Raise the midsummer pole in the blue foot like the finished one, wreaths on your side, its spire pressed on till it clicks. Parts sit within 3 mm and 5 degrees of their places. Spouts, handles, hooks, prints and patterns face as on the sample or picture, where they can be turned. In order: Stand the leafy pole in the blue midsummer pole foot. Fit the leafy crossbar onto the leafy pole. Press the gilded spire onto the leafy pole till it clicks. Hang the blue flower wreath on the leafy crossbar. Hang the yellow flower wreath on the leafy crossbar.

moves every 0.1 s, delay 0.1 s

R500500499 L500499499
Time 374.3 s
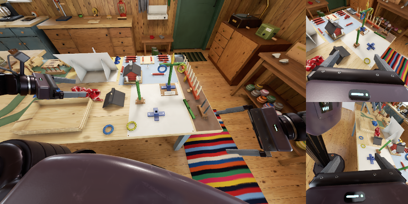C552 R556583282416553514493465593110e624544191 L420580331557561555571496430110e379560220

B501496500
R500499499 B505484500
B510470500
B514458500
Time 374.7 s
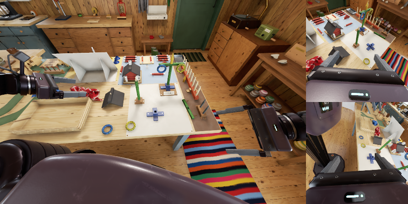C552 R556582282417554514493465593110e625544192 L421580331558560555571496430110e380560220

B516450500
B516447500
B515450500
B513459500
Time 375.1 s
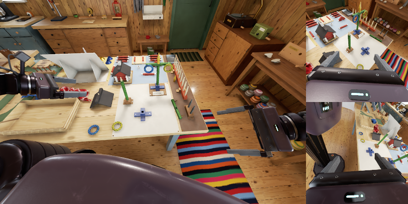C552 R556583282416553514493465593110e620544191 L420579331557561555571497430110e375560220

B510471500
B505486500
hold
hold
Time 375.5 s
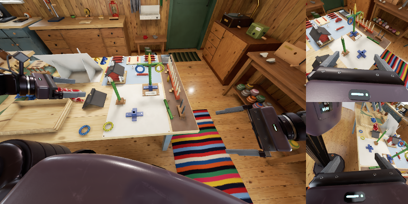C552 R554583282416553514493465593110e622544191 L419580331557561555571497430110e377560219

hold
hold
hold
hold
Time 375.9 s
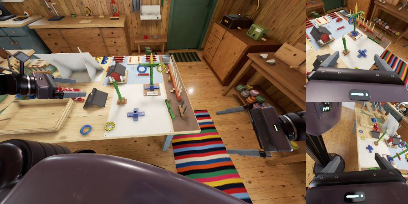C552 R556583282416553514493465593110e625544192 L420580331558561555571496430110e380560220

hold
hold
hold
L500500499500500500460
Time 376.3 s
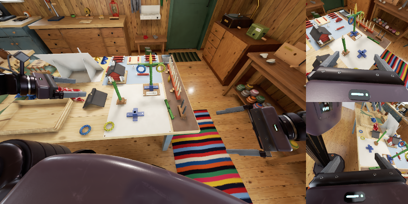C552 R556583282416553514493465593110e624544191 L420580331557561555571496430110e379560220

L501503502500499500460
L503507507499497501460
L506517516497492502500
L509528525495488504460
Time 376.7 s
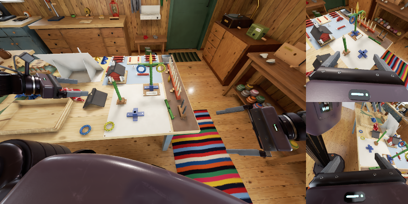C552 R556583282416553514493465593110e624544192 L421582334555562556574496432099e378560221

L512535531494485504460
L513539534494483504468e488494540
L513540534494483505500e489493548
L512538534494483505500e492493554
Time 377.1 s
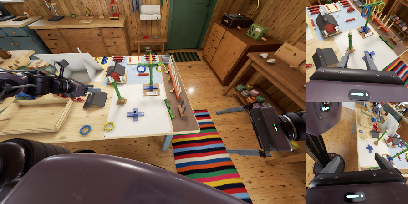C552 R556583282416553514493465593110e624544192 L426599348538571560587495451045e374557234

L512537534494483505500
L511534532495485505500
L508528526496487504500
L505519521497490503500
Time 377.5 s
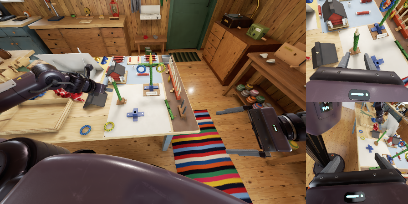C552 R556583281416553514493465593110e624544191 L431615362518578560596498473045e372554259

L503510512498494502500
L501505505499497501500
hold
hold
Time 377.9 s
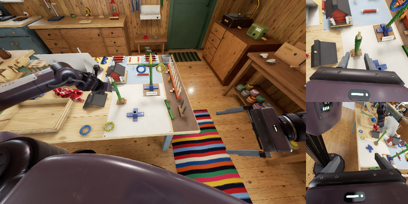C552 R555583281416553514493465593110e624543191 L432620367512580559598500481045e374553271

hold
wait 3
L500498498
hold
hold
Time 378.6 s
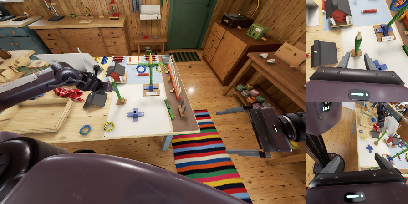C552 R555583281416553514493465593110e624544191 L432620367512580559598500481045e374553271

hold
L500501502
L501503505
L503507511
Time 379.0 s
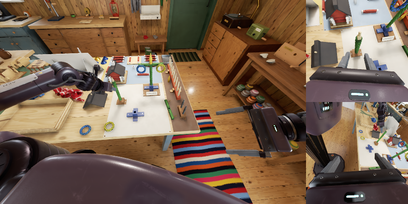C552 R555583281416553514493465593110e624544191 L432620368512580559598500481045e375553271

L504511517
L505514522
L505515523
L504512519
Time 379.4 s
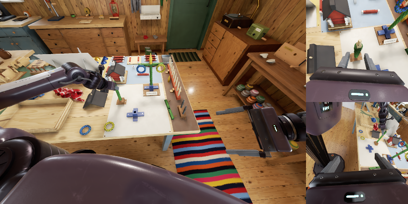C552 R555583281416553514493465593110e624544191 L434625376512580559598500481045e377553279

L503509514
L502505508
L501502503
hold
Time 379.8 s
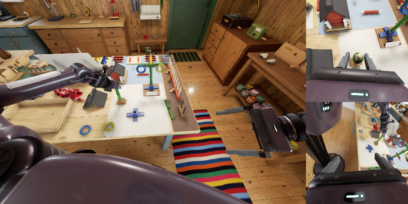C552 R555583281416553514493465593110e624543190 L435629382511580559598500481045e380554285

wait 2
L500499500500500500460
L500499500500500500460
L500499499500500500460
hold
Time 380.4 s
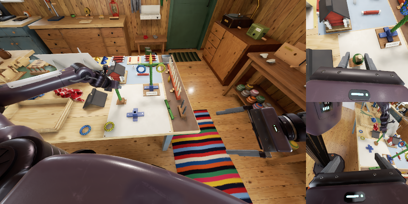C552 R555583281416553514493465593110e624543191 L435629383512580559598500481045e380554286

hold
L500499499500500500469
hold
hold
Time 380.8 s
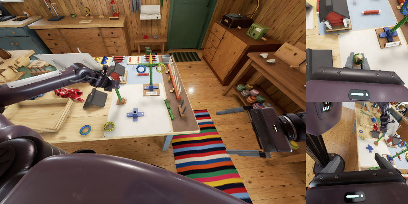C552 R555583281416553514493465593110e624544191 L435629383512580559598500481019e380554286

L500498499
L500495499
L500489498
L500482498
L501477498
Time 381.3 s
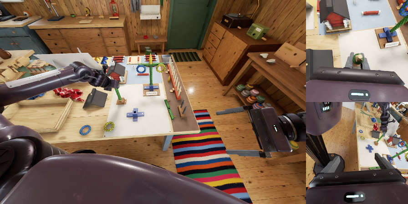C552 R555583281416553514493465593110e624543190 L435627382512580559598500481019e380554285

L504474495
L511475489
L520478480
L527483474
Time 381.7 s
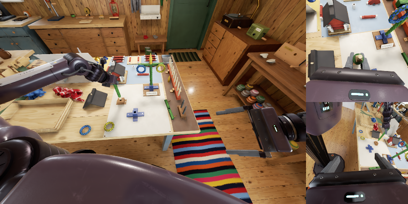C552 R555583281416553514493465593110e624543191 L438617380512580559598500480019e380553284

L530488471
L530493470
L531496470
L531499470
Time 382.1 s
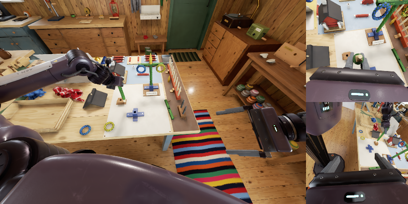C552 R555583281416553514493465593110e624544191 L450612368511580559598500481019e380552286

L530503470
L528507473e513496520
Re501502501 L523511478e513497519
L515513484
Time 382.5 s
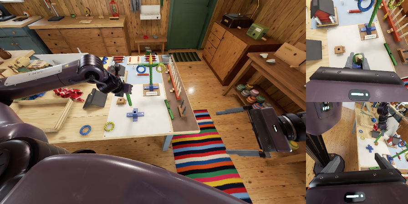C552 R555584281416553514493465593110e624544191 L463614356511580559598500481019e385552293

L506511492
L501507497
L499505499
L499503499
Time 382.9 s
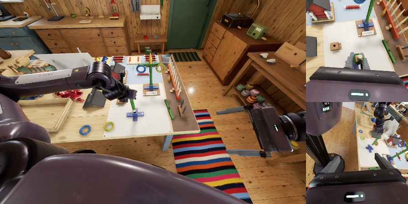C552 R555583281416553514493465593110e624543191 L467617352511580559598500481019e387551297

hold
L500500499
hold
hold
hold
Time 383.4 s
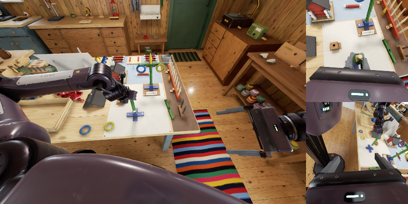C552 R555583281416553514493465593110e624543191 L468619352511580559598500481019e387552297

L499500500
L499502501
L499503501
L500504500
L500505499
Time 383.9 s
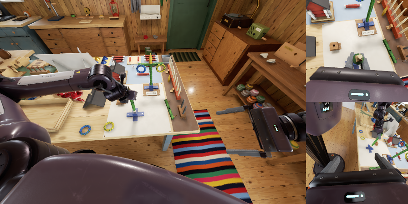C552 R555583281416553514493465593110e624543191 L467620352511580559598500481019e387552296

L500505499
L499505499
L499505499
L499505499
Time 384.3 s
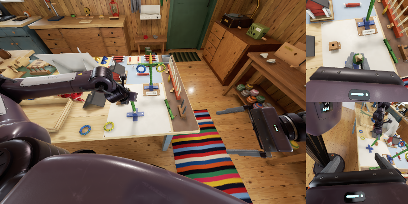C552 R555583281416553514493465593110e624543191 L467622352511580559598500481019e387553297

L500505499
L500504499
L500504499
L499505499
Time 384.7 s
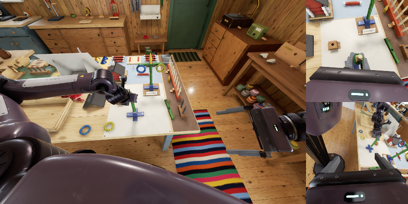C552 R555583281416553514493465593110e624543191 L467625352511580559598500481019e387554296

L499505499
L500504499
L500502499
hold
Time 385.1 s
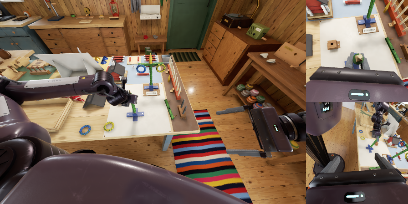C552 R555583281416553514493465593110e624543191 L467627352511580559598500481019e387554296

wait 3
L499501499
hold
hold
L500499499
hold
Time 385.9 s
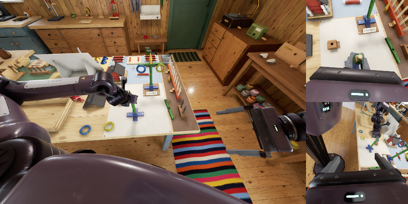C552 R555583281416553514493465593110e624543191 L467627352512580559598500481019e387554296

hold
hold
L499499499500500500526
hold
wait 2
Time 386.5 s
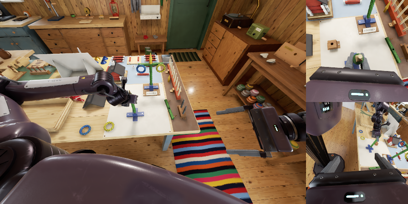C552 R555583281416553514493465593110e624543191 L467627352511580559598500481019e387554296

hold
hold
hold
hold
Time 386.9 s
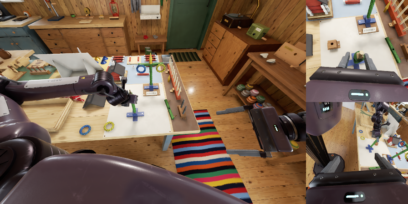C552 R555583281416553514493465593110e624543191 L467627352511580559598500481045e387554296

hold
hold
hold
hold
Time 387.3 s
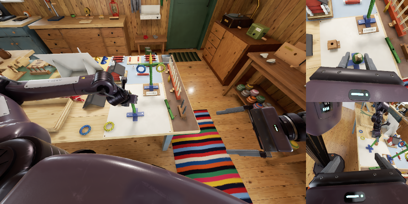C552 R555583281416553514493465593110e624543191 L467627352511580559598500481045e387554296

hold
hold
hold
hold
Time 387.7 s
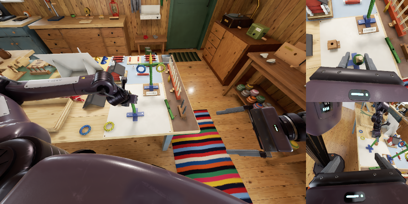C552 R555583281416553514493465593110e624543191 L467627352511580559598500481045e387554296

hold
hold
hold
hold
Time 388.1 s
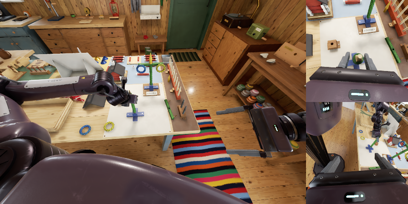C552 R555583281416553514493465593110e624543191 L467627352511580559598500481045e387554296

hold
hold
L499499495
L498497489501500499500
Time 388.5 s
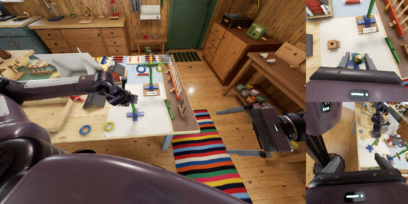C552 R555583281416553514493465593110e624543191 L467627352511580559598500481045e387554296

L496492480
L495488472
L500489469499499500500
L509493472499497500500
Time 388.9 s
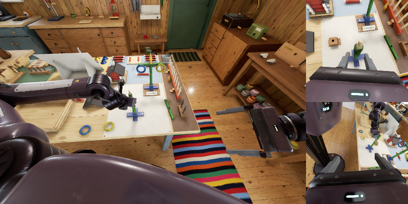C552 R555583281416553514493465593110e624543191 L466624344512580559598499480045e384554292

L525502484498495501500e539496546
Re501501502 L540510497496494500500e562489561
L548516505495493500500e574483557
L547517509496492501500e578477544
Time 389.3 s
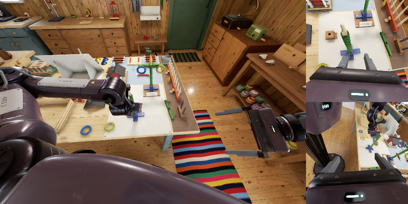C552 R556584282416553514493465593110e624544191 L477626337509582557599498487045e400553309

L547516510496492500500e575475530
L546518510496492500500e571480519
L545519512496492500500e568487511
L545520514496493499500e560499505
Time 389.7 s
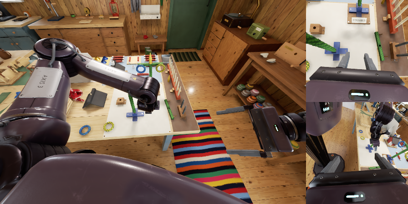C552 R555583281416553514493465593110e623543190 L497633342501585552600499499045e432542323

L545522515496493499500
L544523515496493500500
L541523515497493500500
L536523514497493499500
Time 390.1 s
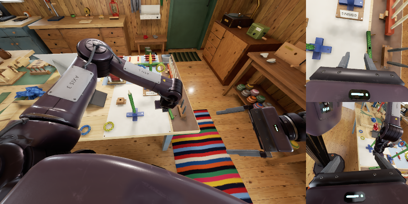C552 R555582281416553514493465593110e623543190 L517643349495588547599500511045e457545324

L527521512497495499500
L517517509498497499500
L507512506499498499500
L501506503
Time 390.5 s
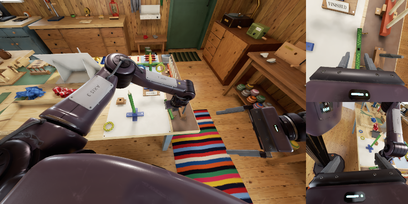C552 R555582281416553514493465593110e623543190 L530652354491590542598500520045e471554321

hold
hold
hold
L499499500500499500500
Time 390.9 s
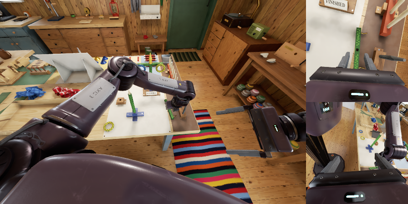C552 R555582281416553514493465593110e623543190 L531654355491590542598500520045e472555321

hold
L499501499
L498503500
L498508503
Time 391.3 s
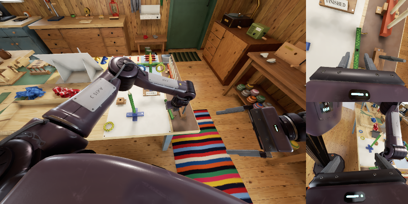C552 R555582281416553514493465593110e623543190 L531654356491590542598500521045e472556320

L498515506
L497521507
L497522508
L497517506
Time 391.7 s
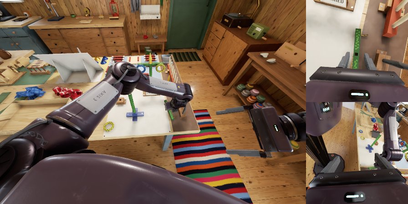C552 R555582281416553514493465593110e623543190 L530662359491590541598500521045e473560320

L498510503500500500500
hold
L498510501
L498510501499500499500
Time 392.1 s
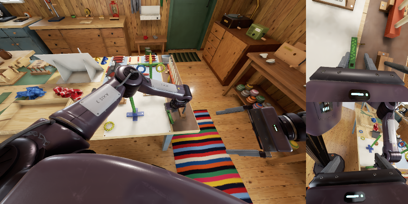C552 R555583282416553514493464593110e623543192 L530664361490590542598501522045e475563320

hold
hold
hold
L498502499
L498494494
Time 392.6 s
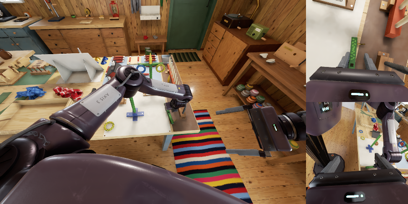C552 R555583282416553514493464593110e624544192 L530664361489590541598502522045e476563320

L498483481500501497500e489486506
L497475470e487480507
L496481470500501498500
L497492478
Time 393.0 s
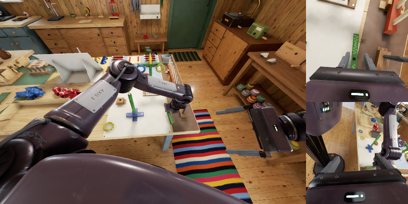C552 R555583281416553514493465593110e623543190 L529658352492591541598500521045e471557320

L498499490
hold
L499500500500500500500
L498499499
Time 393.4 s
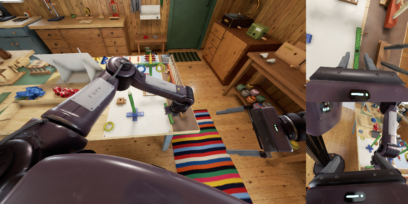C552 R555583281416553514493465593110e623543191 L529656347493591541598499520045e470556321

hold
hold
hold
hold
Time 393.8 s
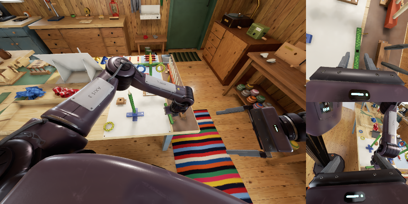C552 R555583281416553514493465593110e623543190 L529656347493591541598499520045e470556321

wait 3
L499503501
L499508503
L498517505
L498522507500500501500
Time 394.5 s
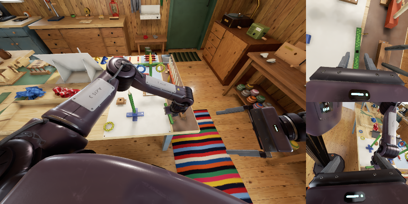C552 R555583281416553514493465593110e623543190 L529658348493591541598499520045e470557321

L498518506
L498510503
L498505501501500500500
hold
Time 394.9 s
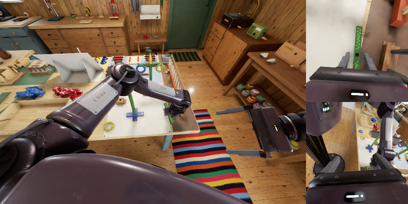C552 R555583281416553514493465593110e623543190 L528666350492591541598500520045e472562320

hold
hold
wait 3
L499498499
hold
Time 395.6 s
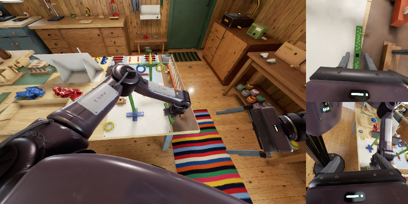C552 R555583281416553514493465593110e623543190 L528666351491591542598500520045e472562320

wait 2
L498500500500500500460
L499500500500500500460
L499499499500500500460
hold
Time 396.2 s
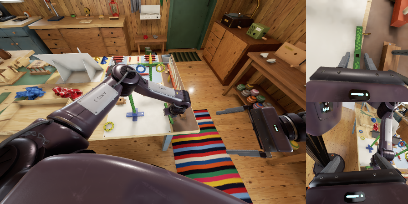C552 R555583281416553514493465593110e623543190 L528666351491591542598500520045e472562320

hold
L499499500500500500469
hold
hold
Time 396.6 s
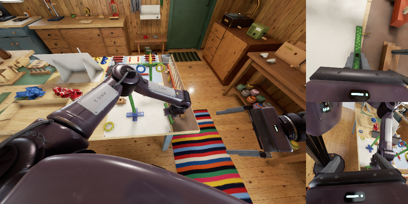C552 R555583281416553514493465593110e623543190 L528666351491591541598500520019e472562320

L499497499
L498491499
L498483498500502499500
L498475495500506499500
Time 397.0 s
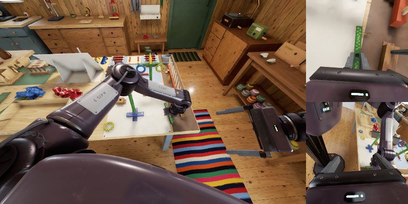C552 R555583281416553514493465593110e623543190 L528664351491591541598500520019e472561320

L495468494500511500500
L490465493500515500500e477471508
L485464493500518500500e468467506
L482465495500519500500
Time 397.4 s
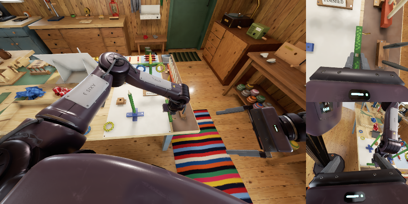C552 R555583281416553514493465593110e623543190 L526652349498591542600500505019e463551323

L481467496500519500500
L480467496500518500500
L478468496500518500500
L477468497500519500500
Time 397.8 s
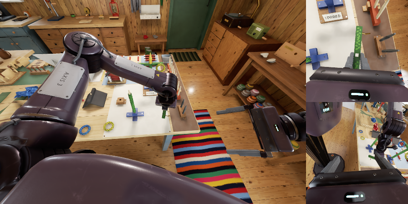C552 R555582281416553514493465593110e623543190 L519636347511590541597500476019e446538324

L477468498499519501500
L477469498499518500500
L476470497500518500500e455488483
L475470497500519500500e457490480
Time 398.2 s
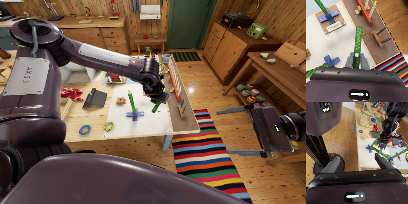C552 R555582281416553514493465593110e623543190 L509622346522591536586500449019e425531319

L473471498500519500500e458495477
L472472499500519500500
L473472499500519500500
L472472499500519500500
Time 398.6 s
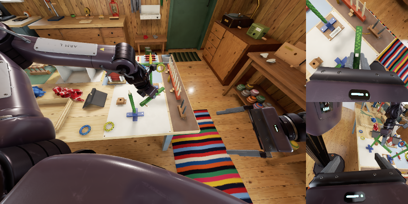C552 R555583281416553514493465593110e623543190 L498610345531591529568500426019e406529309

L471474499500519500500
L470476500500518500500
L468478501500518501500
L466480502500519501500
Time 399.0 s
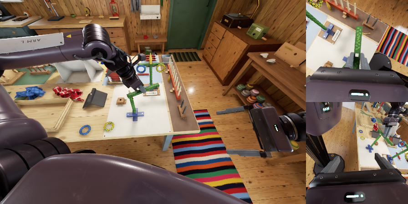C552 R555582281416553514493465593110e624543191 L485598345539590518544499410019e392532298

L466487503500519500500
L467497505500518500500e492502490
L474506505500515501500e497502497
L485511504500510501500e500501501
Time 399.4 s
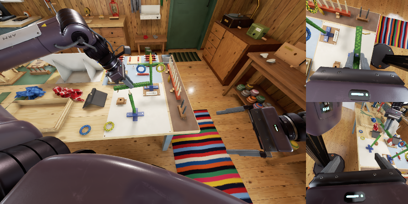C552 R555583281416553514493465593110e624543191 L471593347542590507517499401019e386535292

L493512502500506501500e501502503
L498507500e501501502
L499505499
L499503499
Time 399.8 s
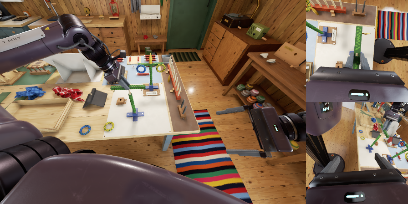C552 R555583281416553514493465593110e624543190 L466597348542591502507499400019e386536292

L499503499
L500502499
hold
hold
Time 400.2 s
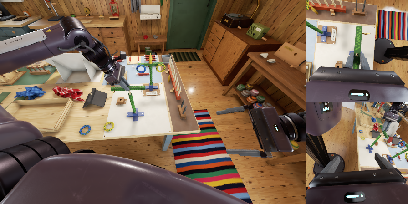C552 R555582281416553514493465593110e624543191 L466599348542591502507499400019e386536292

hold
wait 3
L500500498
hold
hold
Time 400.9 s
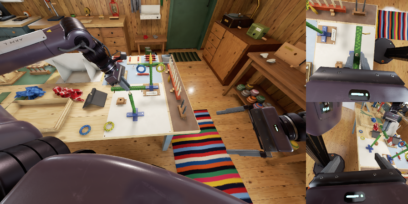C552 R555582281416553514493465593110e624543190 L466599348542591502507500400019e386536292

hold
L500500499
L501501498501500499500
L500503498502500499500
L499504498
L500505498
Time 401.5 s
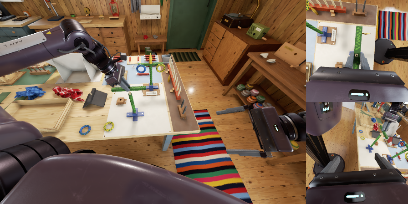C552 R555582281416553514493465593110e624543190 L467600348543590504507501400019e385537291

L500505499
L500505499
L500505499
L499505499
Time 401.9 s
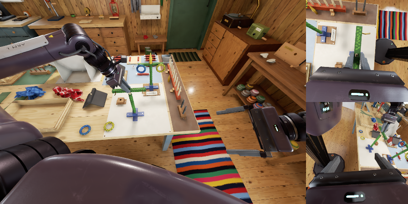C552 R555582281416553514493465593110e624543190 L467602348543590504507501400019e385538291

L499504499
L500504499
L500505499
L500505499
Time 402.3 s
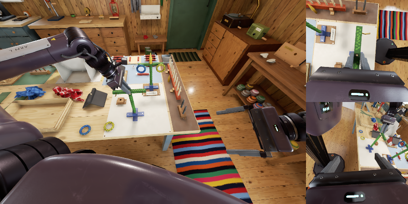C552 R555582281416553514493465593110e624543191 L467605348543590504507501400019e385539291

L500505499
L499505499
L499503499
L500501499
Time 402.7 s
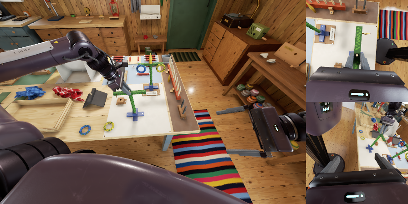C552 R555582281416553514493465593110e624543190 L467607348543590504507501400019e385539291

L500500499
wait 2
L499500498500500500526
hold
L500500499
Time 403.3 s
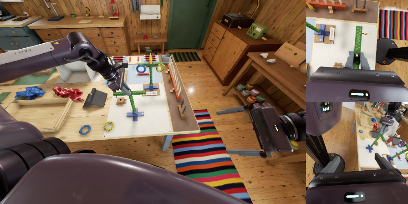C552 R555582281416553514493465593110e624543191 L467608348543590504507501400019e385540291

hold
hold
hold
hold
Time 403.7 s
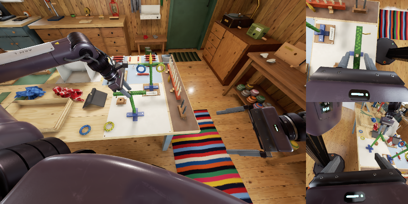C552 R555582281416553514493465593110e624543190 L467608348543590504507501400045e385540291

hold
hold
hold
hold
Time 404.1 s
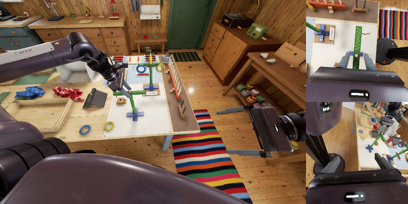C552 R555582281416553514493465593110e624543191 L467608348543590504507501400045e385540291

L499495499
L497490499
L494482498
L492475498
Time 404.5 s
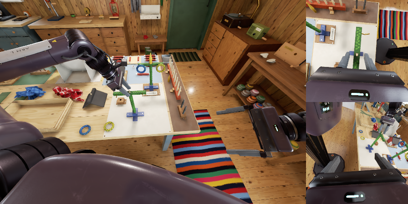C552 R555582281416553514493465593110e624543190 L466605348543590504507501400045e385539291

L492472498
L493475498
L496483499
L498492499
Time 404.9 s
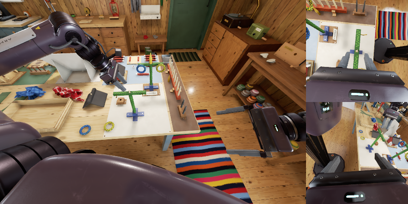C552 R555582281416553514493465593110e624543191 L463594348543590504507501400045e384538289

L499497499
hold
hold
hold
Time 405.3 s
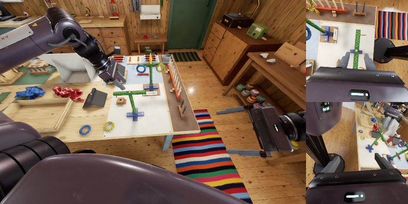C552 R555582281416553514493465593110e624543191 L462593348543590504507501400045e384538289

B503499496
B510496485
B519491471
B527486457
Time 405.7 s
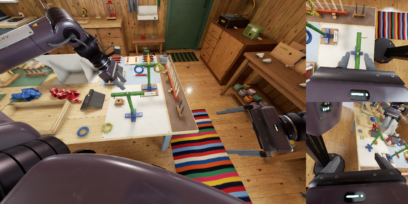C552 R556582282417553514493464593110e625543193 L463593348543590504507501400045e384538288

L505500501500500501500 B535483446
L504499500 B540480437
B543478432
B545476429
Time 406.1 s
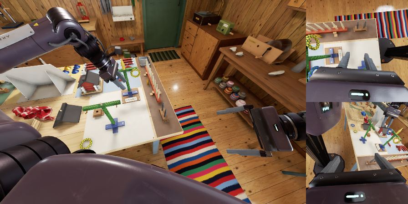C552 R556583281416553514493465593110e623543192 L463593348542590504507501400045e381538284

B545477429
B542478433
B538480439
B532484449
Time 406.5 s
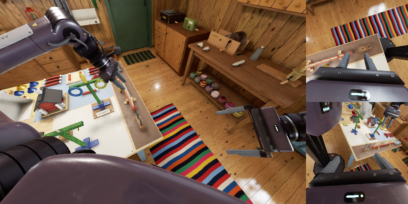C552 R555582281416553514493465593110e622543191 L462593347542591504507501400045e380538284

B524488460
B516492474
B507497489
hold
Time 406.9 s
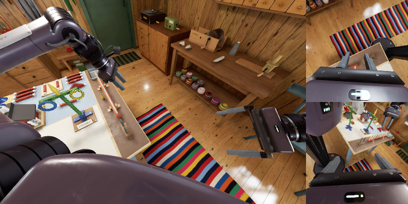C552 R555582280416553514493465593110e622542189 L462593347542591504507501400045e382538287

hold
hold
hold
hold
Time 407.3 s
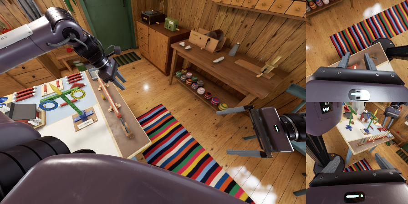C552 R556582281416553514493464593110e624543191 L463593348543590504507501400045e385538289

hold
hold
hold
hold
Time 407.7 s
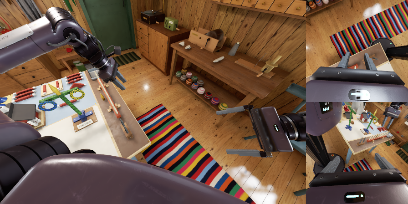C552 R555582281416553514493465593110e624543190 L462593347542591504507501400045e384538289

L497501501
L492505505500498501500
L482511512499496502500
L471515518499494503500
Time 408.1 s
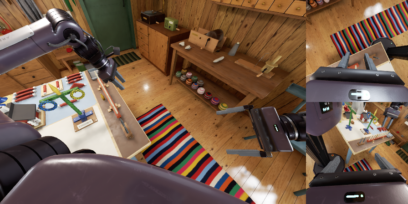C552 R555582281416553514493465593110e624543191 L460595350541591505509501400045e384538289

L463519522499493503500
L459521523499493504500
L457521523499492504500
L457521523499492504500
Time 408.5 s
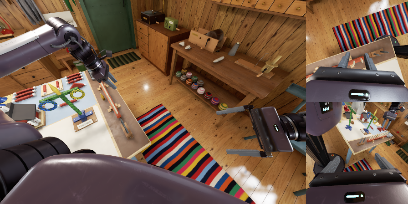C552 R555582281416553514493465593110e624543190 L444604360536593507519500402045e384540289

L457521523498492504500e505496507
L457520523499492504500
L457520521499492504500
L456523520499491505500
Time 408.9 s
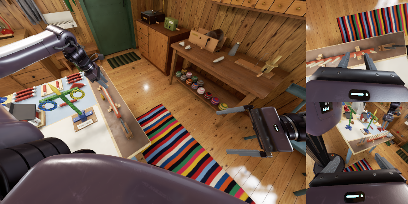C552 R555582281416553514493465593110e624543190 L424613370530595508531498405045e385540292

L457524520499491505500
L458525519499492504500
L460528517499492504500
L463531516499492504500e516515521
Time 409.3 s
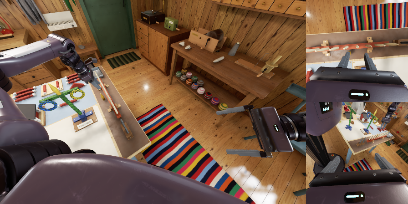C552 R555582281416553514493465593110e624543190 L405625379523597509543498410045e390541298

L470536511499492504500e517521520
L479539506499493504500
L491534501500494503500
L500525498500496502500
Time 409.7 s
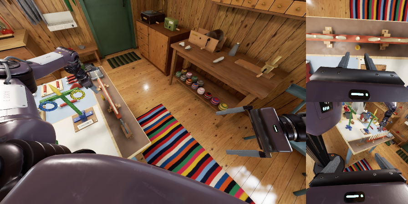C552 R555583281416553514493465593110e624543190 L393642384516598509553499415045e397549306

L503514497500498502500
L503505497
L502501498500499500500
hold
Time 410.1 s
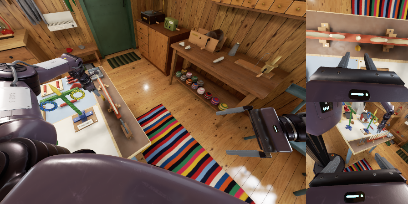C552 R555583281416553514493465593110e624543190 L394648383514599509555500417045e397552307

hold
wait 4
L502498498
hold
hold
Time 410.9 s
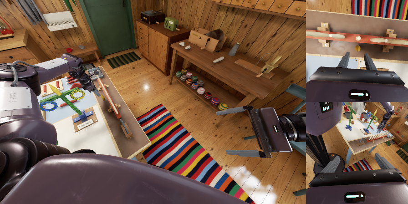C552 R555583281416553514493465593110e624543190 L394648383515598509556500417045e397552307

hold
L501501499
L502504499
L503510500
L505516500
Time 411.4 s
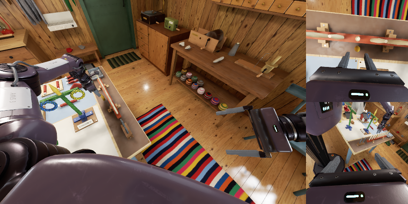C552 R555583281416553514493465593110e624543190 L395649383515598509556500417045e397553307

L506521501501500501500
L505523502
L505520501
L504515500
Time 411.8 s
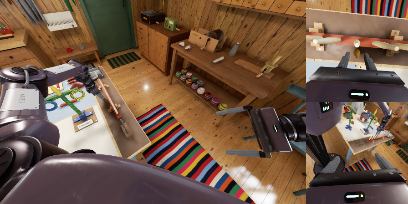C552 R555583281416553514493465593110e624543190 L397658384514599510556500417045e400557309

L503509500
hold
L500500499
hold
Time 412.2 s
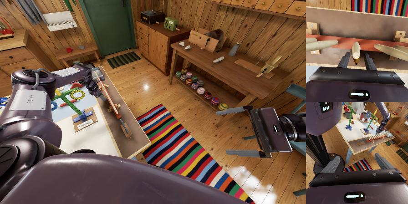C552 R555583281416553514493465593110e624543190 L398663385514599510556500417045e402560310

hold
hold
L501499499500500500460
L501499499500500500460
L500499499500500500460
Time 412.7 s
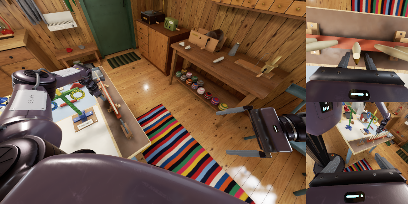C552 R555583281416553514493465593110e624543190 L398663385514599510556501417045e403560310

hold
hold
L500499498500500500468
hold
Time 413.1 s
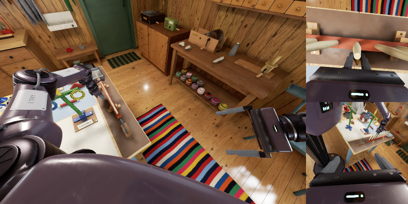C552 R555583281416553514493465593110e624543190 L398663385514599510556500417022e403560311

hold
L501496499
L501491499
L500481497
L500469495500501500500
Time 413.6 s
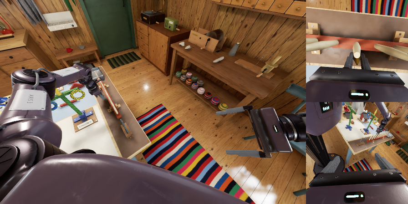C552 R555583281416553514493465593110e624543190 L398661385514599510556500417021e402559310

L500458492500502500500
L502451488500502500500
L505448485500503500500
L510448484500503500500
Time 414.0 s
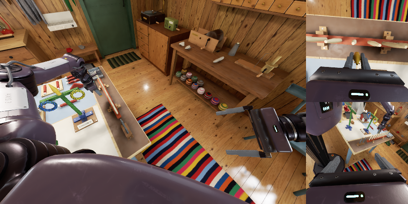C552 R555583281416553514493465593110e624543190 L398645382514599510554501416021e395550304

L517451484499503500500
L523454484499503500500
L530458483499503500500
L536462482499503500500
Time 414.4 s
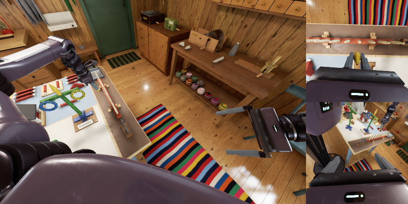C552 R555583281416553514493465593110e624543191 L405623376514599510550501413021e388544296

L540467483500503500500e501488498
L544472484500503499500e504485501
L547476485499503499500e507484504
L549481485499503500500e510485508
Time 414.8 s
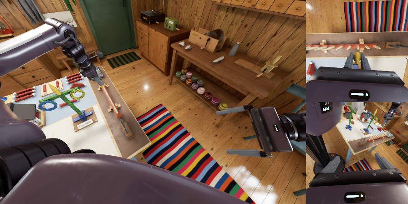C552 R555582281416553514493465593110e624543190 L422608369515598509546501411021e387539294

L551485486500503500500e512485510
L552487487500503499500e515482511
L552489488500503499500e519482514
L552490489500503500500e521485516
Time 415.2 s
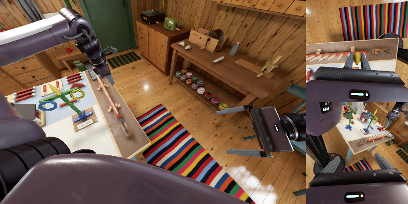C552 R555582281416553514493465593110e624543190 L444601363515599507542500409021e392532297

L552492490500503500500e526480516
L552493491500503499500e529480516
L552493491500503499500e529485516
L552494491500503499500e534488518
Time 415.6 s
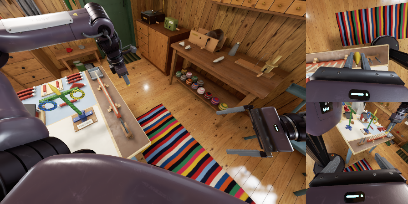C552 R555582281416553514493465593110e624543190 L467597359515599507538501407021e402524304

L553493493500503499500
L552493494500503500500
L552493494500503500500
L552493494500503499500
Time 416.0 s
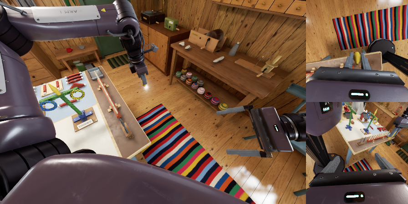C552 R555582281416553514493465593110e624543190 L491595356515599506534500406021e418519311

L552492495
L551491496500502500500
L552490497501503500500e550493503
L552489497501503499500e551494499
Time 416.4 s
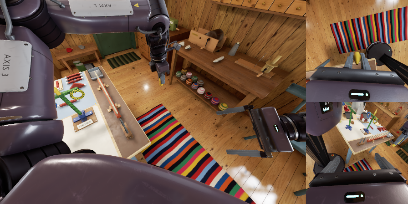C552 R555582281416553514493465593110e623543190 L514592354516599505530500405021e437516315

L549488498500503499500
L546487499500503499500
L540488499500503499500e547495487
L531490499e539494485
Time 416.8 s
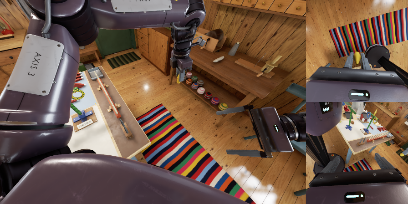C552 R555582281416553514493465593110e623543190 L537587353516599504526500403021e459514314

L520492499501501500500e528499490
L509495500e517502495
L502498500
hold
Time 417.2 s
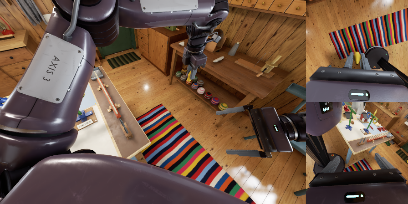C552 R555583281416553514493465593110e623543191 L547584353516599504524500403021e471513309

hold
hold
hold
hold
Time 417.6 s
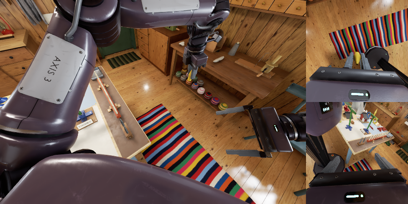C552 R555583281416553514493465593110e623543190 L548583353516599504524500403021e471513309

hold
L496500500
hold
hold
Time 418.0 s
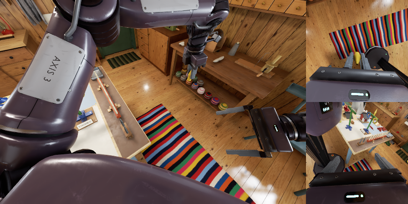C552 R555583281416553514493465593110e623543190 L547584354516599504524500403021e471513309

hold
hold
B498502502
B493506505
B487511510
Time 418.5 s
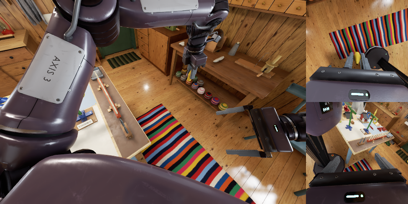C552 R555583281416553514493465593110e622543190 L547584354516599504524500403021e470513309

B481517515
B475522520
B469526523
B464530527
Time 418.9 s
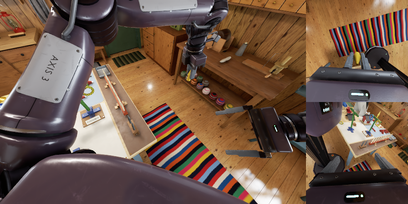C552 R554583281416553514493465593110e622543190 L546584353516599504524500403021e469512309

B460534530
B456537534
B453539536
B450541538
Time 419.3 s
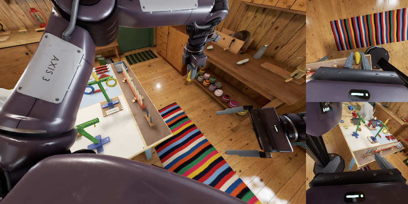C552 R555583281416553514493465593110e622543190 L547584353516599504524500403021e470512309

B448543540
B447544541
B447544541
B447544540
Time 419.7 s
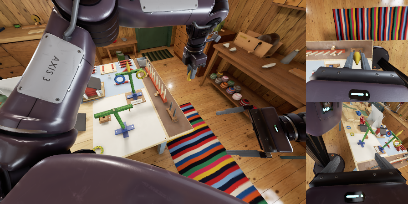C552 R555582281416553514493465593110e623543190 L547584353516599504524500403021e471512309

B448543539
B450541538
B453539537
B456537534
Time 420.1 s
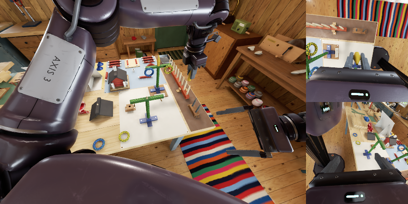C552 R555582281416553514493465593110e623543190 L547584354516599504524500403021e472513309

B460534530
B464530527
B469526524
B475521519
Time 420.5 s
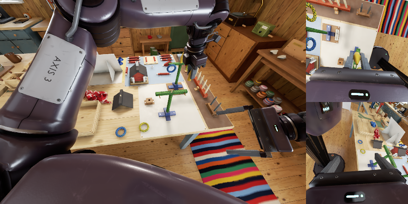C552 R555582281416553514493465593110e624543191 L548584354516599504524500403021e472513309

B481517515
B487512511
B493506506
hold
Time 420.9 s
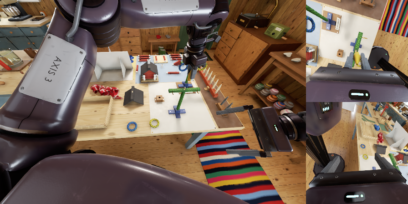C552 R555583281416553514493465593110e624543191 L548584354516599504524500403021e472513309

hold
hold
hold
hold
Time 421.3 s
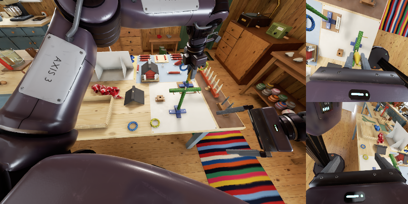C552 R555583281416553514493465593110e622543190 L547584354516599504524500403021e471513309

hold
hold
hold
L498514500
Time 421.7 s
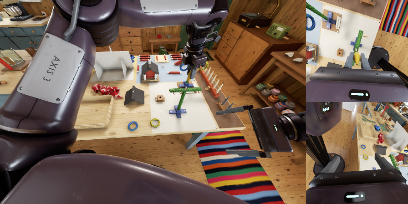C552 R555582281416553514493465593110e623543190 L547583354516599504524500403021e471513309

L497527502
L497525502
L497515501500500499500
L498508498
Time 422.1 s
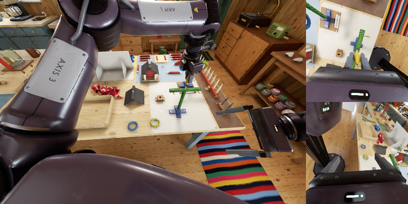C552 R555583281416553514493465593110e623543190 L547592355516599504524500403021e470516312

L499504498
L499503499
L498502499
hold
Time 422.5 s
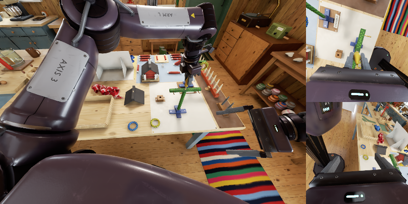C552 R555583281416553514493465593110e623543190 L547595355517598504524500403021e469518313

hold
hold
hold
L499500499
L499502499
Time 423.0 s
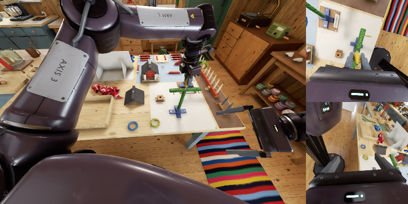C552 R555583281416553514493465593110e623543190 L546595355517598504524500403021e469518313

L499504498501500500500
L499504498
L499504498
L498504499
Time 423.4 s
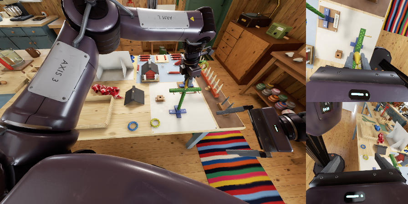C552 R555583281416553514493465593110e623543190 L547597354517598505523501403021e469518313

L498505499
L498505499
L498505499
L498504499
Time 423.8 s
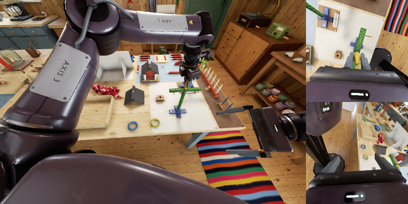C552 R555583281416553514493465593110e623543190 L547600354517598505524501403021e469520314

L498504499
L498505499
L498506499
L498509499
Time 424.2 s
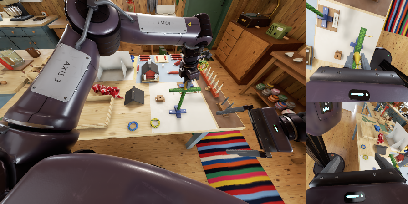C552 R555583281416553514493464593110e623543191 L547601354517598505524501403021e468520315

L498510500
L498513499
L498514499
L498500500
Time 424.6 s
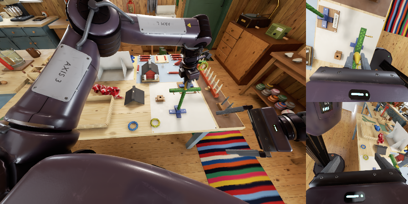C552 R555583281416553514493464593110e624543192 L547601355518598506524501403021e469521316

hold
hold
hold
hold
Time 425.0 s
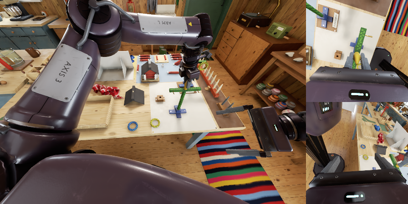C552 R555583281416553514493465593110e623543190 L547601355517598504524500403021e469521314

hold
L498499499
L498498499
L498497499
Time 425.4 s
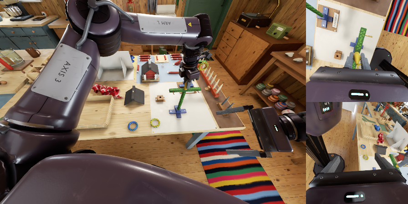C552 R555583281416553514493465593110e623543190 L547601354517598505524501403021e469521314

L498496498
L498496498
hold
hold
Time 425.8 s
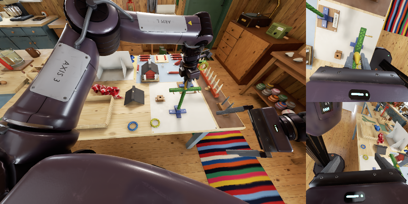C552 R555582281416553514493465593110e623543190 L547600354517598505524501403021e468520314

hold
L499501500
L499502500499500500500
L499502499
L499502499499500500500
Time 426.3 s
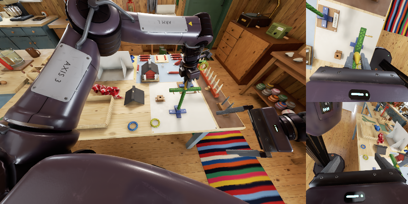C552 R555583281416553514493465593110e623543190 L547600355517598504524500403021e469520314

hold
hold
L498501498499501500523
hold
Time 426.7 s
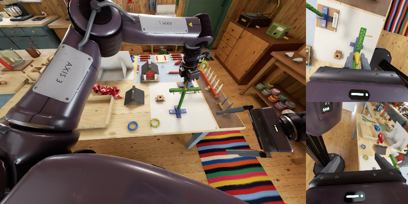C552 R555583281416553514493465593110e623543190 L547601355517599504523500403021e470521314

hold
hold
hold
L499499499
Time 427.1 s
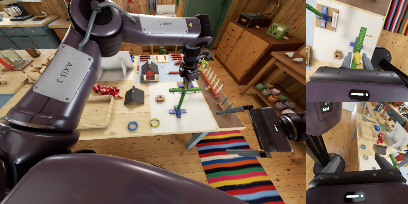C552 R555583281416553514493465593110e623543190 L547601355516599503523499403040e470521314

hold
hold
hold
R496503499500501500474 L498495499
R492509500499501499500 L497489499
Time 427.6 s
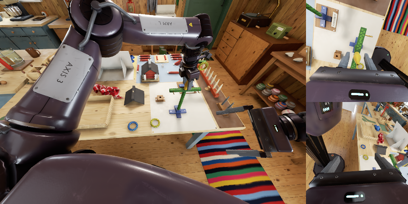C552 R555583281416553514493465593110e623543190 L547601354516599503523499403044e470521314

R484520501498503498500 L495479499
R476530502496505497500 L492471498
R470537504495507496500 L489466497501499499500
R466540506495508496500 L485468496501499498500
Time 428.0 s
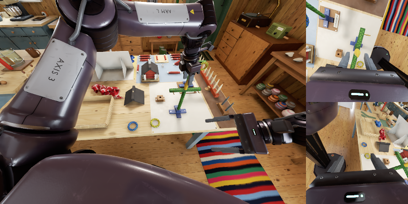C552 R547593282419556516498469595084e624546194 L545591354517599503523499403044e468517312

R464540508495507496500 L474478493501498496500
R464539509495507496500 L463488490502496494500
R463538510495508495500 L455499489503496492500
R462537511495508495500 L452508487503496491500
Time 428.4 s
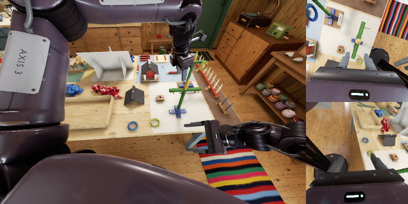C552 R532611286424562520507477597084e627562208 L532583351524597507527501404044e451512313

R462536513495508495500 L452513485503495491500
R462535514495508496500e481542543 L453515485503495491500
R462534514495508496500 L454516485503496491500
R462533515495507495500 L453517486503495491500e439526477
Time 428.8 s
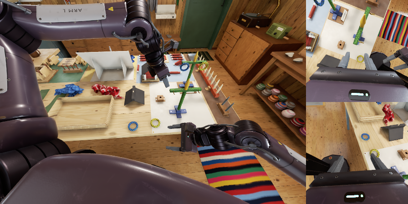C552 R515628292430568523517485597084e622583227 L512589345537592515534501406044e420519312

R461531517496507496500 L453517486503495491500
R460530518496508496500 L454516486503496491500
R460528519495508496500 L456515486503496492500
R460526521495508496500 L459513488503495493500
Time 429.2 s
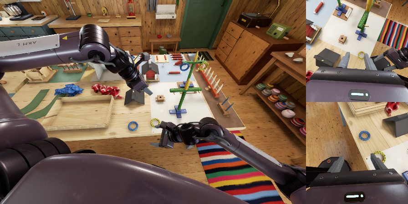C552 R498642300438574525527491596084e608598244 L492596340548585522541501409044e393533299

R461524523495508496500 L466510490503496494500
R461522524495507496500 L475507492502498495500
R463516526495507497500 L486504495501499498500
R466510528496507497500 L495501497500499499500
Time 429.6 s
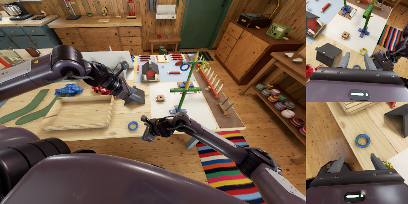C552 R480653311445580525537497593084e589605259 L479600336554579528545500411044e379549280

R474502525497506497500 L500500498
R483496520498504498500
R492494512499502499500
R497496505499501500500
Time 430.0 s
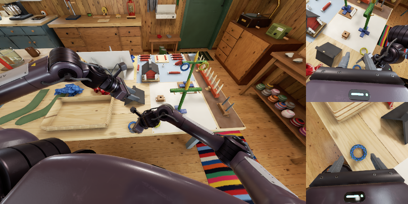C552 R470654321450583525544500590084e573604269 L478601336554579528546500411044e378551278

R500498501
hold
R501499500 L500499499
hold
R500499499
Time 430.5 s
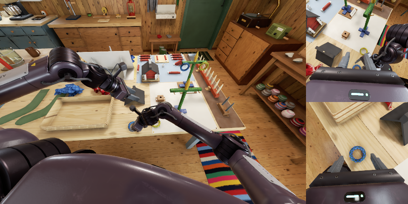C552 R469653322450583524545500590084e571603270 L478601336554579528546500411044e377551278

hold
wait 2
R501499498 L502499499
R502499497 L503499499
hold
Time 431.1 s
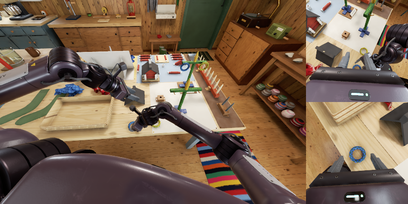C552 R469653322450583524545500590084e571603270 L478600336554579528546500411044e378551278

L502499498
L501499498
hold
R500499499
R499501500
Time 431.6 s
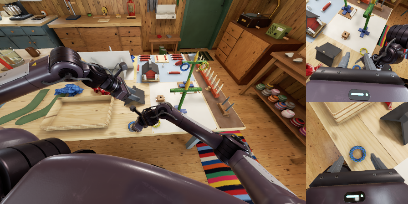C552 R470653322450583524545500590084e571603270 L479600336554579528546500411044e378550278

R498506501
R494514502e492504497
R491520504
R491522505501501500500
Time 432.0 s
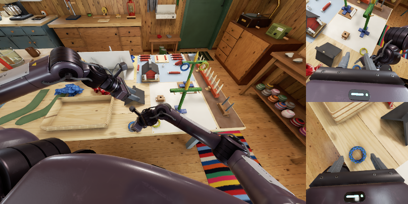C552 R468657323450583524544500590084e569604270 L479601336554579528546500411044e378550278

R491520504
R494512502
R497505500
R500502500
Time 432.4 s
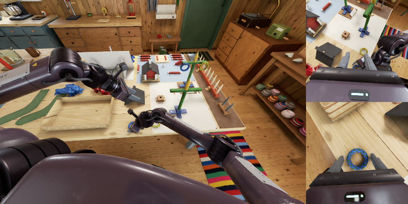C552 R464665325451583525545500589084e565605270 L479601336554579528546500411044e378550278

hold
R501499499
hold
hold
R501499499500500500482
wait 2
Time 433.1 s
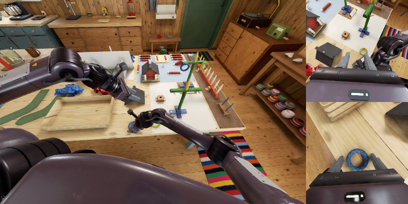C552 R464666325451583525545500589084e565605270 L479601336554579528546500411044e378550278

hold
hold
R500499499
hold
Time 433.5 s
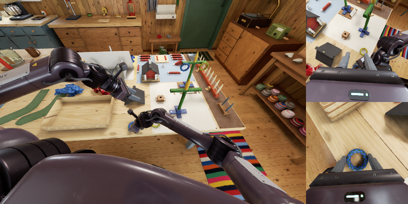C552 R464666325451583525545500589067e565605270 L479601336554579528546500411044e378550278

hold
hold
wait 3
R501494499
R501488498
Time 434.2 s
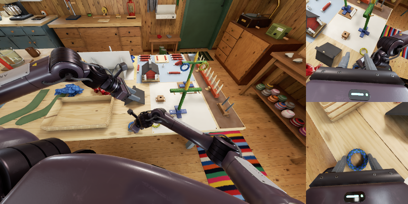C552 R464666325451583525545500589066e565605270 L479601336554579528546500411044e378550278

R503483495503501501500
R505479491507502503500
R511478486512503504500
R517477484516504505500
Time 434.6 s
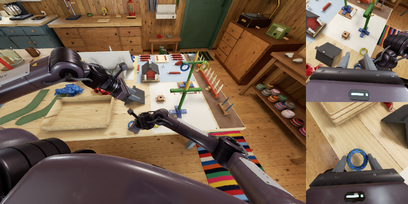C552 R466658323449580532547494588066e570605268 L479601336554579528546500411044e378550278

R521477486517504506500e541501479
R524477489516504506500e540497479
R526477493517504506500
R526477496517505506500
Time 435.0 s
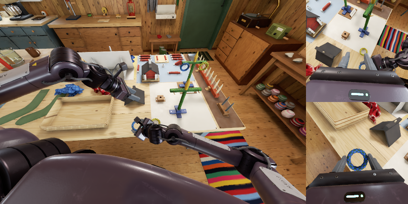C552 R475648318446565554554477581066e587605260 L479601336554579528546500411044e377550278

R528477499517505506500
R529477501517504506500
R529478502517505506500
R530478503518505506500
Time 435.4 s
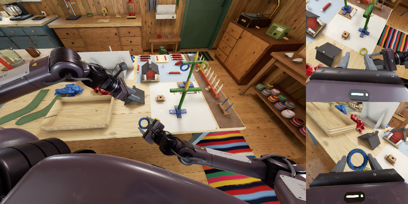C552 R487638318445544571562463570066e601600252 L479601336554579528546500411044e377550278

R530478504518505506500
R530478506518505505500e512492492
R530479507517505505500e510484506
R530479508517505506500e508481513
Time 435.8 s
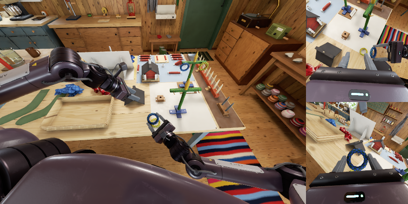C552 R500628320449519584570452554066e607598246 L478601336554579528546500411044e377550279

R530479509517504506500e505485511
R530479509517504506500e503493504
R530480510517505506500e501499499
R530480511517505506500
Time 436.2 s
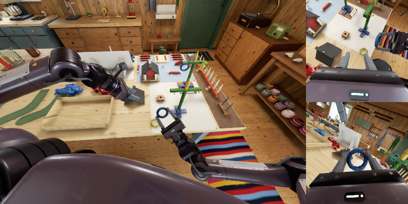C552 R513619324454493588577448536066e610591249 L478601336554579528546500411044e377550278

R528481514517505506500
R526482516517505506500
R521485518515504505500
R517488518513504505500e489515499
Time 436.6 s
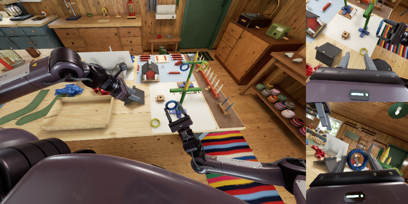C552 R525611331462467586584448517066e609593249 L478601336554579528546500411044e377550278

R511491515510503504500e488517497
R506496510507502502500e489513499
R502497506504501501500e492509499
R501499502502501501500e495507497
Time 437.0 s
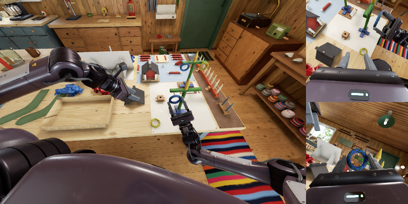C552 R529608337467453582586450507066e605599248 L478601336554579528546500411044e377550278

R501499500e497505496
Re499504496
hold
hold
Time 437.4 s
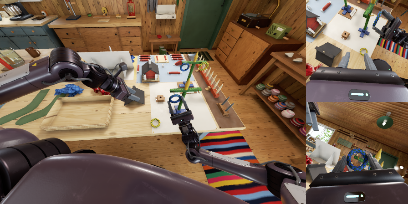C552 R529608338467452582587450505066e603601246 L478601336554579528546500411044e377550278

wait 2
R501499500
R500499502
R500499507
R500500511
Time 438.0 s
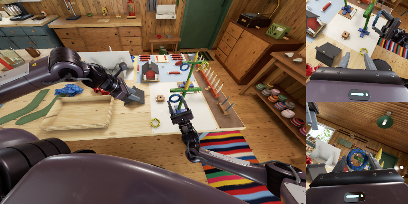C552 R529608339467452582587450506066e603601247 L478601336554579528546500411044e377550278

R500500514
R500500514
R500501511
R500504506
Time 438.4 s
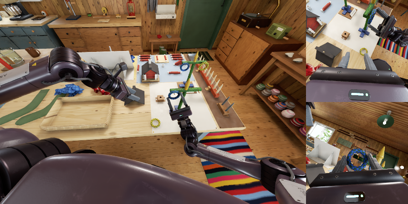C552 R529609345467452582587450505066e601602249 L478601336554579528546500411044e377550278

R500506502
R501506500
R501505499
R501503498
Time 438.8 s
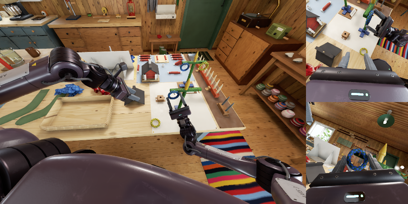C552 R529611347467452582587450505066e599603250 L478601336554579528546500411044e377550278

hold
hold
hold
R500499499500500500518
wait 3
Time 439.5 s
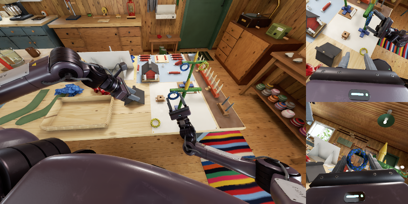C552 R529612347467452582587450506066e598604250 L478601336554579528546500411044e377550278

hold
hold
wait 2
R501500494 L502503498500501501540
R502500488 L505510497
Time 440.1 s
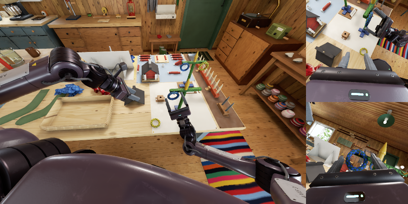C552 R529612347467452582587450506084e598604250 L478601336554579528546500411044e377550278

R503499479 L510524495500503501500
R504499471 L515537493499505502500
R510500472497501500500 L518545492499506503500
R517500478493501501500 L519549491499506503500
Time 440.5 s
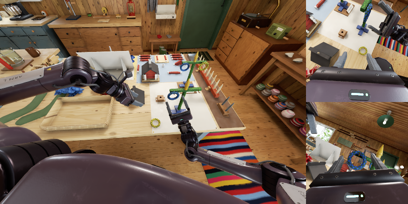C552 R530612339467453582587450506084e602603246 L483611335554581524542500409069e380549283

R526500485488502502500e526480483 L520551490499507503500
R533501492484503502500 L520551491499507503500
R536501495483502502500 L519549492500507503500e527510534
R536500495483503503500 L518546493500506503500e526515530
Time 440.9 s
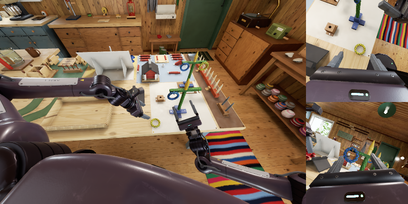C552 R540612332471467590588454511084e613595237 L491634331552584517532500405084e388548297

R536499495483503503500 L515538495499505502500
R536499495483503502500 L512528497499504501500
R535499495482503502500 L507516499500502501500
R535497496482502502500 L503507500
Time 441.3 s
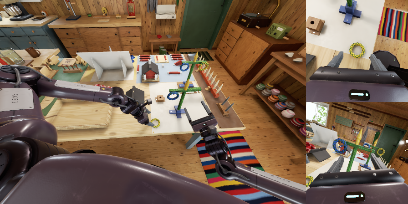C552 R556613330476491597590461519084e623580225 L497651329550586512524500403084e398554308

R535496496483502502500
R535496496483503502500
R534496496482503502500
R534495496482503502500
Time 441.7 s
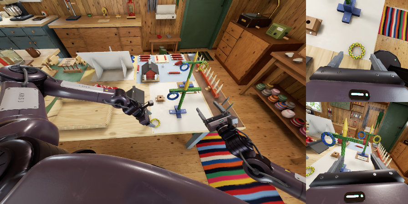C552 R572612329480517597592471524084e628564210 L498653329550586512524500403084e400555309

R534494495482503502500
R534494495482503502500 L500500499
R534493495481503502500
R533492494481503502500
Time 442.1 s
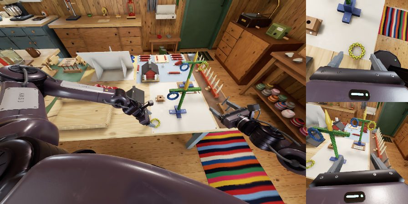C552 R587609327483541590595481526084e627554199 L498653329550586512524500403084e400555309

R533491494482503502500
R532491493482503502500
R530490493482502502500
R528490493483502502500
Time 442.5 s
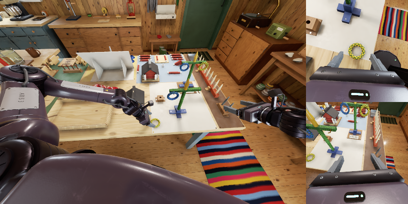C552 R602605325485564576596492526084e627552198 L498654329549586512524500403084e400555309

R522492493486502501500
R515494493490502501500
R508496495494501500500
R504498497
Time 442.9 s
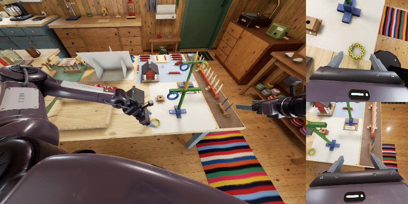C552 R613602322485577562597500524084e628553205 L498654329549586512524500403084e400555309

R501499499499500500500
hold
hold
hold
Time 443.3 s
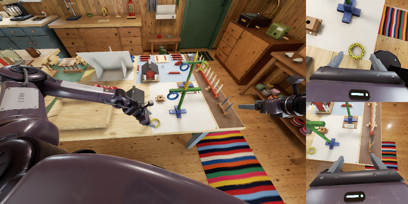C552 R614601322485579560597501523084e628553206 L498653329549586512524500403084e400555309

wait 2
R497500499 L498499500
L497499500
R498499499
L499500499
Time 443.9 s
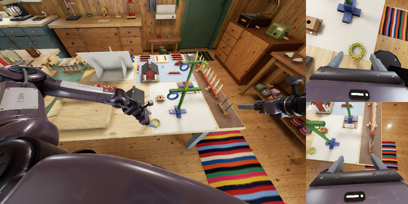C552 R614601322485579560597500523084e628553206 L498653329549586512524500403084e399555309

hold
hold
L501502500
L503506500
L507513501500501500500
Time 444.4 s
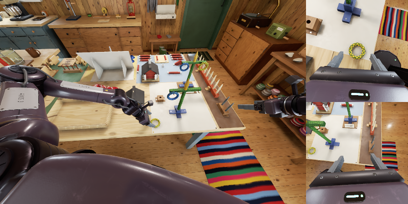C552 R613601322485579560597500523084e628553206 L498654330549586512524500403084e400555309

L510520501
L511523501
L510521501
L507514501
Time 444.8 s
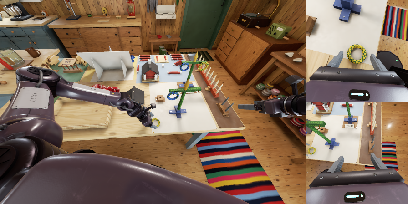C552 R614601322485579560597500523084e628553206 L502662330549586512523500403084e406560313

L503507500
hold
hold
hold
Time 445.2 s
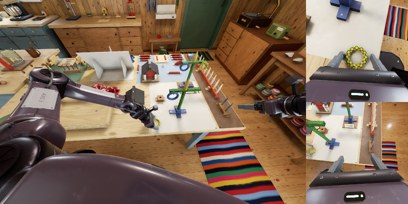C552 R613601322485579560597500523084e628553206 L505666331549586512523500403084e409562315

L499500500500500499481
hold
hold
hold
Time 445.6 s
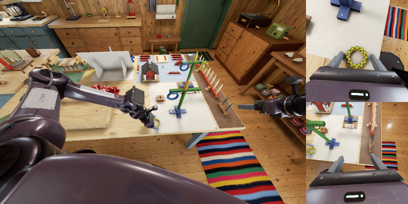C552 R613601322485579560597500523084e628553206 L505666331550586512523500403084e409562314

L499499499
hold
hold
hold
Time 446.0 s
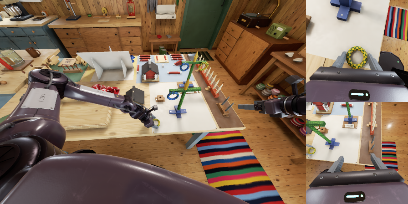C552 R613601322485579560597500523084e628553206 L505666331550586512523500403066e409562314

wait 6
L499494500
L500488500501500500500e501491502
L506483500504500501500e504490504
L513481501508501501500
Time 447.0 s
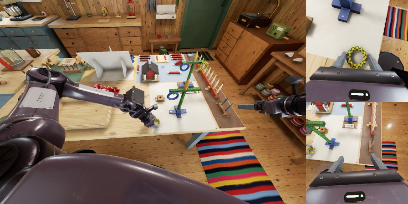C552 R613601322485579560597500523084e628553206 L505664331550586512523501403066e408560314

L521481503514501502500
L526482503518502503500
L528482502518502503500
L528481503518501503500
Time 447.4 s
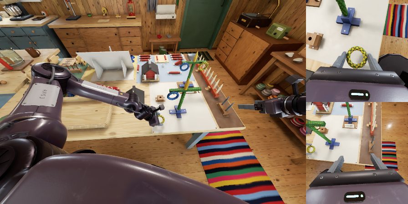C552 R613601322485579560597500523084e628553206 L513656332548583528521520404066e414558318

L527480502519501502500
L527480501519502502500
L527479501519502503500
L526479501519502503500
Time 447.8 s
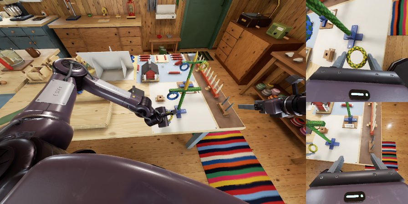C552 R613601322485579560597500523084e628553206 L526647333546574549517547413066e428558323

L526479501519501503500
L526478501519501502500
L526477500518502502500
L526477500518502503500
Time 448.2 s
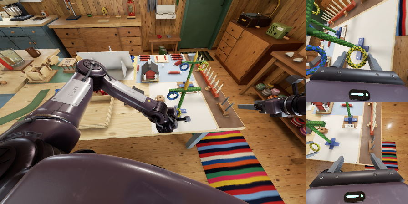C552 R613601322485579560597500523084e628553206 L538638334544559568512570430066e444560325

L526477500519501503500
L525476500519501502500
L525475500519502502500
L525475500519502503500
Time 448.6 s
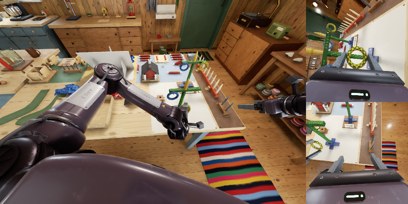C552 R613601322485579560597500523084e628553206 L550628334544540581508588453066e458563323

L524475501518501503500
L523474502518501502500
L520474504517502502500
L516477505515502502500
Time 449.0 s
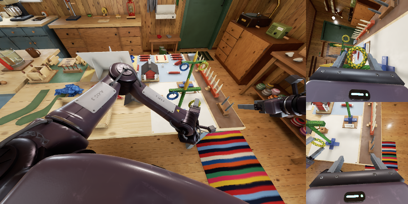C552 R613601322485579560597500523084e628553206 L561617335544517588503598479066e472560320

L508483508512501502500
L501490509509501501500
L497495506505501500500
L497497503502500500500
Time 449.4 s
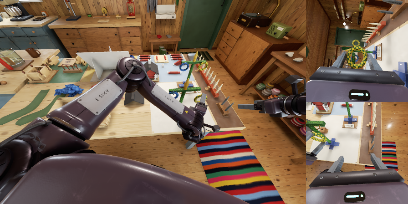C552 R613601322485579560597500523084e627553207 L566610339546502589500600498066e479554317

hold
hold
hold
L498499500
L498499502
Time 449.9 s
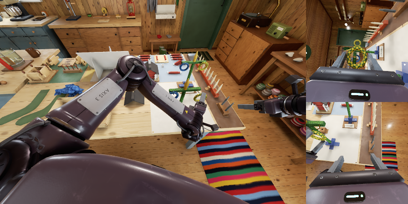C552 R613601322485579560597500523084e628553206 L566609340546500589499600500066e480553317

L498499507
L498499511
L498499513
L498499514
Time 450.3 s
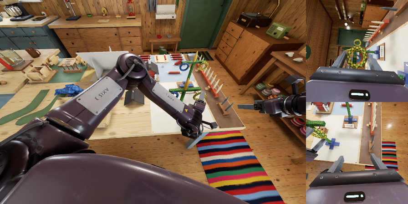C552 R613601322485579560597500523084e628553206 L566609343546500589500600500066e480551317

L498500513
L498501512
L498503507
L499505502
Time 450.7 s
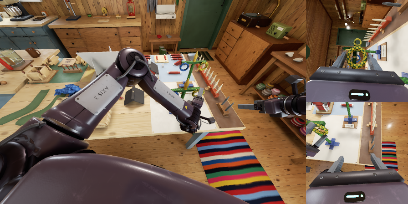C552 R613601322485579560597500523084e628553206 L565610349546500589500600500066e481547316

L499506500
L499506499
L499505499
L498503499
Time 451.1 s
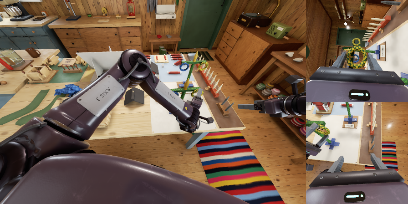C552 R613601322485579560597500523084e628553206 L566612350546500589500600500066e483548315

hold
hold
hold
hold
L499499499500500500518
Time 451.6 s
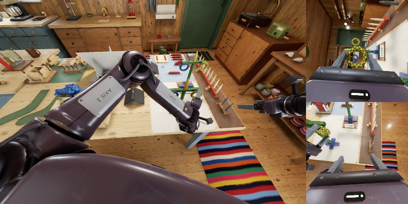C552 R613601322485579560597500523084e628553206 L565613350546500589500600500066e483548315

hold
hold
hold
hold
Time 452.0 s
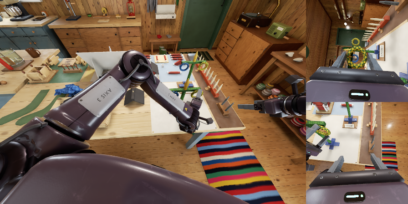C552 R613601322485579560597500523084e628553206 L566613350546500589499600500066e483548315

hold
hold
hold
L499499494
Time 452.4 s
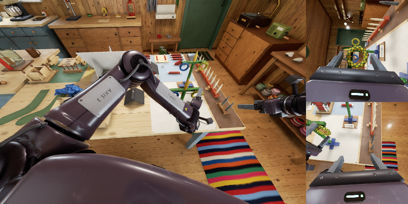C552 R613601322485579560597500523084e628553206 L566613350546500589499600500084e483548315

L499499488
L499499476
L499497466
L497496461
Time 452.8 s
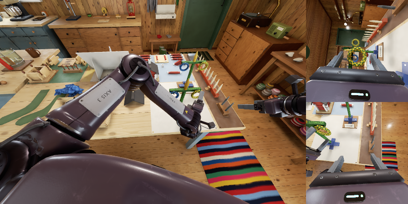C552 R613601322485579560597500523084e628553206 L566613342546501589499600500084e482551316

L494495460
L491493462
L490491466e493517501
L489492474
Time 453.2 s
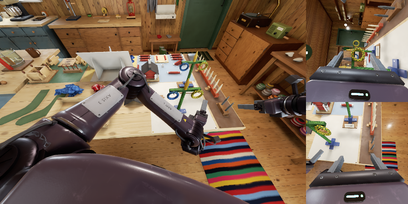C552 R613601322485579560597500523084e628553206 L563611325546501589499600499084e479563317

L490493481
L493495489
L497497494
hold
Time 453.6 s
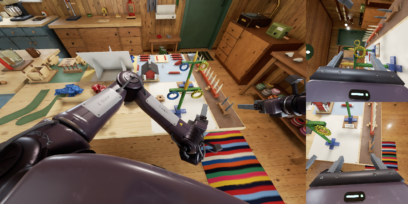C552 R613601322485579560597500523084e628553207 L560609319546501589499600500084e476567318

hold
hold
hold
hold
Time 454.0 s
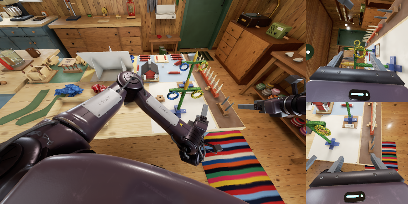C552 R613601322485579560597500523084e628553207 L560609318546500589499600500084e476568317

L498499499
hold
hold
hold
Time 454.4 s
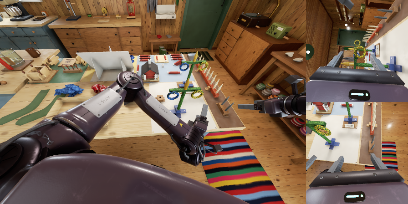C552 R613601322485579560597500523084e628553207 L560608318546500589499600500084e476567318

done
